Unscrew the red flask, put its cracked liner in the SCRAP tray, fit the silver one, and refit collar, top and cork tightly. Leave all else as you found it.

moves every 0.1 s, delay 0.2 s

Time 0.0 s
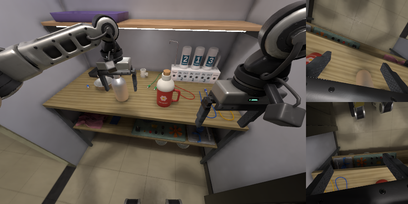C544 R547560289500600500400500501110e599472251 L466566337500600500400500501110e409528296

hold
B500500504
B500500513
B500500527
L499500500 B500500540
R499500500 B500500552
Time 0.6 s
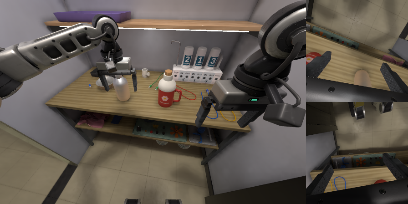C544 R547560289500600500400500501110e599472250 L466566337500600500400500501110e410528297

L499500500 B500500562
R499500501 B500500569
L499500499 B500500574
B500500576
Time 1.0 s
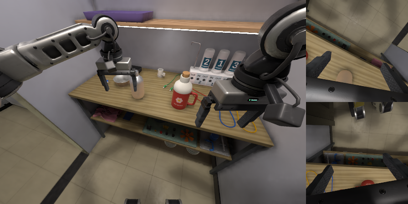C544 R547560289500600500400500501110e598472252 L466566337500600500400500501110e409528296

B500500576
B500500573
B500500568
B500500561
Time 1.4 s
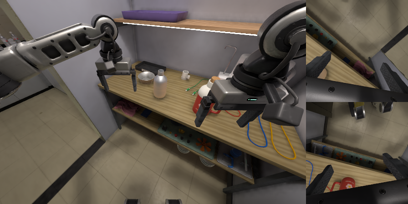C544 R547560289500600500400500501110e598472252 L466566337500600500400500501110e409528296

B500500551
B500500540
R501500499 L501500501 B500500527
B500500513
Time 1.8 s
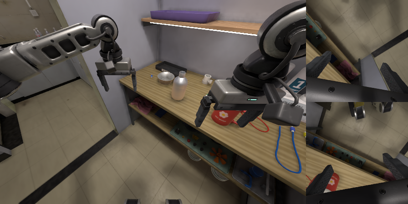C544 R547560289500600500400500501110e599472250 L466566337500600500400500501110e410528297

L502500500 B504500503
B514500499
B527500499
B540500500
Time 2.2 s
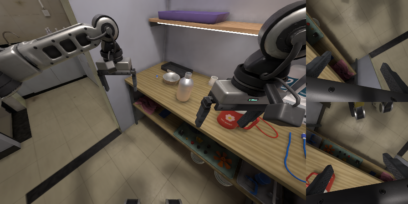C544 R547560289500600500400500501110e598472251 L466566337500600500400500501110e409528296

B550500500
B558500500
B563500500
B565500500
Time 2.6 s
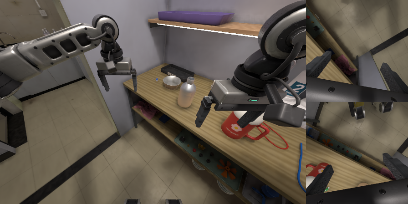C544 R547560289500600500400500501110e598472248 L466566337500600500400500501110e409528293

B563500500
B559500500
B553500500
B545500500
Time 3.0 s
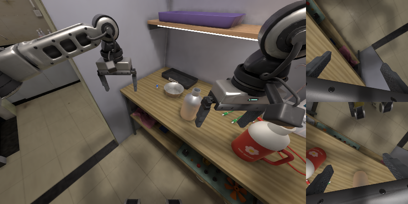C544 R547560289500600500400500501110e598472248 L466566337500600500400500501110e409528293

B534500500
B521500500
hold
B501500495
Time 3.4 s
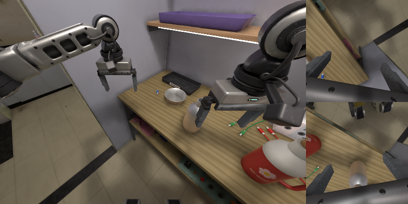C544 R547560289500600499400500501110e598472250 L466566337500600500400500501110e409528294

B499500487
B500500477
R501500501 B501500468
R501500499 L501500500 B502500459
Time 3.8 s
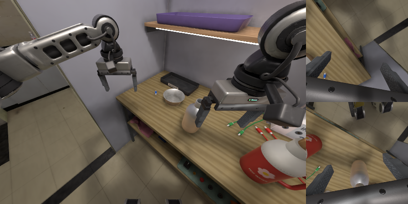C544 R547560289500600500400500501110e599472251 L466566337500600500400500501110e409528296

B502500451
L501500501 B502500444
B501500437
B501500431
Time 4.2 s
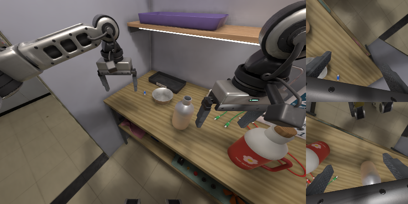C544 R547560289500600500400500501110e599472251 L467566337500600500400500501110e409528296

R501500500 B501500426
B502500422
L501500500 B502500419
B502500418
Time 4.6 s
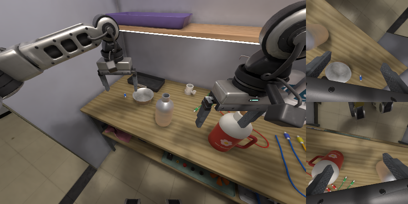C544 R547560289500600500400500501110e598472254 L467566337500600500400500501110e407528294

B501500418
B501500418
B501500419
B502500422
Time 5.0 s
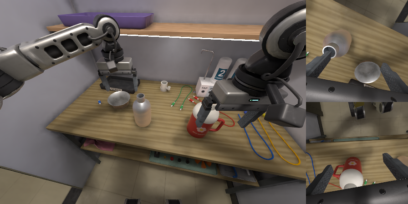C544 R547560289500600500400500501110e599472251 L467566337500600500400500501110e410528296

B502500427
B501500432
B501499437
B501500444
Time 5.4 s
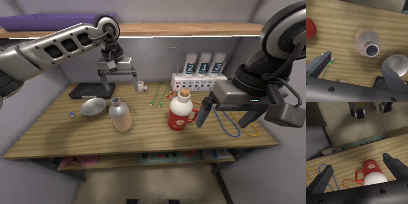C544 R547560289500600500400500501110e598472253 L467566337500600500400500501110e408528294

L499500500 B501500452
R499500500 B501500460
B501500468
B500500478
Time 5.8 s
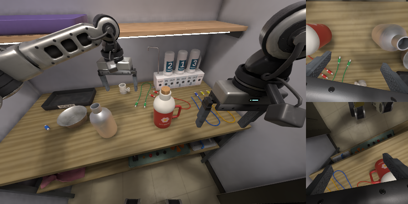C544 R547560289500600500400500501110e599472251 L467566337500600500400500501110e410528296

B500500487
R499500500 L499500499
R499500501
hold
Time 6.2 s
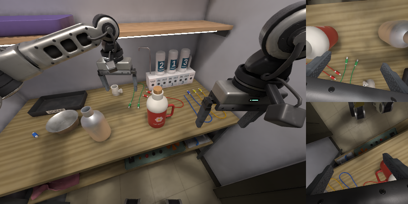C544 R547560289500600500400500501110e599472251 L467566337500600500400500501110e409528296

hold
L500500500
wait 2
R505497509505507503467e513509495 L503500500500490500460e501492500
R511493521510515506500e529521491 L507500500500479500460
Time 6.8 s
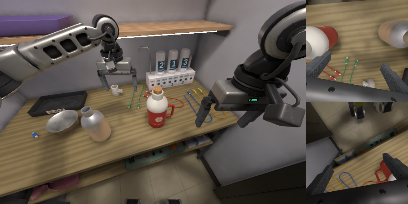C544 R547560289500600500400500501110e599472251 L466566337500600500400500501110e409528296

R520488535516526512500e539530480 L513499501500464500460
R527484545521534518500e539533469 L517500502499452500500e513495506
R531480549523538523500 L518499503500446500500
R534478549522538526500e531538464 L519498502500443500500
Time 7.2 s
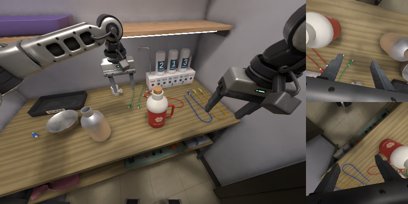C544 R555555303487596524408480533077e613483243 L471566337500600500412500453061e413525298

R536477546521536530500e528545466 L519498503500442500500
R536478543520534533500e525550471 L518498503500443500500
R532482538518529535500e516541476 L518498503500445500500
R528486534515525535500e506520482 L517498503500448500500
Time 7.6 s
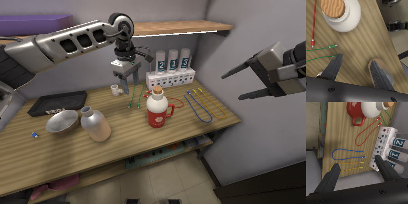C544 R567547320474578557446439558077e623497232 L478565339500600500466500406061e418524300

R523490532513521538500e503512489 L516497503500447500500
R519494531512518540500e504515499 L517496503501445500500
R510499527510512539500 L517497503500447500500
R501502522507506534500 L515497504500452500500
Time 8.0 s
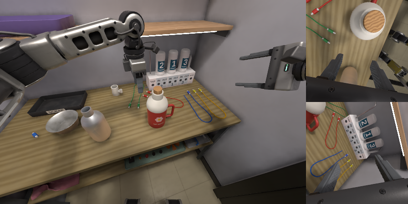C544 R578542335464545582508414551077e628509225 L486564340500600500543499410061e425522302

R494504520505503532500e507540516 L514497503500455500500
R484508521503499533500 L515496503500451500500
R471511522502493534500 L517496503500446500500
R461516519499489532500 L518497504500444500500
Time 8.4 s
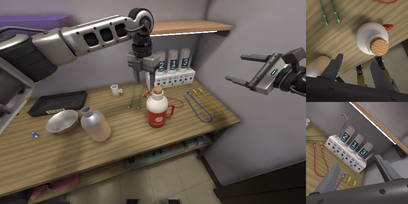C544 R576544346454513588558430541077e630527232 L493562341500600500595500469061e433520304

R452517514497485529500 L518497503500444500500
R444519508494480524500 L518496502500444500500
R438524502492476520500 L517496502500445501500
R436527495489473515500 L515497502500454501500
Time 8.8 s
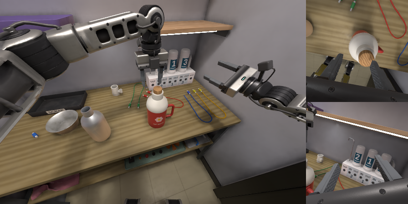C544 R556551352435493575572461558077e627543249 L501561342501600500587500549061e441518304

R438532488486471509500e480498547 L511498502500465500500
R445535483483469502500e479483547 L506499501500480499500
R454538480482470496500e476476546
R468536480483474492500e476475539 L500501500500499500500
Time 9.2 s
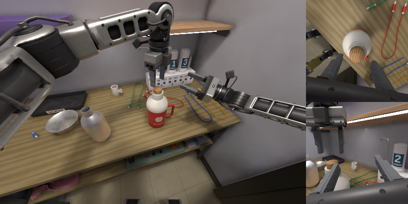C544 R533562349413491549549482585077e621545263 L506560343500600500553500585061e446517304

R480529483487480491500e477476532
R491517490492489494500e485484519
R497507496497496497500
hold
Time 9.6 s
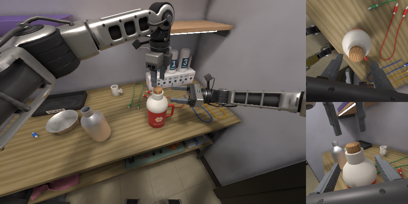C544 R520575341402507516516499599077e611535280 L506560343500600500550500587061e446517304

hold
R493500501 L499507500
R484500503e491497509 L499515500
R475501504e486498513 L500523501
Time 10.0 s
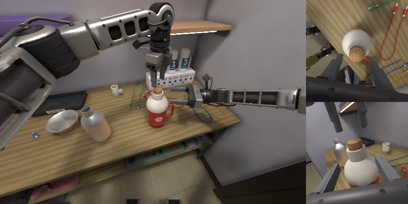C544 R520576341401509515515500599077e609534282 L506560343500600500550500586061e446517304

R469501506e483502515 L500526501
R469502505e483505514 L500521500
R472502504 L500512500
R481500503 L500503500
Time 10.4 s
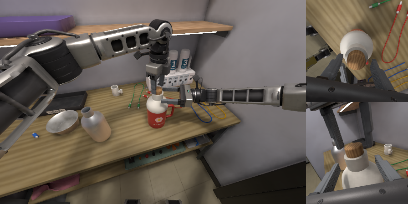C544 R507577343401509514514500599077e602534288 L506571343500600500550500586061e445522305

R490500502
hold
hold
R500500500500500500466 L500500500500500500468
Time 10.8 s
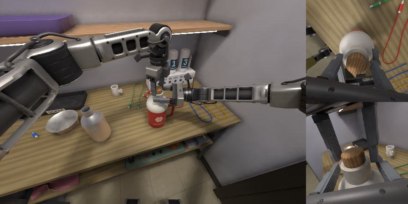C544 R502577344401509515515500599077e599535291 L506572343500600500550500586061e445523305

hold
hold
hold
hold
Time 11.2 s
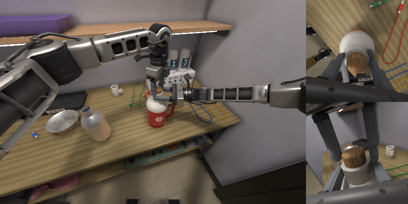C544 R502576344401509514514500599055e599535291 L506572343500600500550500586061e445523305

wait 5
R500503500 L500497500
R500505500 L500494500
R501509500 L500488500
R501513500 L501482500
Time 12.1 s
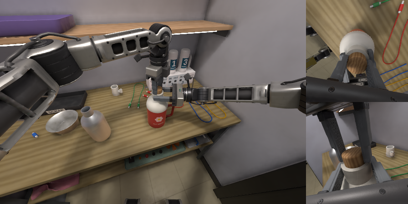C544 R502576344401509514515500599055e599535291 L505572343500600500550500586039e445523305

R501514500 L501475500
L500482500
R501509500 L500486502
R502504500 L500487501
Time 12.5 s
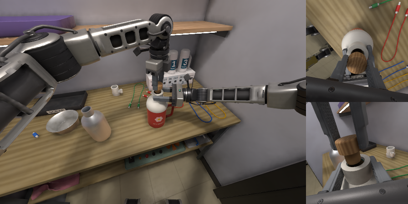C544 R501577345401507514514500599055e598536292 L506564344500600500550500586039e445519305

R502502500 L500492501
R502501500 L500497501
hold
hold
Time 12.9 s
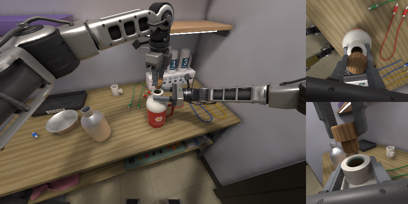C544 R502576344401508514514500599055e599536291 L506560343500600500550500586039e446517304

R501501500500500499523 L494502491500510500500
L488505481500521500500
L480510468500536500500
R500499499 L475516458500548500500
R502499499 L475526454500554500500
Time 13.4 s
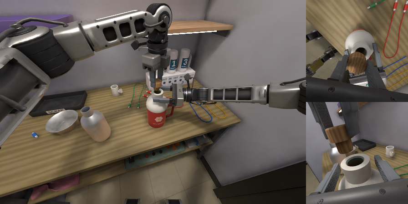C544 R502577344401508515515500599078e599535291 L503561340500600500563500578039e441518304

R507500499 L478535456499557501500
R519500497 L483545464499558501500
R530502496499499499464 L487552473499558500500
R535512498499495497500 L491557481499557500500
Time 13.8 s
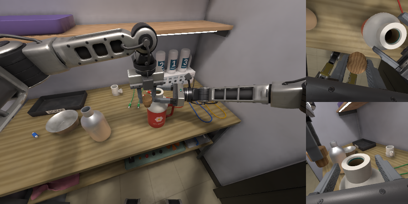C544 R504576344401509514514500599078e601534289 L492574320500600501600500502039e422527301

R536524501499491494500 L494559487500557500500
R536535506500487490500 L496558494500554500500e498522497
R536539511500484488500 L497555497500550500500
R535534513500484488500 L498550499500541500500
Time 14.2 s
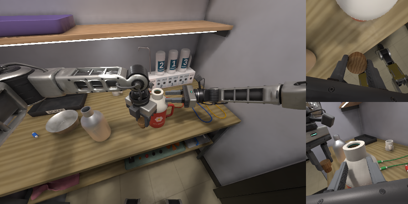C544 R517581343401513508508500600042e603533288 L489595312500600500575500434039e418537300

R535525513501486490500 L499546499500532499500
R526513509501490493500 L500536500500519499500
R512505504500495496500 L500524500500508500500
R503501501 L500512500
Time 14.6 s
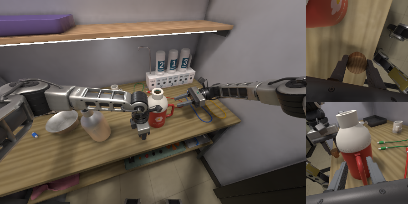C544 R534596349406531485484500599042e588541296 L488619311500600500520500402039e419547298

L500505500500500500520
hold
L500501500
hold
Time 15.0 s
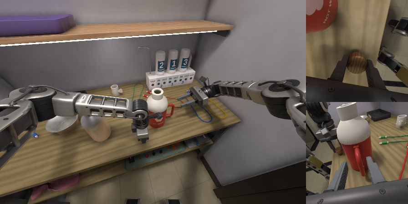C544 R536596349407533482481501598042e587542297 L488624312500600500516500401048e420548298

hold
hold
R494502501 L500492500500510500500
R488504500501499500500 L500482501501521500515
R479507498 L500467503501535500500
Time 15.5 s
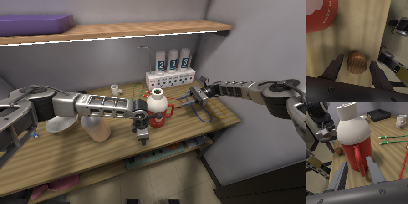C544 R536596349407533482481500598042e587542297 L488624311500600500517500401059e420549298

R474510497500499500500 L501455504500548500500
R476509496 L503446507499555500500
R482507496 L505442510499557501500
R490504498 L509442515500557501500
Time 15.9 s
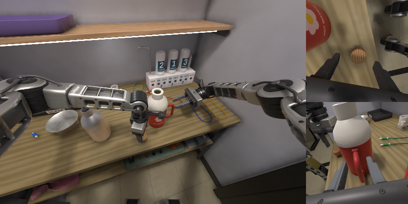C544 R528599349407533481480500598042e584543298 L488611312500600501468501405074e419540300

R495502499500499500460 L514445521500558500500
R499500500500499500460 L519452529500557500500
R500500500500500500461 L522459535500556500500
L523467540500554500500
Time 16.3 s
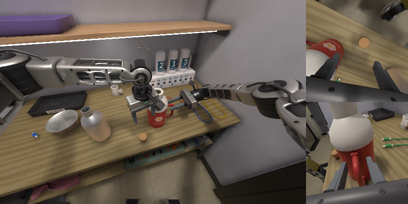C544 R523601348408533480479500598024e582544299 L493584320500600500405500470074e425525302

L523474542500552500500
L519481538500544501500
L514486531501534500500
L508492519501521500500
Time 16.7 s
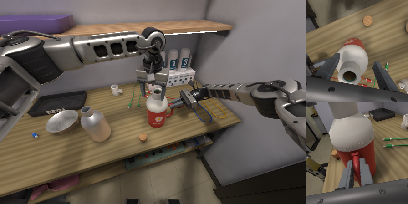C544 R523601347408533480479500598014e582544298 L503571337500600499411501545074e440520305

L502498508
hold
hold
hold
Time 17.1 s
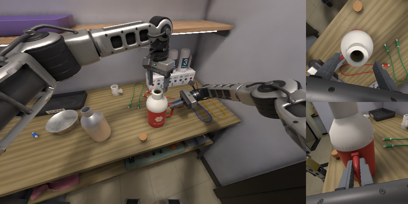C544 R523601347408533480479500598014e582544298 L505567344500600500425500566074e445520305

L500507500
L500515500
L500523500
L500526500
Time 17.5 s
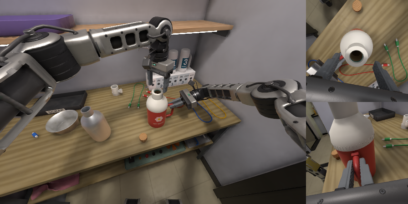C544 R523601347408533480479500598014e582544298 L505570344500600500425500566074e445521305

L500521500
L500511500
L500504500
hold
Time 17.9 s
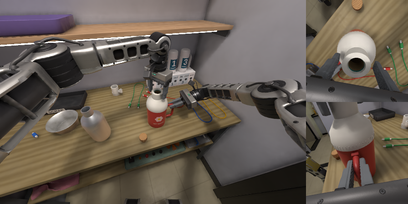C544 R523601347408533480479500598014e582544298 L505578344500600500425500566074e445525305

hold
L500500500500500500470
hold
hold
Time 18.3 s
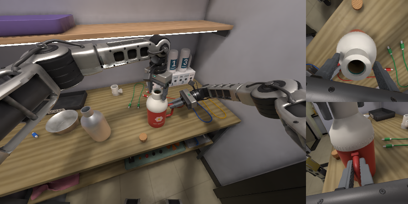C544 R523601347408533480479500598014e582544298 L505579344500600500425500566074e444525305

hold
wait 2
L500499501500476500500
L500499501500451500500
L500499501500439500500
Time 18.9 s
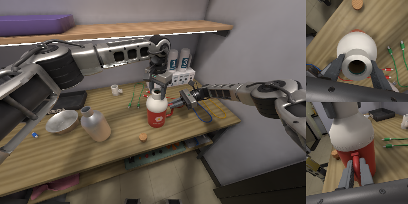C544 R523601347407533480479500598014e582544298 L505579344500600500425500566055e444526305

L499499501500437500500
L499499501501438500500
L499499501501439500500e500493500
L499499501500439500500
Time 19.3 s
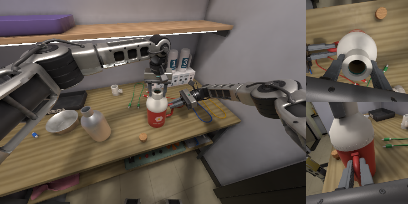C544 R523601348407533481479500598014e582544298 L505579344500600500402500482055e444525305

L499499501500439500500
L499499500501439500500
L499499500501438500500
L499499501500438500500
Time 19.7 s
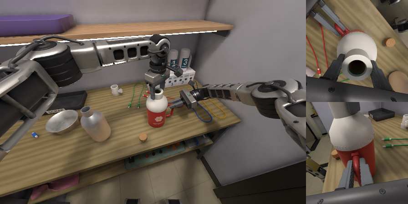C544 R523601348407533481479500598014e582543298 L506579344500600500452500412055e444523305

L499499500500439500500
L499499500500439500500
L499499500500439500500
L499499500500439500500
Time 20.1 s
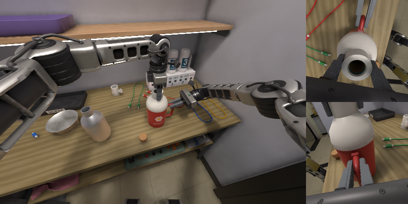C544 R523601347407533481479500598014e582543298 L505579344500600500538500408055e444522305

L499499500500439500500
L499499500500439500500
L499499500500439500500
L499499500500439500500
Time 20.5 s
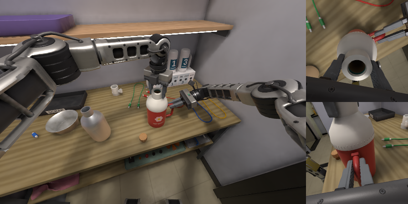C544 R523601347407533481479500598014e582543298 L505579344500600500596500471055e444521305

L500499500500439500500
L500499500500439500500
L500499500500439500500
L500499500500439500500
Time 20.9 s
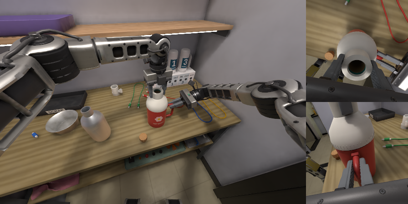C544 R523601347407533481479500598014e582544298 L505579344500600500582500557055e445520305

L500499500500439500500
L500499500500439500500
L500499500500443500510
L500499500500464500500
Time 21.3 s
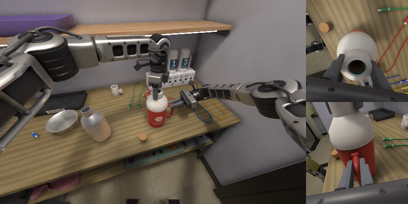C544 R523601348407533481479500598014e582544298 L505578344500600500507500600055e445519304

L500500500500487500500
hold
L500500500500504500500
L500500500500525500500
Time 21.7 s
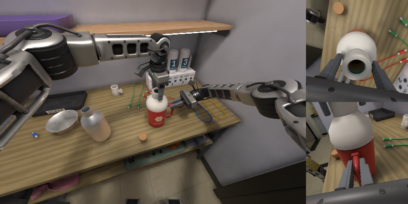C544 R523601347407533481479500598014e582544298 L505578344500600500464500593065e445518304

L500500500500548500500
L500500499500559500500
L500500500500560500500
L500500500500560501500
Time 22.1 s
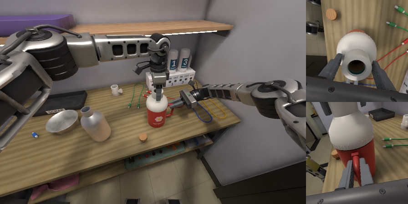C544 R523601347407533481479500598014e582544298 L505578344500600500510500599065e445519305

L500500500500560501500
L501500500500561500500
L500500500500561500500
L500500500500561500500
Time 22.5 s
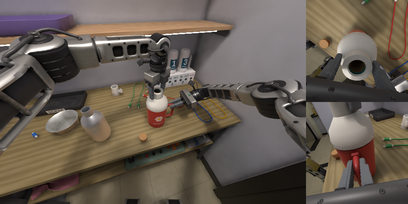C544 R523601348407533481479500598014e582544298 L505578344500600500583500555065e445521305

L500500500500560500500
L500500500500560500500
L500500500500561500500
L500500500500561500500
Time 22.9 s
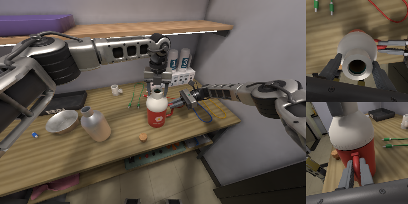C544 R523601348407533481479500598014e582544298 L505578344500600500595500470065e444522305

L500500500500560500500
L500500500500560501500
L500500500500561501500
L501500500500561500500
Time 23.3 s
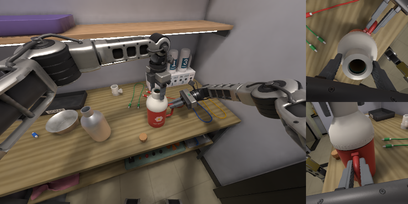C544 R523601347407533481479500598014e582544298 L505578344500600500536500407065e444523305

L500500500500561500500
L500500500500561500500
L500500500499560500500
L500500500499560500500
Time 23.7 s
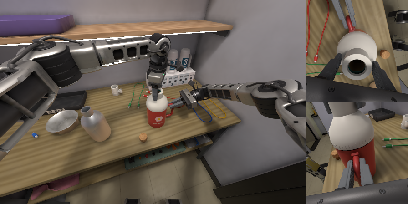C544 R523601347407533481479500598014e582544298 L505578344500600501460501408065e444524305

L501501500500561500500
L500500500500561500500
L500500500500561500500
L500500500500560500500
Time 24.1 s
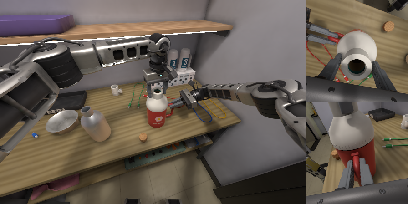C544 R523601347407533481479500598014e582544298 L505578344500600500404500474065e444525305

L500500500500556500478
L500500500500536500500
hold
L500500501500502500500
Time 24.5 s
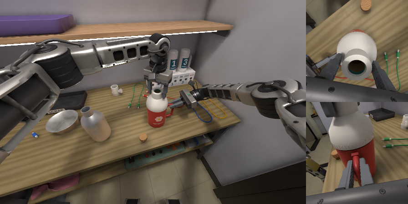C544 R523601348407533481479500598014e582544298 L505578344500600500418500557054e444525305

hold
hold
L500500500500475500500
L500499500500450500500
L500499501500440500500e501494500
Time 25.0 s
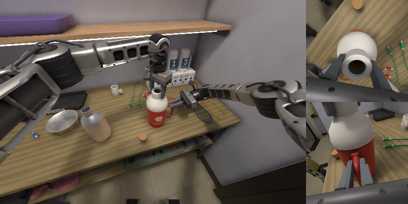C544 R523601348407532481480500598014e582544298 L505578344500600500425500566054e444525305

L500499501500440500500
L499499501500440500500
L499499500500439500500
L499499500500439500500
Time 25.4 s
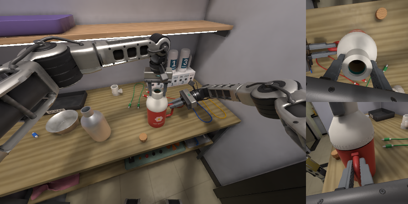C544 R523601348407532481480500598014e582544298 L506578344500600500400500493054e444524305

L499499500500439500500
L499499500500439500500
L499498500500440500500
L499498500500440500500
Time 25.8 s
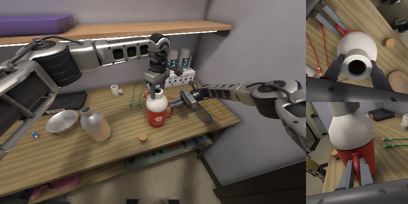C544 R523601347407533481480500598014e582544298 L506578344500600500453500412054e444523305

L499498500500439500500
L499498500500439500500
L499498500500439500500
L499498500500439500500
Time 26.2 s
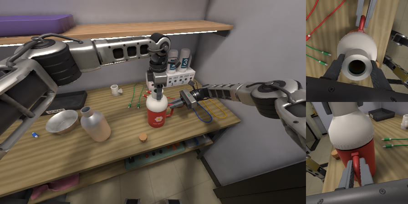C544 R523601347407533481479500598014e582544298 L506578344500600500528500404054e444523305

L499498500500439500500
L499498500500440500500
L499498500500440500500
L499497499500439500500
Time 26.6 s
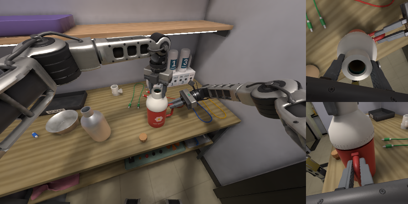C544 R523601347407533481479500598014e582544298 L505578344500600500596500472054e445521305

L500497499500439500500
L500497500500439500500e499492498
L500497500500440500500
L500497500500440500500
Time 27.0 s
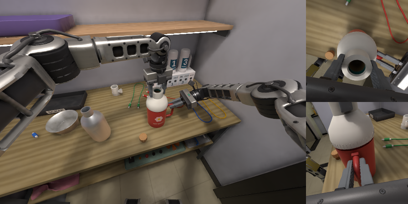C544 R523601347407533480479500598014e582544298 L505578344500600500588500548054e445521305

L500497500501439500500
L500497500501439500500
L500497500500444500500
L500497500500464500500
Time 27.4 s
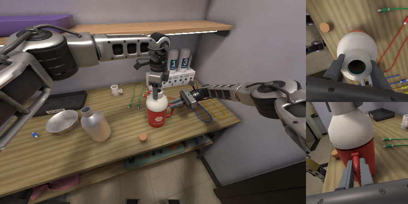C544 R523601347407532481479500598014e582544298 L505578344500600500518500598054e445518304

hold
hold
hold
L500498500
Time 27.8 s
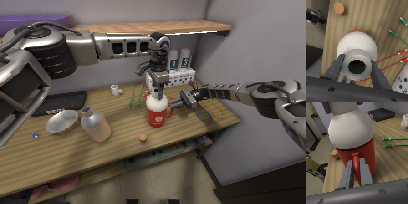C544 R523601347407532481479500598014e582544298 L505578344500600500465500594054e445517304

L500500500500500500511
hold
hold
hold
L500501499500504500500
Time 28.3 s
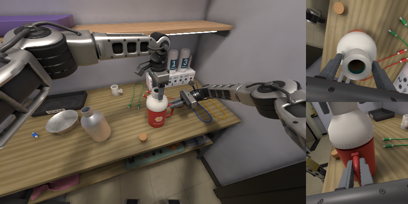C544 R523601348407532481480500598014e582544298 L505577344500600500465500594065e445517304

L500501499500523500500
L500500500500543500500
L500500500500553500500
L500500500500555500500
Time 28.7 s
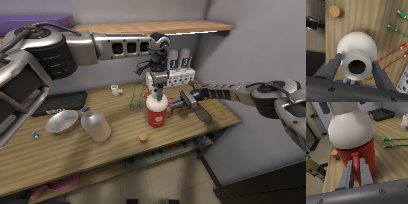C544 R523601348407532481480500598014e582544298 L505578344500600500487500599065e445518304

L500500500500556500500
L500500500500556500500
L500500500500556500500
L500500500501556500500
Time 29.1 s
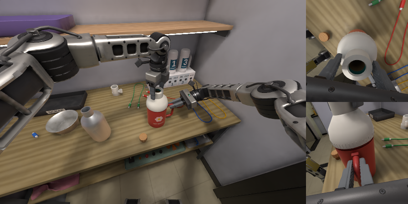C544 R523601348407532481480500598014e582544298 L505578344500600500570500571065e445520305

L500500500501556500500
L500500500500556500500
L500500500500555500500
L500500500500555500500
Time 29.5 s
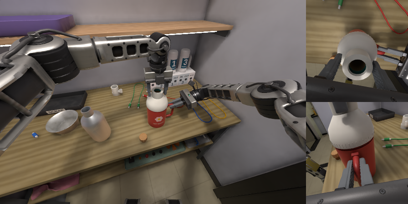C544 R523601348407532481480500598014e582544298 L505578344500600500600500507065e444521305

L500500500500556501500
L500500500500556501500
L501500500500556500500
L500500500500556500500
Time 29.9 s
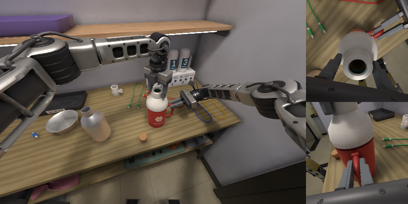C544 R523601348407532481480500598014e582544298 L505578344500600500573500432065e445522305

L500500500500555500500
L500500500500555500500
L500500500500556500500
L500500500500556500500
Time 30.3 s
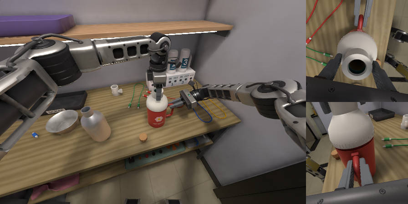C544 R523601348407532481480500598014e582544298 L505578344500600500500500400065e444523305

L500500500500556500500
L500500500500556501500
L500500500500555501500
L500500500499552500500
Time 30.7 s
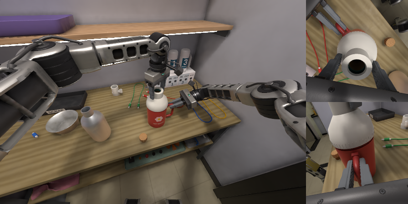C544 R523601348407532481480500598014e582544298 L505578344500600501420500440065e444524305

L500500500499533500500
L500500500500512500500
hold
L500500500500500500478
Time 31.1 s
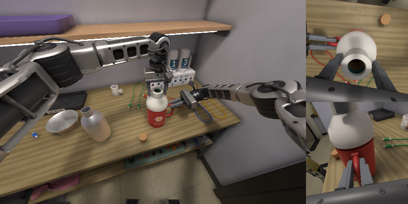C544 R523601348407532481480500598014e582544298 L505578344500600500401500485065e444524305

hold
hold
hold
hold
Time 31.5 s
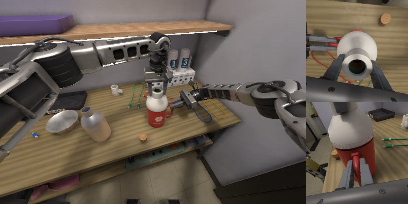C544 R523601347407532481479500598014e582544298 L505578344500600500401500485055e444524305

hold
L500499499500475500500
L500499499500450500500
L500499499500440500500
L500498500500439500500
L500498500500439500500
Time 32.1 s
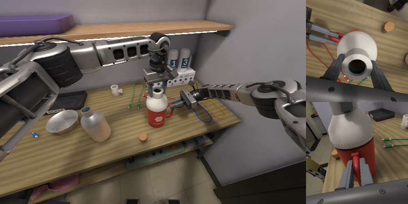C544 R523601347407532481479500598014e582544298 L505578344500600500412500452055e444524305

L500498500500439500500e499495499
L500497500500439500500
L500497500500439500500
L500497500500440500500
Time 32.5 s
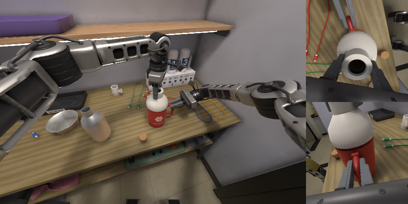C544 R523601347407532481479500598014e582544298 L505578344500600500482500402055e445523305

L500499500500444500500
L500500500500464500500
hold
L500500500500498500500
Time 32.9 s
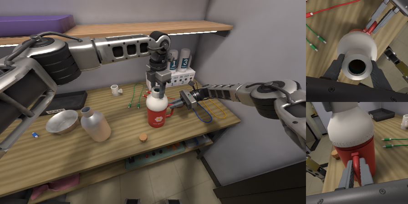C544 R523601347407532481479500598014e582544298 L505577344500600500569500428055e445522305

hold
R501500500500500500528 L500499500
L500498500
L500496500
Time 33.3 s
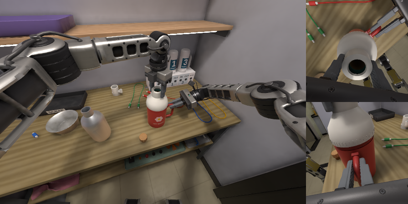C544 R523601347407532481479500598014e582544298 L505577344500600500573500431055e445522305

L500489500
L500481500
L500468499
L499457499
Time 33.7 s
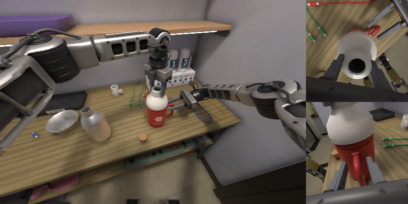C544 R523601348407532481480500598042e582544298 L505572344500600500572500431056e445520305

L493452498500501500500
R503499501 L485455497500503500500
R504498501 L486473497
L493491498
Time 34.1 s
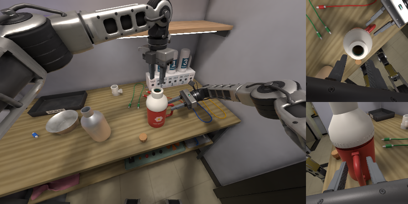C544 R523601348407532481479500598042e582544298 L502553343500600500571500430043e443510303

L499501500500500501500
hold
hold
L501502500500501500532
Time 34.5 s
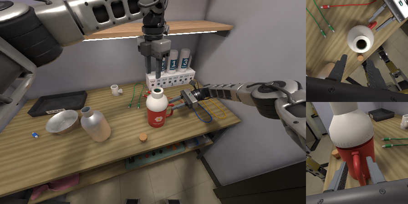C544 R524601348407532481479500598042e582544298 L501551342500600500571500429043e442509302

L505510501500505500500
L508520502500511500500
L510530503499516500500
L511534504499518500500
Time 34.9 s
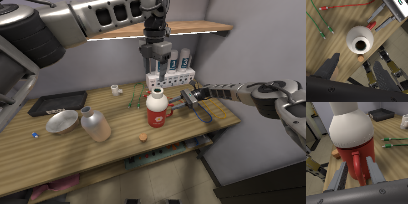C544 R524601348407532481479500598042e582544298 L502554343500600500567500426075e443510303

L508525502500513500500
L504512501501506500500
L501504500
hold
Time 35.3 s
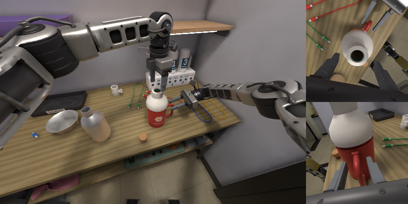C544 R524601348407532481479500598042e582544298 L506565344500600500550500413075e446517304

hold
hold
L500507500
L500515500
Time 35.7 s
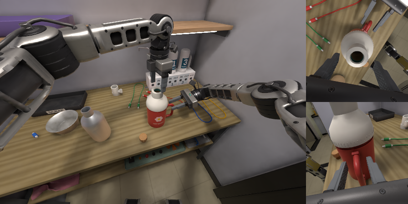C544 R524601348407532481479500598042e582544298 L506566344500600500550500413075e446517304

L500523500
L500525500
L500520500
L500511500500501499500
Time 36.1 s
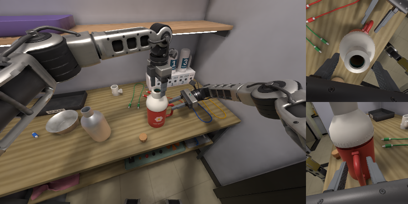C544 R524601348407532481479500598042e582544298 L506573344500600500550500413075e445520305

hold
L500501500500500500500
hold
L500500500500500500468
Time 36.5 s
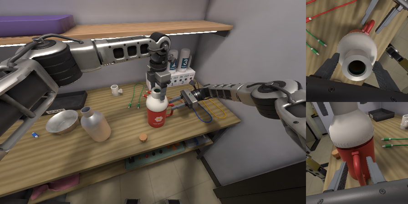C544 R524601348407532481479500598042e582544298 L506578344500600500549500413075e445523305

hold
hold
hold
hold
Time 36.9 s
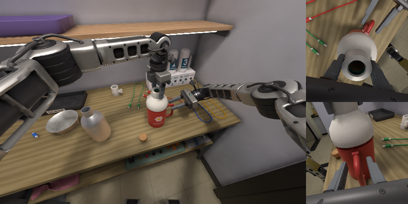C544 R524601348407532481479500598042e582544298 L506578344500600500549500413055e445523305

hold
L500494500
L500489500
L500486500
L501486500
L501487500
L499498500
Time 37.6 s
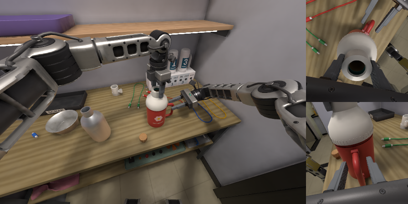C544 R524601348407532481479500598042e582544298 L506574344500600500549500413055e445521305

hold
L500502500
hold
L500500500
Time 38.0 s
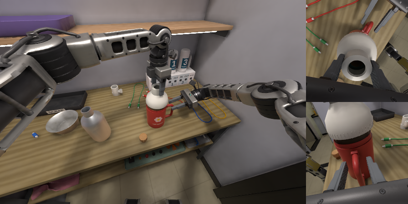C544 R524601348407532481479500598042e582544298 L506573344500600500549500413055e445521305

L500497500500500501500
L500489500
L500480500
L499468500
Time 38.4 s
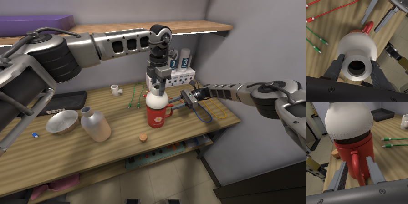C544 R524601348407532481479500598042e582544298 L506571344499600500549500413055e446520304

L497461499
R501500500 L488459497500501500500
R503499501 L475463494500503500500
R512495503 L459476491500504500500
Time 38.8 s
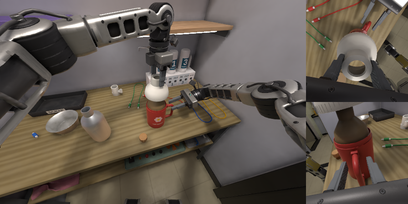C544 R524601348407532481479500598042e582544298 L503556343499600500549500413055e445512303

R522491505500501500500 L448492487499503500500
R527484510500504500500 L443509487499503500500
R525478516499507501522 L444523488499504500500
R510470521498512502500 L453539490499504500500
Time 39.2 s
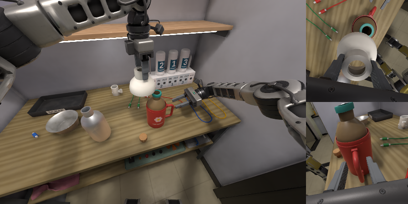C544 R531598349407532482481500598042e583544298 L486550339500600500545500410055e431510301

R493464526498518503500 L464550493500504500500
R480459530496523504500 L475558495500504500500
R475457532494527505500 L482562497500503500500
R475455534490531506500 L488565498500503500500
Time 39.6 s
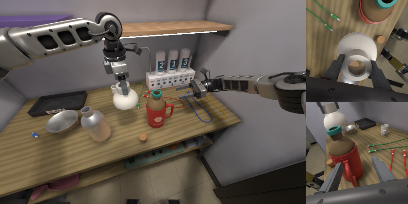C544 R531582361404528505506504600064e592532295 L467571335500600500538500408055e408522295

R479455534486534507500 L492565497500504500500e496526498
R483457532482537508500 L496562497500504500500e501524500
R487462529478540509500 L497557498500503500500e503525500
R491473523473540509500 L498547499e502521499
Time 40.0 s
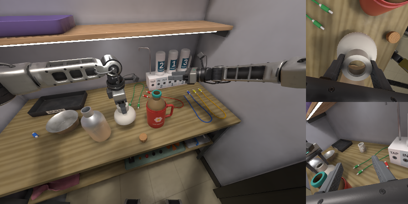C544 R522566373412524540545521587064e597523292 L463596334500600500534500406055e405531293

R494484514470539509500 L499535499
R496496503467538508500 L500521500
R497506493465537506500e482484507 L500511500
R494514482463536504500e472478510
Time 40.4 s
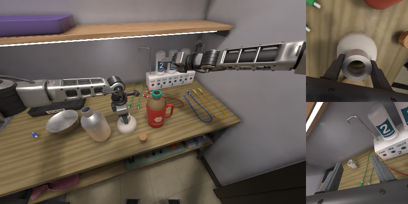C544 R518555381441538572576555534064e597514290 L463614334500600499532499405055e406540293

R491519473462534503500e467480511
R489522463460532501500e464484511
R487520456460529499500
R484516452461524497500
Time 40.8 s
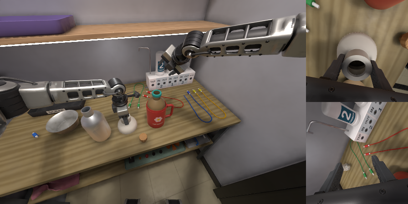C544 R515562370477578558568555452064e583505295 L463615334500600500532500405055e406541294

R483512453464520496500
R485507459469516495500
R488503466475513494500
R492501479484508495500
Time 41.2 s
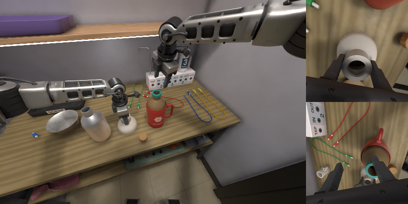C544 R508567352493598520551521417064e572504298 L463615334500600500532500405055e406541294

R496501490492504497500 L499504499500500500519
hold
hold
hold
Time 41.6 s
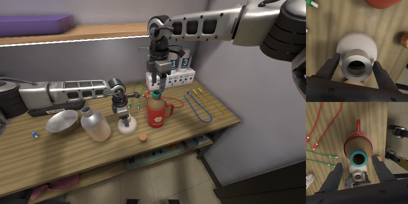C544 R505567344500600500542500409064e563505300 L463616334500600500532500405074e406541293

R500500500
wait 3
L500492501
L500483501
L503474501503499497500
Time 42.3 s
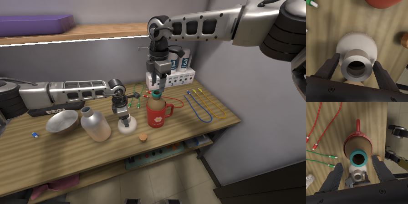C544 R506567344500600500542500409064e563505300 L463615334500600500532500405074e406541293

L507470502506498492481
L512472504510496485500
L516476506513495480500
L519479506515495477500
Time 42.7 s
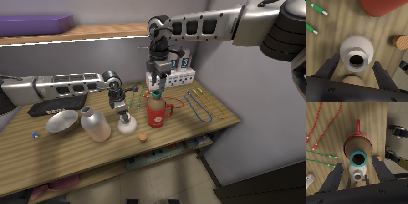C544 R506567344500600500542500409064e562505300 L465604335508599506534503406059e403537292

L522479507516494476500
L524481506515494475500
L525484506515495474500
L526487506515495474500
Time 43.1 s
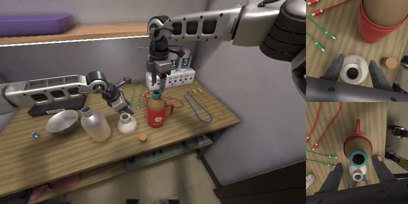C544 R506567344500600500542500409064e563505300 L473595338538587530545511411055e393539283

L527488505514496474500
L528489503513497474500
L527489500513497474500
L525487496513497473500
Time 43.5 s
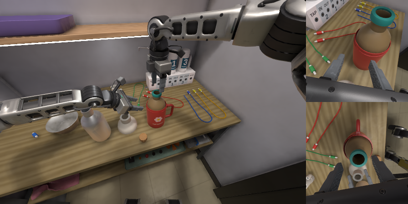C544 R506567344500600500542500409064e563505300 L486589340567555551555509417055e388549275

L522485494513498473500
L517485493511499477500
L510486495509499482500
L504491498505499490500
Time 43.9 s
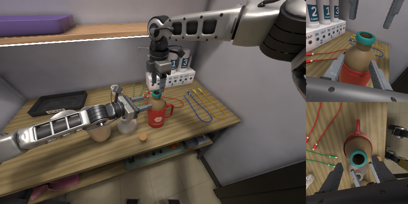C544 R506567344500600500542500409064e563505300 L495584338578521559560502420055e391565267

L501498499502499497500
hold
hold
R499507499 L506501505
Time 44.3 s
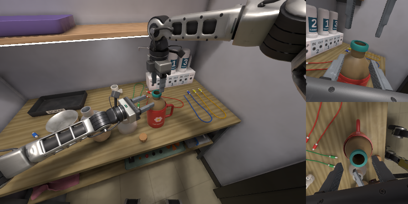C544 R506567344500600500542500409064e563505300 L496581337579507561561500421055e395576260

R498515498 L513501510e514508509
R499520498 L521502515e522512513
R499520498 L524502517e526512515
R500514499 L521502514e523510512
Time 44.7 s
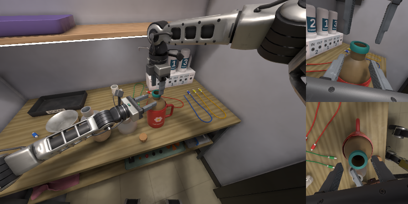C544 R505572343500600500542500409064e563507301 L501581341579508561561500421055e400579264

R500506500 L514501510e517508508
L507500506e510505503
R500500500 Le505503501
hold
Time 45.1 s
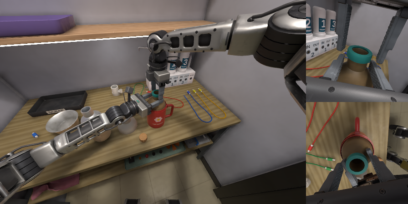C544 R505576343500600500542500409064e563509301 L508581345579508560561500420055e408582268

hold
R500499500500500500470
hold
R500500500
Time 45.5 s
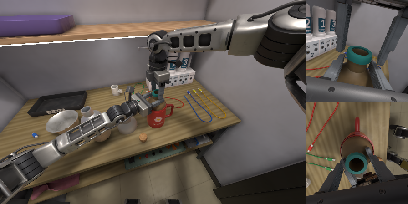C544 R505576343500600500542500409049e563509301 L508581346579508561561500421055e408583267

L500500500
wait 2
R500497500 L500501500
R500493500 L501502500
R500488500 L501504500
R500484500 L500505499e502503497
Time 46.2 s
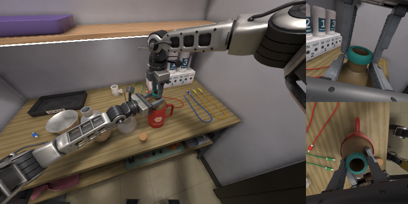C544 R505576343500600500542500409046e563509301 L508582346579508561561500421055e408583267

R500483500 L500505499e502503497
R503485501 Le501502498
R515485505 L500501499
R530486510 L500497499
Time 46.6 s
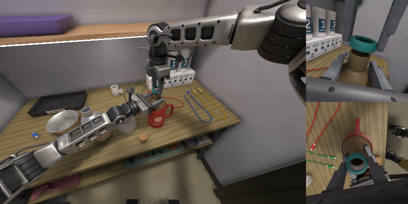C544 R505569343500600500542500409046e563506300 L508582346579507561561501421055e409584267

R546489514 L501493499
R554492516 L501491500
R545495514
R529498509 L500498500500500500477
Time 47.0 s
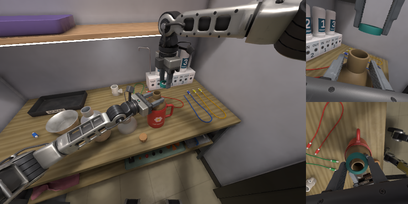C544 R520564348500600500542500409046e574504298 L508580345579508561561500421055e409584267

R513499504
R504500501
hold
hold
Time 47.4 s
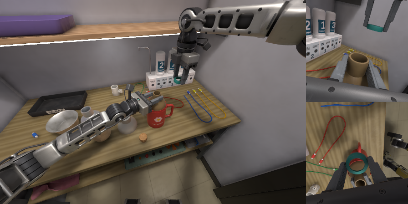C544 R531563351500600500542500409046e578505297 L508579345579508561561500421039e409584267

L500500500500500500490
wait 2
L500495500
L500487500
L500470500
L500455500
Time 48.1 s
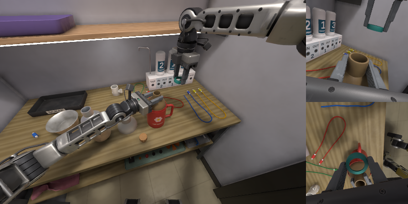C544 R531563351500600500542500409046e578505297 L508579345579509561561500421039e409583267

L501445500
L500440500e502485520
L500438500e502481523
L498441501e502479523
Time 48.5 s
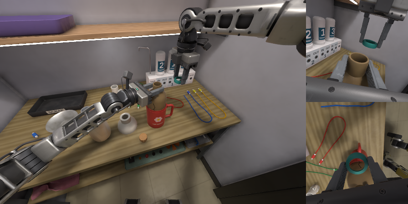C544 R531563351500600500542500409046e578505297 L508560345579509560561500421039e410579273

L491446503501499499500e498478520
L480452505501498499500e490477513
L465468509501496499500e478480500
L453485512502495499500e467484486
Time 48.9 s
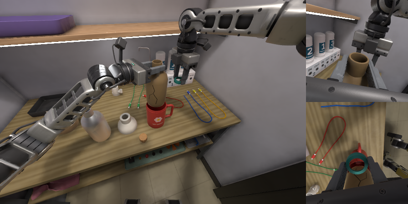C544 R530563351500600500542500409046e578505297 L505537346579509561561500421039e409569282

L444504513501495500500
L439514513501494500500
L437519512500493500500
L437519512500493500500
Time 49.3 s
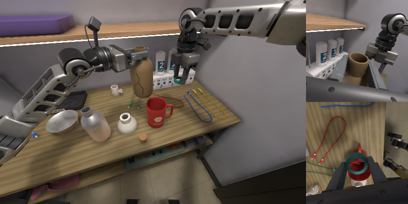C544 R531563351500600500542500409046e578505297 L485533351575508566566500425039e393563272

L436519512500492500500
L435519512501491500500
L436519511500490500500
L436518511500490500500
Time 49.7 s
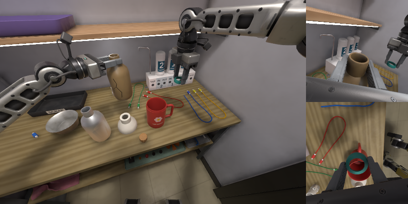C544 R531563351500600500542500409046e578505297 L461540356568508573573500432039e383558260

L435517511500489500500
L435517511501488500500
L435517512501487500500
L435517513500487500500
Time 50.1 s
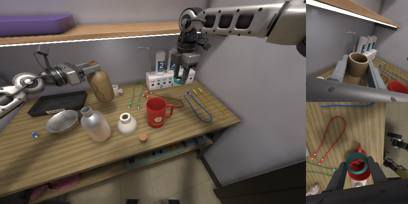C544 R531563351500600500542500409046e578505297 L433549360556508582583500444039e377556248

L434515514500486500500
L435515516501485500500
L435514519501484499500
L435512521500483499500
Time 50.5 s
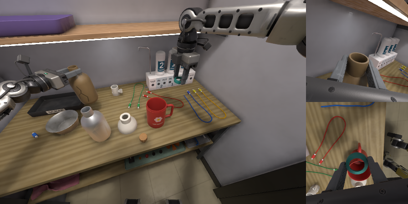C544 R531563351500600500542500409046e578505297 L405557366539508592592500461039e379561244

L436510525500483500500
L439509528500482500500
L444507532500482499500
L450505532501483499500
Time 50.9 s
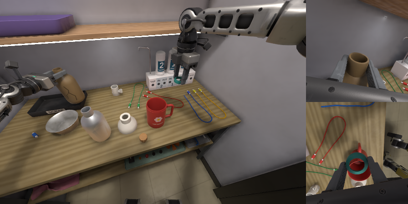C544 R531563351500600500542500409046e578505297 L376563375516508598599501484039e382565250

L466502525500488500500
L482500516500493500500
L493496508500497500500
hold
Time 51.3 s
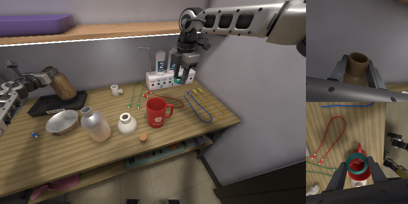C544 R531563351500600500542500409046e578505296 L355567387493507599600500507039e390564266

hold
hold
hold
hold
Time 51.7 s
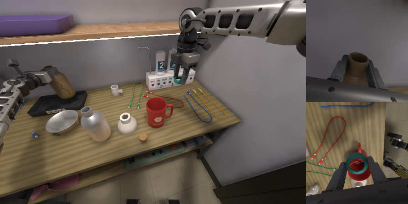C544 R531563351500600500542500409046e578505297 L353566389490508599599500510039e391563270

L502496500
hold
hold
hold
L501505499
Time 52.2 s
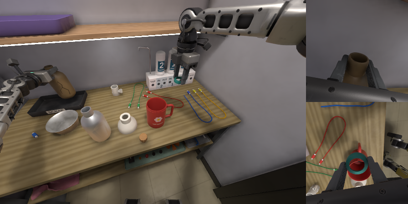C544 R531563351500600500542500409046e578505297 L353566389490508599600500510039e391563270

L501513499
L501523499
L500526499
L500525499
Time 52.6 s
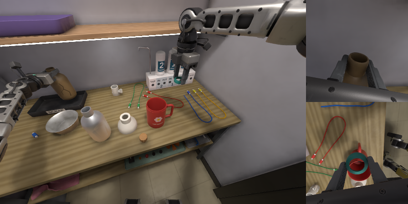C544 R531563351500600500542500409046e578505297 L353572389490508599600500510039e394565271

L500519499
L500510499
L500504499500500500522
L501502500500500500500
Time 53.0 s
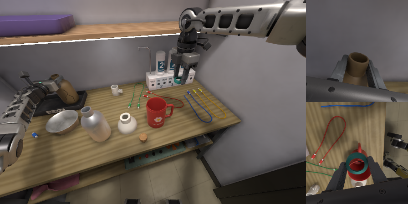C544 R531563351500600500542500409046e578505297 L353580388490508599600500510039e397567273

hold
L500503500
hold
hold
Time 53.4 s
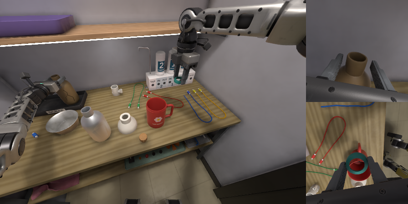C544 R531563351500600500542500409046e578505297 L353581389490507599599500510061e398568274

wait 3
L499501500
L499502500
hold
hold
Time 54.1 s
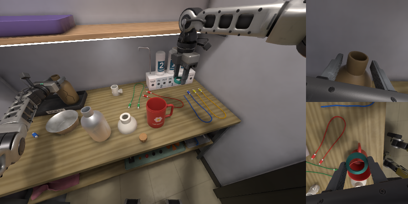C544 R531563351500600500542500409046e578505297 L353581388490507599599500510061e398567274

hold
L500499492
L501499482
L505499468500503500500
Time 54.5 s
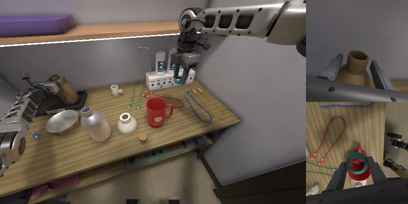C544 R530563351500600500542500409046e578505297 L353581387490507599599500510061e397568273

L511500458500506500500
L521502450499513500500
L531503446498520500500
L539502445498524500500
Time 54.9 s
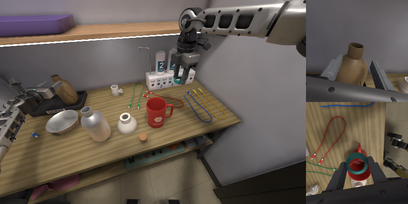C544 R531563351500600500542500409046e578505297 L358582371499508600600500501061e389575251

L546502447498526500500e497504456
L553500452499527500500e500503464
L557498455499527501500e499500470
L560496457499527501500
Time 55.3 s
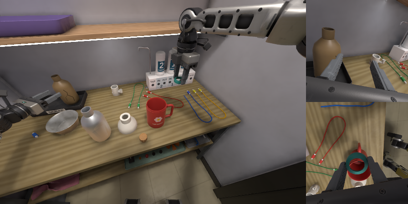C544 R531563351500600500542500409046e578505297 L377583349534512593594500465061e386576231

L560495458498527501500
L559495457498527501500
L557494456499527501500
L551495457499524501500
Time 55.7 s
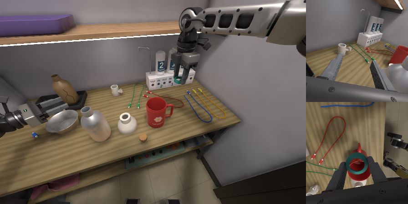C544 R531563351500600500542500409046e578505297 L399581333563515576577500436061e386574223

L542495462500521501500
L527497474500514501500
L513498487500508501500
L505499495
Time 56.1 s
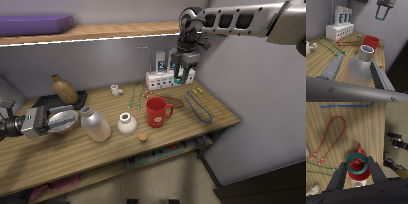C544 R530563351500600500542500409046e578505297 L420579315584517551552500415061e385572216

hold
L500500500
hold
L501500501
L506501503
L513503507
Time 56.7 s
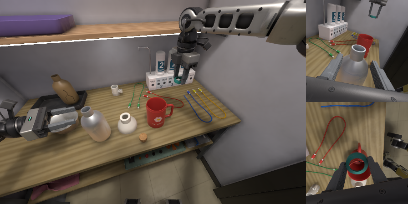C544 R530563351500600500542500409046e578505297 L421579314586518549549500413061e385572216

L521504512
L526504514
L523504513
L517503509
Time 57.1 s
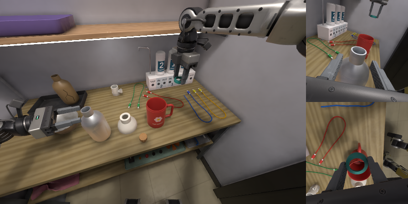C544 R531563351500600500542500409046e578505297 L428580318586518549549500413061e386573220

L509502505
hold
L501500500
L500500500500500500471
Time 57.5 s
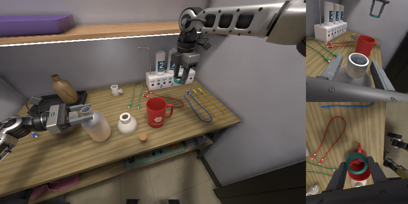C544 R531563351500600500542500409046e578505297 L434581321586518549549500413061e386574222

hold
hold
hold
hold
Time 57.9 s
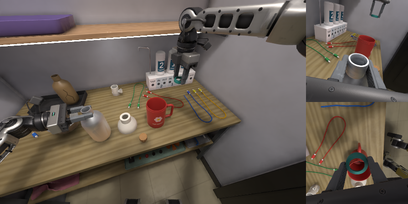C544 R530563351500600500542500409046e578505297 L434581321586518549549500413038e386574222

hold
L501494500500500500490
L503487500500501500500
L509472501501502499500
L518460502501503499500
L529451504501505500500
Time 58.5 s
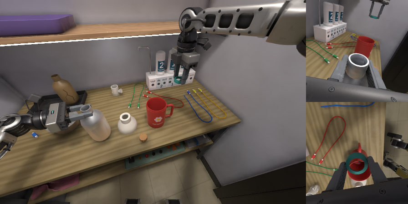C544 R531563351500600500542500409046e578505297 L436576321586518547548500412039e385572223

L537450507500507500500
L541454510500507500500
L542459512501506500500
L545464514501506500500e512504550
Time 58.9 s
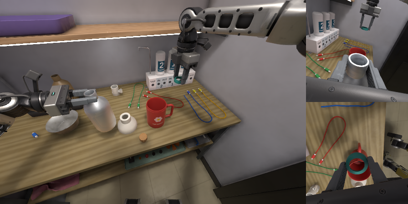C544 R531563351500600500542500409046e578505297 L451556324590518539540500408039e379564236

L549468517500506500500e523513556
L554473520500506499500
L558478522501506499500
L561483522501507499500
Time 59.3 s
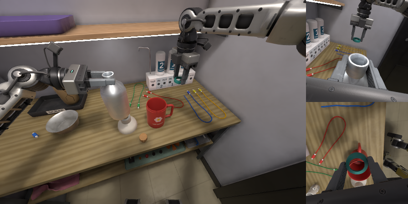C544 R531563351500600500542500409046e578505297 L472543331594518531531500405039e387566259

L562488522500507500500
L559494520500506500500
L553497517500506500500
L539498512500504500500
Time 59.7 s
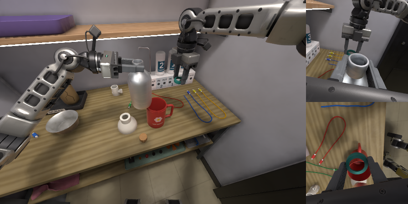C544 R530563351500600500542500409046e578505297 L494539339596518522522500402039e399566277

L522499507500502500500
L509499503
hold
hold
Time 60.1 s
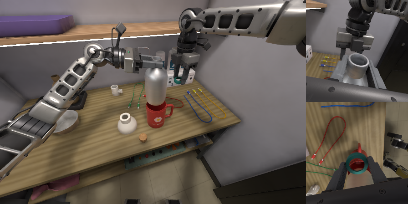C544 R530563351500600500542500409046e578505297 L508538344597518517517500401039e413565288

L500500500
L501505501
L501511501
L501520501
L501528500
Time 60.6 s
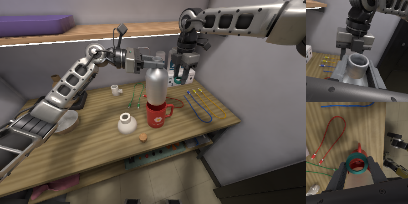C544 R531563351500600500542500409046e578505297 L509540344597518517517500401039e413566287

L501537500
L500542500
L500546500
L500547499
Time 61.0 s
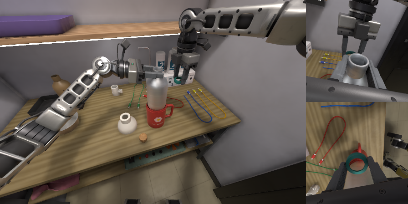C544 R531563351500600500542500409046e578505297 L509554344597518517517500401039e414573282

L500545499
L500540499
L500528499
L500515499
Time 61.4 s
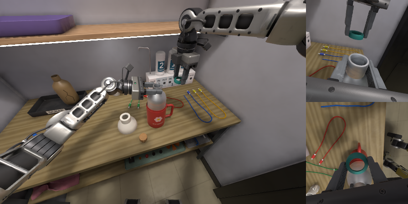C544 R531563351500600500542500409046e578505297 L509571344597517517517500401039e416579277

L500505500
L500503500500501500522
hold
L499503500500500500500
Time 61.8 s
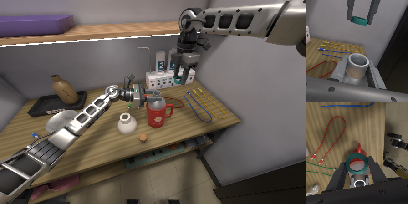C544 R531563351500600500542500409046e578505297 L509579344597517517517500401039e417582275

L500500500
L500500500
hold
hold
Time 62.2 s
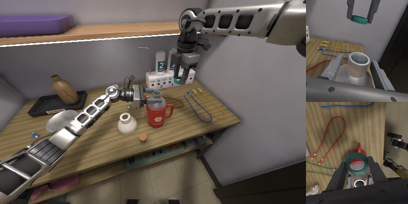C544 R531563351500600500542500409046e578505297 L509580344597517517517500401061e417582275

hold
L492499498
L483497497
R500500500500499500500 L472495496499500502500
R499500500500496500500 L466494496497500506513
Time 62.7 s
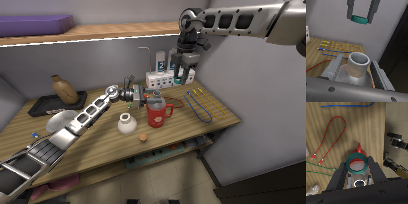C544 R530563351500600500542500409046e578505297 L507580344597517517517500401061e415582274

R495502498500485500500 L464496499494499513500
R489503497500473500500 L466498502492498519500
R484505495500459500500 L467502503490498524500
R481506495500448500500 L467506503489497527500
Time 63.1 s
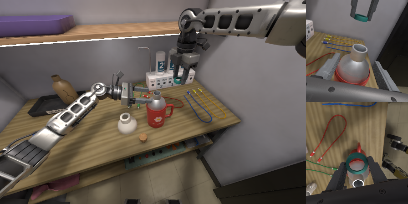C544 R530563351500600500551500414046e578505297 L495578343595527516518497402074e406577273

R479506495500443500500 L469512501489496528500
R478505495500443500500 L471518498490495528500e496479512
R478505495500443500500e486503504 L475524495490494528500
R478504495500443500500e486504504 L479528492491494528500
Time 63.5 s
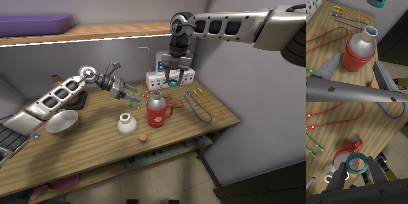C544 R522566349500600500595500468046e574509299 L481581344577563513524490404074e399563279

R479504495500442500500e487506504 L481529490492494527500
R479506494500442500500 L482528488492494527500
R480507494500444501500 L482527487492493528500
R482507493500448501500 L483525487494493527500
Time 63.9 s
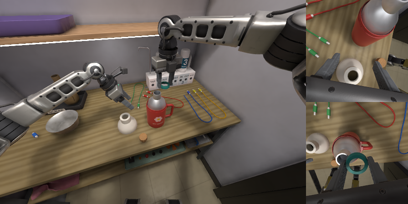C544 R512568346500600500581500558046e567511301 L470593340540591507539490408074e401557284

R488506494500459500500 L486519489496495522500
R492504495500472500500 L490512492497496516500
R496502497500486500500 L494507496498498508500
hold
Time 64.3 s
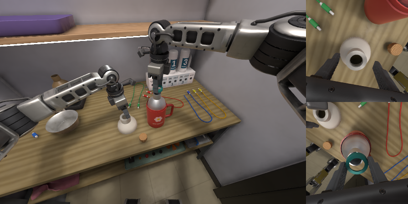C544 R505570344500600500526500596046e564514303 L464602335505600502549499413074e406555289

L500500500500500500500
R500500500
hold
L500500500
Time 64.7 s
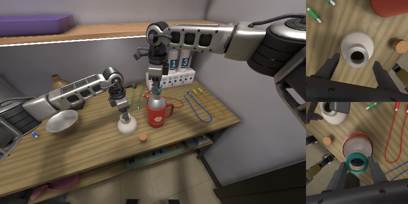C544 R504571343500600500519500598046e564514303 L463604334500600500550500414074e406555289

hold
R501502500
R502505501
R502509501
R502514501
R501516500
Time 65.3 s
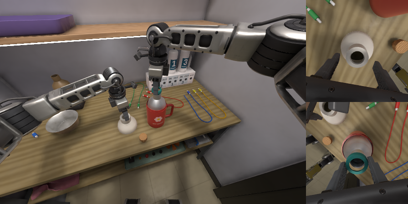C544 R505572343500600500519500598046e564515303 L463603334500600500550500413074e406555289

R500514500
R500512500
hold
R500512500
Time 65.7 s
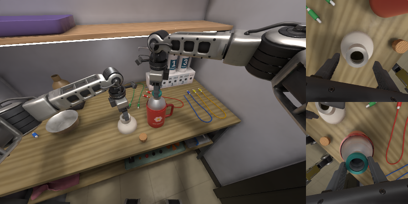C544 R505576344500600500519500598046e565517303 L463603334500600501550500413074e406555289

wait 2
R500506500
R500501500500500500518
R500500500
hold
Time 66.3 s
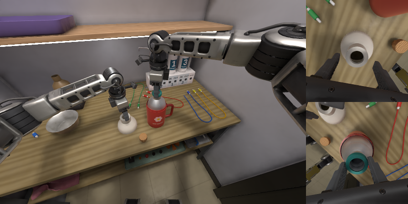C544 R505576344500600500519500598046e565517303 L463604334500600501550500413074e406555289

hold
R500498500
R500493500500499500500
R502488501500499501478
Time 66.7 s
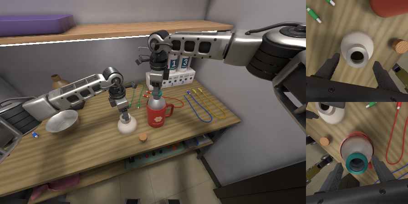C544 R505576343500600500519500598064e565517303 L463603334500600500550500413074e406555289

R511484502498497507500
R520485503497495514500
R529494505497492521500
R534505506497490525500
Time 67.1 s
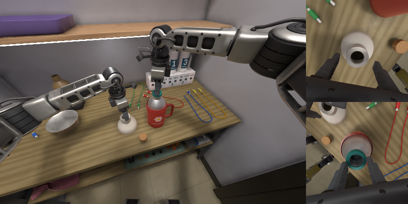C544 R507572344496600499517502599042e568516302 L463603334501600501550500413074e407555289

R533517508497489528500
R529526508498489529500
R525533507499490529500
R522535506500491529500
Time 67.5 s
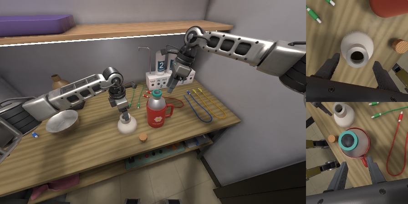C544 R521574347457590490499510599042e592530295 L463603334501600501550500413074e406555289

R520535506502492528500
R518533506503493526500
R513525504502495520500
R508516502501497513500
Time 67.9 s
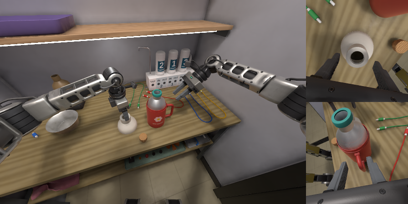C544 R531589350426565484483505598042e595548291 L463603334500600500550500413074e406555289

R503507501501498506500
hold
hold
hold
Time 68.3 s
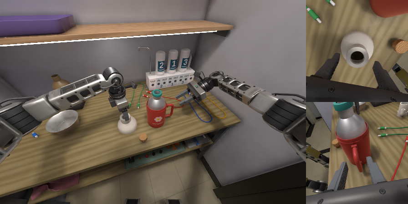C544 R534595350416552481478500598042e592553291 L463604334500600500550500413074e406555289

R494504499 L500507500
R487508497 L500515500
R479513494 L501523499
R476515493 L501526499
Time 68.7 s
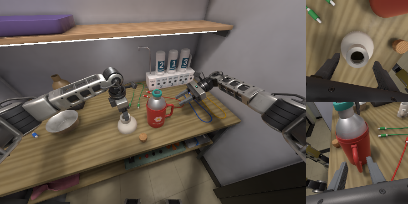C544 R532596350417552481478500598042e591554291 L463605334500600501550500413074e406556289

R480513494500501500500 L500520500
R486509497 L500511500
R493505498e499499500
L500501500
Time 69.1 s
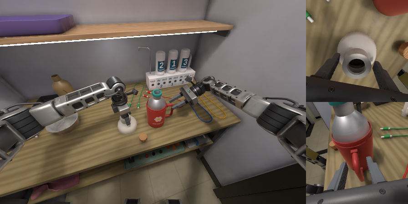C544 R524601348417552482479500598042e590557290 L463614334500600500550500413074e407560287

R500499501
hold
hold
R500500500500500500460 L500500500499500501470
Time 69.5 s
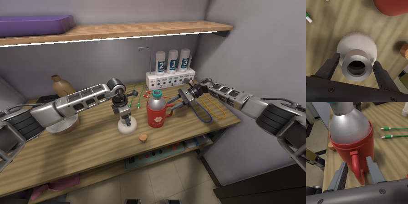C544 R522602347417552482479500598042e590557291 L463615334500600500550500413074e407560287

R500500500500500500460
R500500500500500500473 L500500500500500500500
L500500500
hold
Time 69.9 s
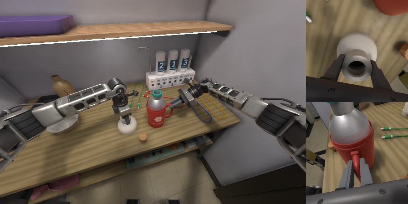C544 R522602347417552482479500598014e590557291 L463615334500600500550500413054e408560288

hold
L500494500
L501485500500497500500
L503470500500488500500
L506456499500478500500
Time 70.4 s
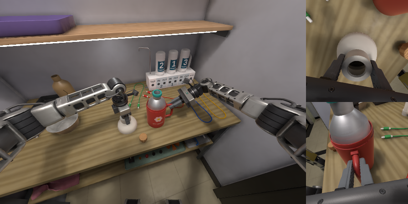C544 R522602347417552482479500598014e590557291 L463613334500600500552500414054e408559288

L510445499500466500500e504479512
L513439499500456500500e505462517
L516436499500451500500e505445518
L519436500500449500500e509440516
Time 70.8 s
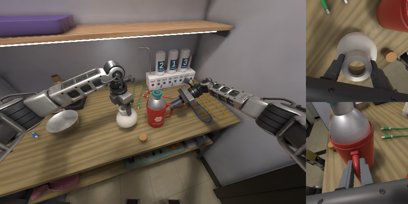C544 R522602347417552482479500598014e590556291 L466594334500600500580500440054e408553291

Re500501500 L525440503500449500500e519444514
L531445507500449500500e529448513
L540452512500449500500e540452512
L547459516500449500500e551462511
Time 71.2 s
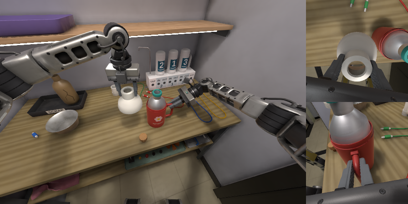C544 R522602347417552482479500598014e590557291 L475567334500600500600500509054e413530298

L549470517500449500500
L546483515501449500500
L537505511501449500500
L526524508501450500500
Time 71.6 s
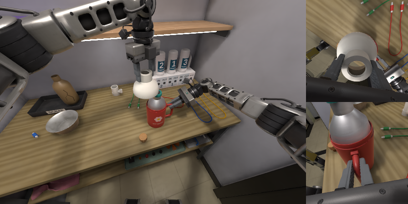C544 R522602347416552482479500598014e590557291 L497552342499600499559501581054e439512303

L514536504501455499500
L505536502501461499500
L500526500500474500500
L500513500499486500500
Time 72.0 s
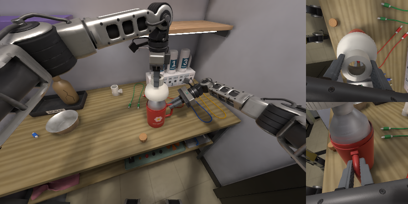C544 R522602347416552482479500598014e590557290 L505564344500600500497500600054e445518304

L500504500
L500501500500499500500
hold
hold
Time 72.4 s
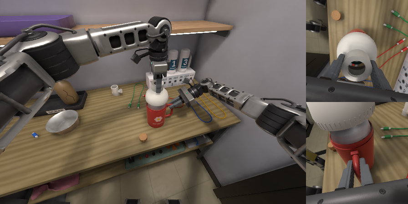C544 R522602347416552482479500598014e590557291 L505568344500600500484500599054e445519304

L500508500
L499516500
L499522499
L499522499
L499517500
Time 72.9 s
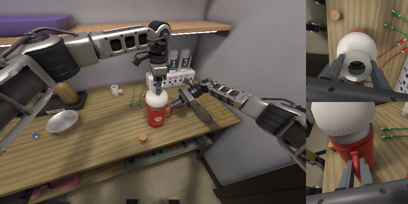C544 R522602347416552482479500598014e590557291 L505572344500600500484500599054e444522305

L499508500500504500500
L499503500500524500500
L498502500500547500500
L498502499500559500500
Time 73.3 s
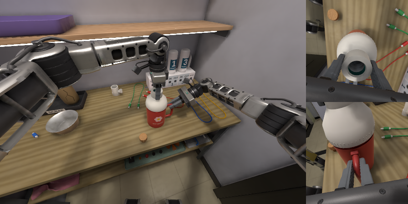C544 R522602347416552482479500598014e590557291 L504578344500600500490500600054e443524305

L499502498500561500500
L500502498500561500500
L501502498499561500500
L501502499499561500500
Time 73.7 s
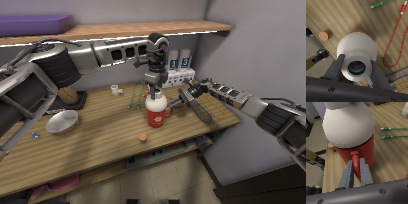C544 R522602347417552482479500598014e590557291 L504578344500600500559500581054e443525305

L501502499499562500500
L500502500500562500500
L499502500500561500500
L498502500500561500500
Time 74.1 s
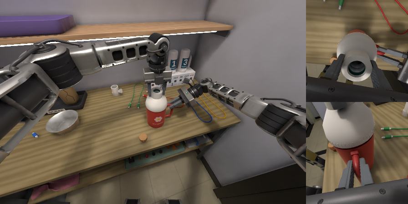C544 R522602347417552482479500598014e590557291 L505578344500600500600500494054e444526305

L497502500500561500500
L497502499500561500500
L497502499500561501500
L497502499500561501500
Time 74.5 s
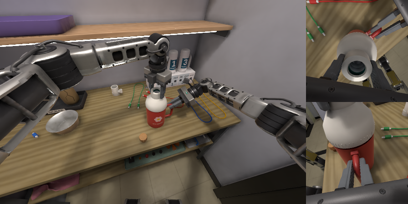C544 R522602347417552482479500598014e589557291 L505578344501600500558500419054e443526305

L498502500500561501500
L497502500500561501500
L497502501500561501500
L497502501500561501500
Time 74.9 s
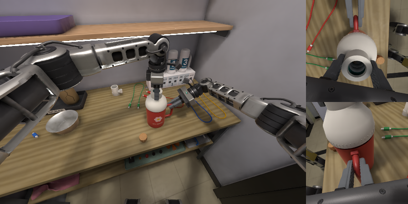C544 R522602347417552482479500598014e589557291 L505578343501600500473500404054e443526305

L497502501500561501500
L498502501500561501500
L498502501500561500500
L498502501500561500500
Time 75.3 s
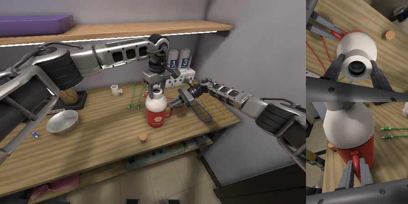C544 R522602348416552482479500598014e589557291 L505579343500600500413500450054e443527305

L499502501500561500500
L499502501500561500500
L499502501500557500511
L500502501500537500500
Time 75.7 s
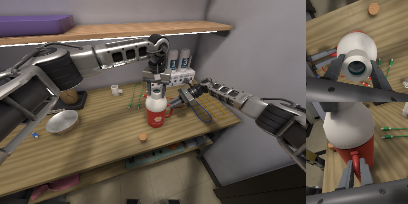C544 R522602348416552482479500598014e590557291 L504579343500600500407500536054e443527305

hold
hold
hold
hold
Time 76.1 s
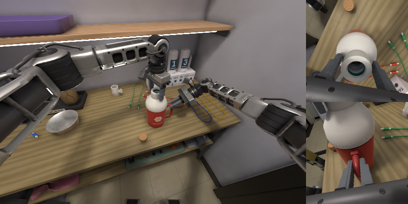C544 R522602347416552482479500598014e590557291 L504579343500600500439500580065e443527305

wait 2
L500500500500476500500
L500500500500451500500
L500500500500440500500
L500500500500440500500
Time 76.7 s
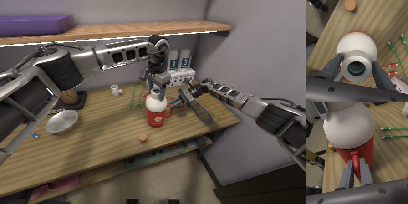C544 R522602347416552482479500598014e590557291 L504579343500600500429500571065e443527305

L500500500500440500500
L500500500500439500500
L500500500500439500500
L500500500500439500500
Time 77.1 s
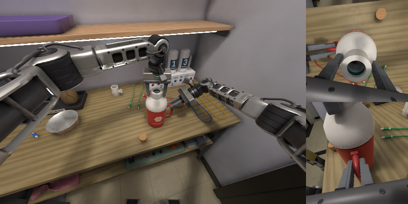C544 R522602347416552482479500598014e590557291 L504579343500600500402500480065e443527305

L500500500500439500500
L500500500500440500500
L500500500500440500500
L500500500500439500500
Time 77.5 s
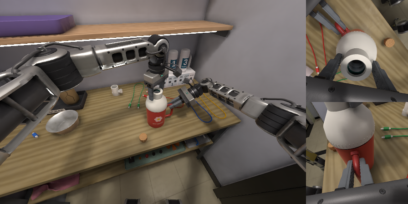C544 R522602347416552482479500598014e590557291 L504579343500600500445500416065e443527305

L500500500500439500500
L500500500500440500500
L500500500500440500500
L500500500500439500500
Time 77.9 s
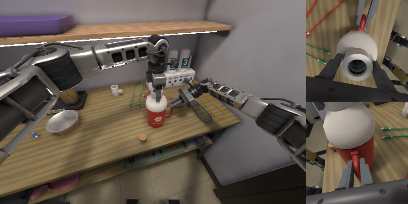C544 R522602347416552482479500598014e590557291 L504579343500600500530500405065e443527305

L500500500500439500500
L500500500500439500500
L500500500500439500500
L500500500500440500500
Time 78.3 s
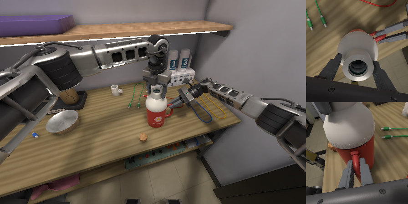C544 R522602347416552482479500598014e590557291 L504579344500600500597500474065e443527305

L500500500500440500500
L500500500500439500500
L500500500500439500500
L500500500500440500500
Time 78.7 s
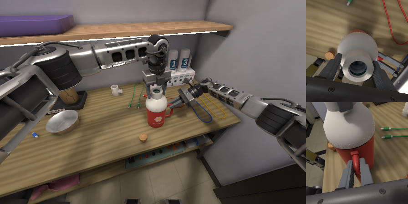C544 R522602347416552482479500598014e590557291 L504579344500600500587500549065e443526305

L500501500500440500500
L500501500500443500478
L501500500500464500500
L501500500500487500500
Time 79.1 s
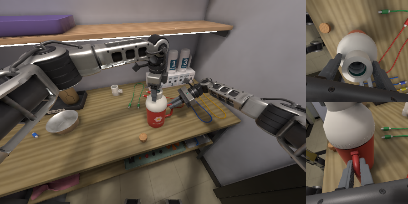C544 R522602347416552482479500598014e590557291 L504579344500600500516500599065e443526305

hold
L500500500500500500500
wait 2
L500500500500522500500
L500500500500544500500
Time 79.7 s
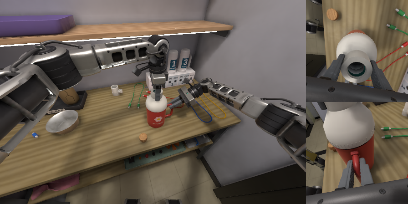C544 R522602347416552482479500598014e590557291 L504579344500600500484500599055e443526305

L501500500500554500500
L500500499499555500500
L500500499499555500500
L500500498500554500500
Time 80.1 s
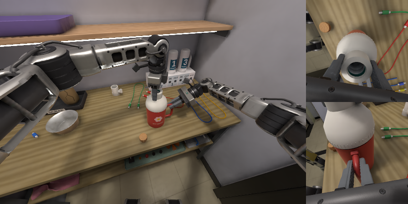C544 R522602347416552482479500598014e590557290 L504579344500600500544500590055e443526305

L500500498500554501500
L500500498499555501500
L499500499499555501500
L499500499500555501500
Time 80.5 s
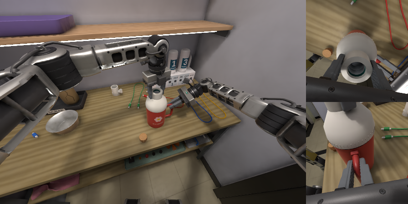C544 R522602347417552481478500598014e590557291 L504579344500600501591499541055e443527305

L498500498500555501500
L498500499500554501500
L498500499500554501500
L498500500500555501500
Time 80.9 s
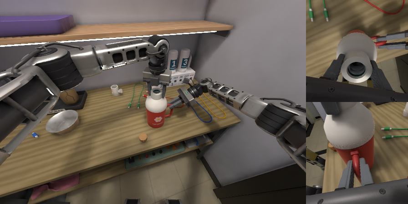C544 R522602347417552481478500598014e589557291 L505580344501600500592499462055e443527305

L497500500500555501500
L497500500500554501500
L497500500500554501500
L497500501501554501500
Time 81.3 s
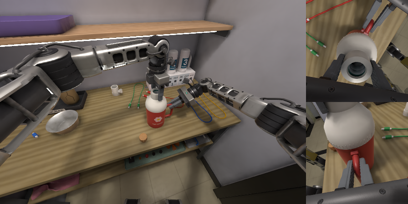C544 R522602347417552481478500598014e589557291 L505580343501600500527500404055e443527305

L497500501501554500500
L497500502501554500500
L497500502501554500500
L498500502501554500500
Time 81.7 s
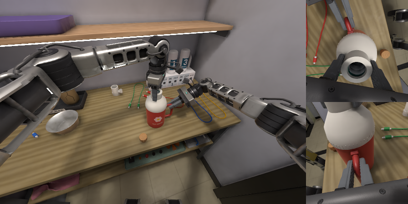C544 R522602347417552482479500598014e589557291 L505580343500600499450500413055e443527305

L498500502501555500500
L498500502501555500500
L499500502500554500500
L499500502500554500500
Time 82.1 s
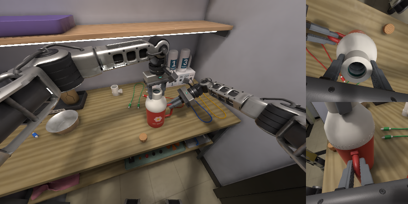C544 R522602348416552482479500598014e589557291 L505580343500600500403500476055e443527305

L499500501500554500500
L499500501500552500500
L500500501500542500500
L500500500500529500500
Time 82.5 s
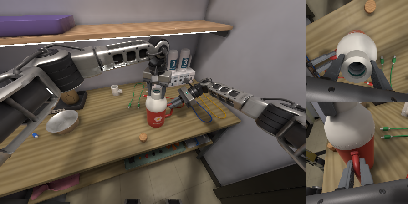C544 R522602348416552482479500598014e590557291 L504580343500600500415500553055e443528305

L500500500500515500500
hold
L500500500500501500500
hold
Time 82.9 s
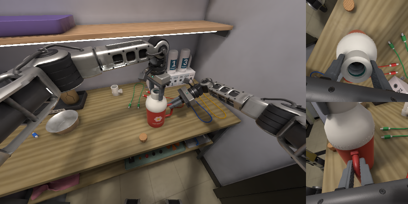C544 R522602348416552482480500598014e590557290 L504580343500600500439500579055e443528305

hold
L500500500500500500510
hold
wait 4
L501500500500496500500
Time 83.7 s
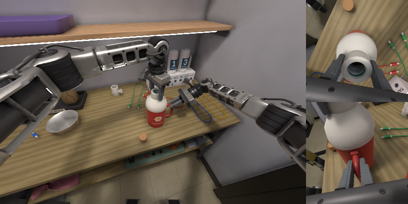C544 R522602348416552482480500598014e590557290 L504580344500600500439500580065e443528305

L501500500500476500500
L500500500500453500500
L500499500500442500500
L500499500500440500500
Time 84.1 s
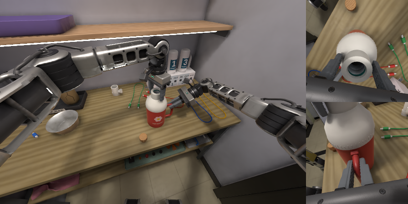C544 R522602348416552482480500598014e590557290 L504580344500600500422500563065e443528305

L500500499500440500500
L500500500500439500500
L500500500501439500500
L500500500501440500500
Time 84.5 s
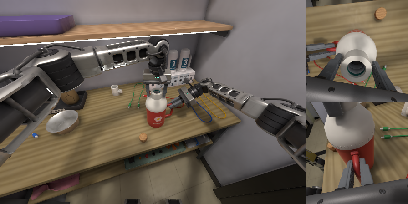C544 R522602348416552482480500598014e590557290 L504580343500600500400500491065e443527305

L500500500500440500500
L500500500500440499500
L501500500500440500500
L500500500500439500500
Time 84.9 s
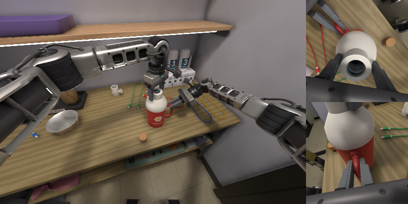C544 R522602348416552482480500598014e590557290 L504580344500600500444500417065e443527305

L500500500500439500500
L500500500501444500478
L500500500500465500500
L500500500500487500500
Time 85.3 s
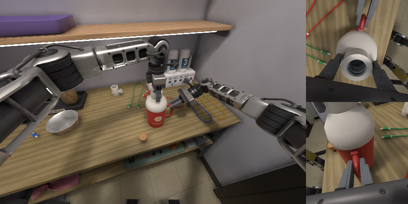C544 R522602348416552482479500598014e590557290 L504580344500600500529500404065e443527305

hold
L500500500
L500500500500500500500
hold
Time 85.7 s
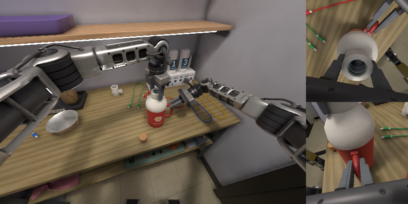C544 R522602348416552482479500598014e590557290 L504580344500600500558500418054e443527305

hold
L500500500500511500500
L500500500500523500500
L500500500500528500500
L500500500500528500500
L500500499500527500500
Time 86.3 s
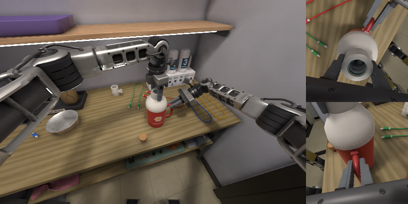C544 R522602348416552482479500598014e590557290 L504580344500600500534500406054e443527305

L500500499500527500500
L500500499500528500500
L500500499500528500500
L500500499500528500500
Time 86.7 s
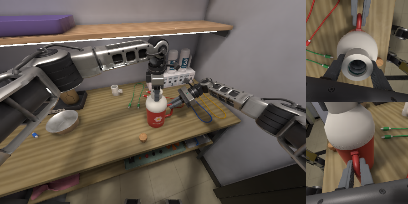C544 R522602347416552482479500598014e590557290 L504580344500600500494500400054e443527305

L500500499500528500500
L500500499500528500500
L500500499500528500500
L500500499500528500500
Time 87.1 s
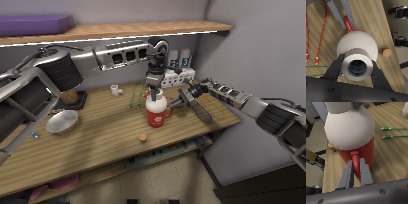C544 R522602347416552482479500598014e590557290 L504580344500600500459500409054e443528305

L500500499500528500500
L500500498500528500500
L500500498500529500500
L500500498500529501500
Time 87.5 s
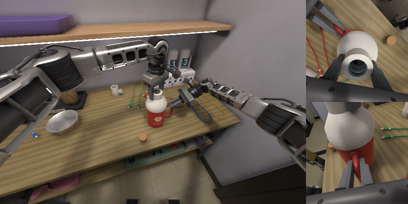C544 R522602347416552482479500598014e590557290 L504580344500600500424501435054e443528305

L500500498499528501500
R500500500 L500500500500495500500
hold
hold
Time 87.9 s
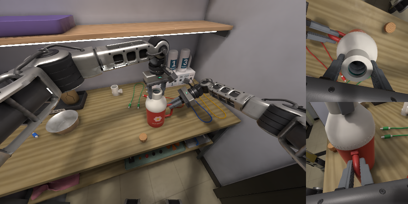C544 R522602347416552482480501598014e590557290 L505580344500600500412500453055e443528305

hold
hold
L498500501500505500500
L498500501500510500500
L499500500500509500500
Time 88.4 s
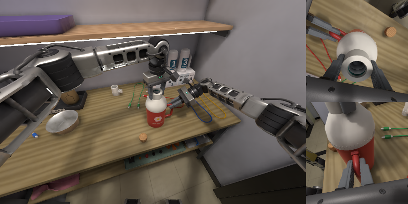C544 R522602347416552482480501598014e590557290 L504580344500600500414500449055e443528305

hold
hold
L499500501500506500500
L499500501500509500500
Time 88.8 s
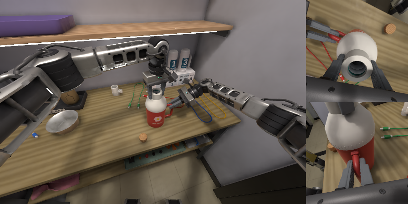C544 R522602347416552483480501598014e590557290 L504580344500600500411500455055e443528305

L499500501500507500500
hold
hold
L500500499500507500500
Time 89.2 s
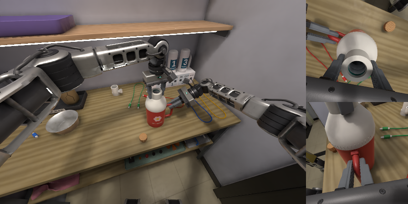C544 R522602347416552484481501598014e591557290 L504580344500600500408500460055e443528305

L500500499500509500500
L500500499500508500500
hold
hold
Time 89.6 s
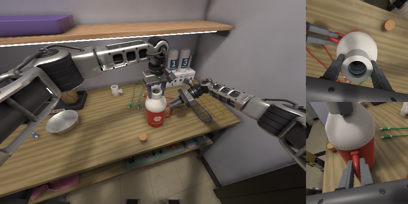C544 R522602347416552484481501598014e591557290 L504580344500600500406500465055e443528305

L500500499500506500500
L500500499500509500500
hold
hold
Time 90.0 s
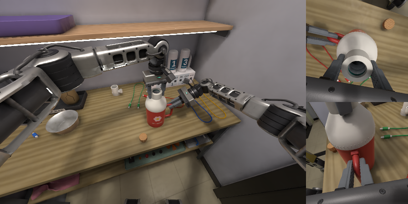C544 R522602347416552483481501598014e591557290 L504580344500600500405500468055e443528305

L500500500500506500500
L500500500500509500500
hold
hold
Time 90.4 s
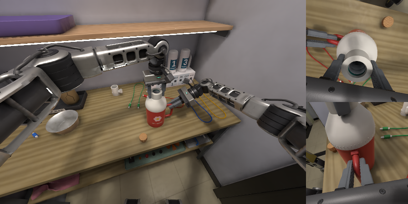C544 R522602347416552483481501598014e591557290 L504580344500600500403500475055e443528305

L499500500500504500500
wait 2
L500500500500508500500
L500500500500511500500
R501500500501497500500 L500500499500511500500
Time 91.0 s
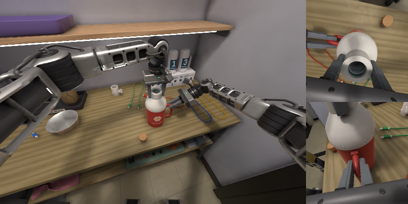C544 R522602347416552484481501598014e591557290 L504580344500600500403500476054e443528305

hold
hold
L500500499500505500519
hold
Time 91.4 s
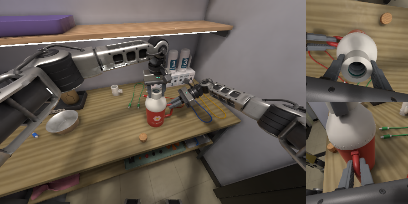C544 R522602347416551484482502598014e591557290 L504580344500600500402500482055e443528305

hold
hold
L500498500
L500492500500501500500
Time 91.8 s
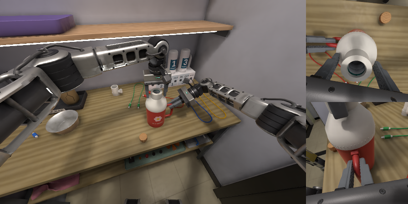C544 R522602347416552482480501598014e590557290 L504580344500600500401500485074e443528305

R500500499501500500510 L499483499500501500485
R500500499501500500509 L497470495500502500500
L493462490500502500500
R500499500 L486470482500502500500
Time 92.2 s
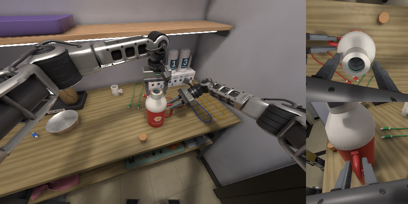C544 R522602347416552483480500598023e590557290 L504573343500600500401500488059e442524305

L481490476500502500500
L481520473499502500500
R500500500500500500477 L484544472499502500500
L487557472499502500500
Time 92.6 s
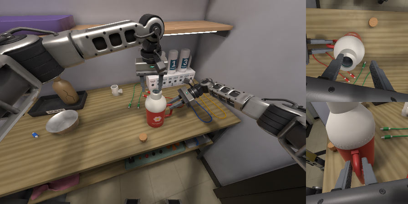C544 R522602347416552483480500598023e590557290 L497569334500600501400500491059e432522304

L488559472500502500500
L490559472500503500500
L491558471
R500500500500499500500 L492553473500502500500
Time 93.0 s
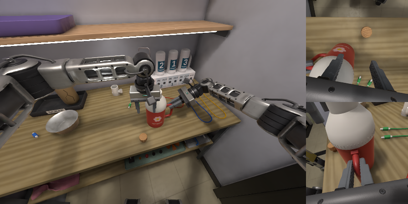C544 R522602347416552483480500598014e590557290 L492591323500600501400500493059e424532302

L492545477
L495530485500501500500
L497516492
L499506497
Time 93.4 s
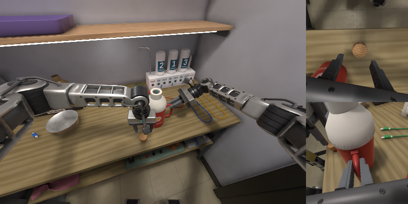C544 R522602347416552483480500598014e590557290 L489613312500600501400500496059e419545299

hold
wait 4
L500499501
hold
hold
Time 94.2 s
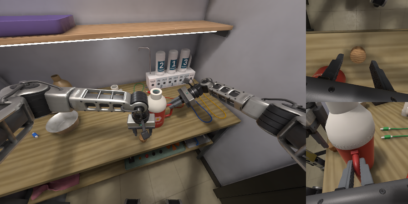C544 R522602347416552483480500598014e590557290 L488614312500600500400500496059e419545299

hold
L500507499
L499515499499501500500
L498521498
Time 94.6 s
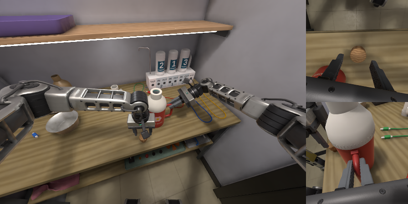C544 R522602347416552483480500598014e590557290 L488615312500600501400500496059e419546298

L498523499
L499517499
L500508499
L500502500
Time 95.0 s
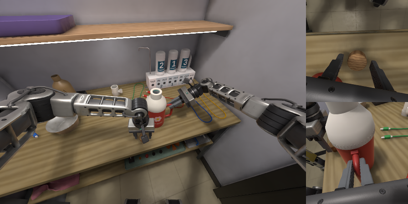C544 R522602347416552483480500598014e590557290 L488623311500600499400500497059e419549298

hold
L500500500500499500470
hold
L500500500500500500500
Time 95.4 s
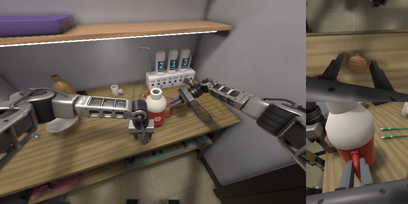C544 R522602347416552483480500598014e590557290 L488624311500600500400500497040e419550297

hold
hold
hold
L500493501
L500485502500499500500
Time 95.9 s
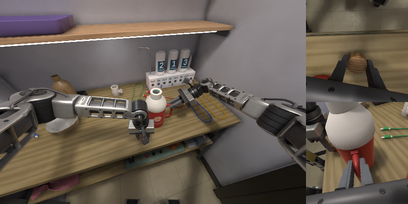C544 R522602347416552483480500598014e590557290 L488624311500600500400500497039e419550297

L502470507500497500500
L503457511500495500500
L505446517500492500500
L506441520500490500500
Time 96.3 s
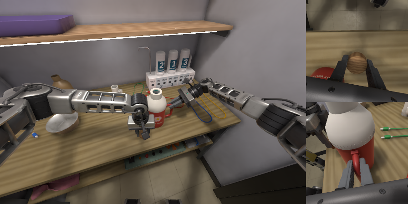C544 R522602347416552483480500598014e590557290 L488615313500600500400500494039e419547298

L507438521500490500500
L508438520500490500500
L511439521500490500500
L514441523500489500500
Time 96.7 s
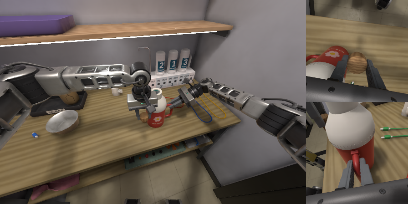C544 R522602347416552483480500598014e590557290 L491589321501600500402501480039e421535301

L520451529500489500500
L523463535500490500500
L522479537500492501500
L518491534501494500500
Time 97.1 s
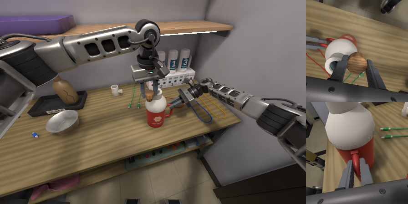C544 R522602347416552483480500598014e590557290 L499565335500600499407500463039e434521304

L510499521501496500500
L503501509
hold
hold
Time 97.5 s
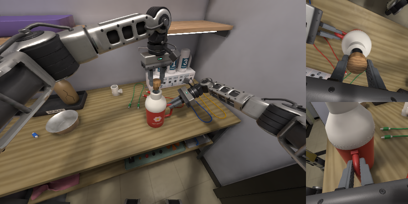C544 R522602347416552483480500598014e590557290 L504562344500600499410500457039e445519304

hold
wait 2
L500501499
hold
hold
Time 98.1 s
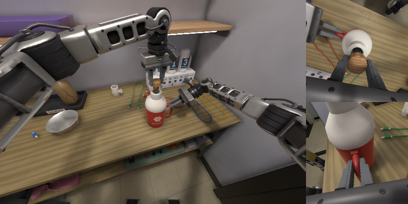C544 R522602347416552483480500598014e590557290 L504563344500600500410500457039e445519305

hold
L500504500
L500509500
L500515500
L500518500
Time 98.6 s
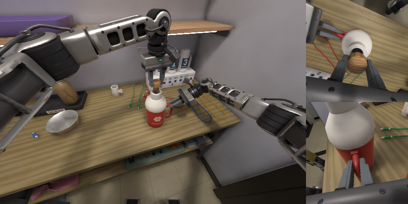C544 R522602347416552483480500598014e590557290 L504565344500600500410500457039e444520305

L500519500
L500517500
L501516500
L500516500
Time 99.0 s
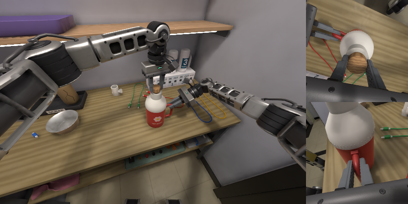C544 R522602347416552483480500598014e590557290 L504572344500600500410500457039e444524305

L500519500
L500520500
hold
hold
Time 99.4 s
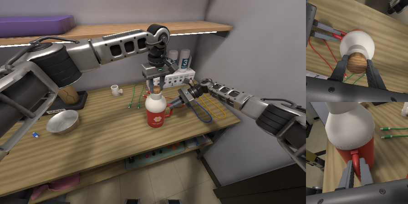C544 R522602348416552483480500598014e590557291 L504572344501600501410501457039e444524306

L500521501
L500523501
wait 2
L500518500
L500513500
L500506500
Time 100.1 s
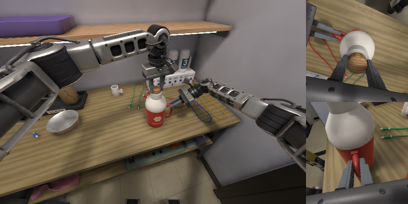C544 R522602348416552483480500598014e590557291 L504572344501600501410501457039e444525306

L500500501
L500498500
L500497500
hold
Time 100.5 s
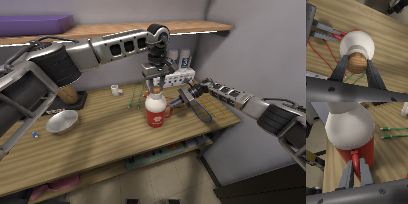C544 R522602347416552483480500598014e590557290 L504572344501600500410501457039e443524305

hold
L500498500
R500500499500500500532 L500500500500500501528
hold
hold
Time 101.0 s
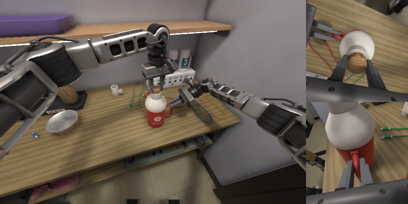C544 R522602347416552483480500598020e590557290 L504572344500600500410500457044e443524305

R500501500
R501500501 L499500500
R506497502 L499493500
R514491503 L500484500
R525485505 L501472500
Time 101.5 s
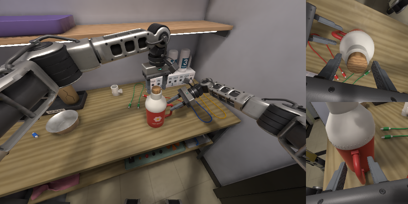C544 R523602347416552482480501598046e590556290 L504571344500600500410500457067e444523305

R532481507 L500464500
R529481506 L500468500
R522486504 L500477499
R512493503 L500488500
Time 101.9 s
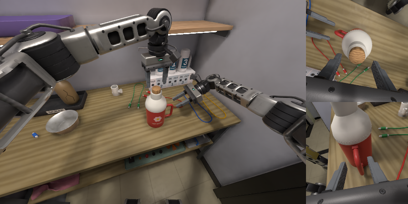C544 R532596349416552483480500598046e593553290 L504561344500600500410500457067e445518304

R505498501
R500500500
hold
hold
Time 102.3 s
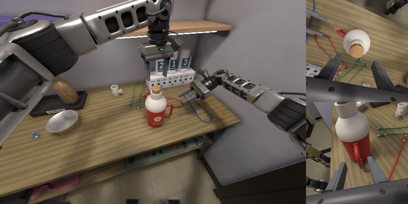C544 R538592350416552482480500598046e595551290 L504555344500600500410500457067e446515304

hold
hold
hold
hold
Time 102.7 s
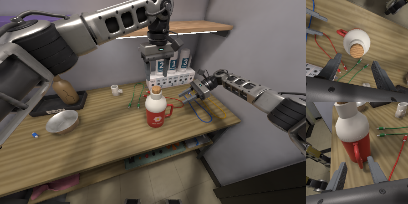C544 R538592351416552482480500598046e594551290 L504555344500600500410500457067e446515304

hold
hold
hold
hold
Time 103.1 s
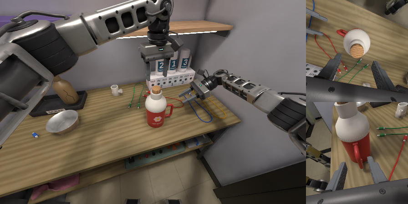C544 R538592351416552482480500598046e594551290 L504555344500600500410500457067e446515304

done
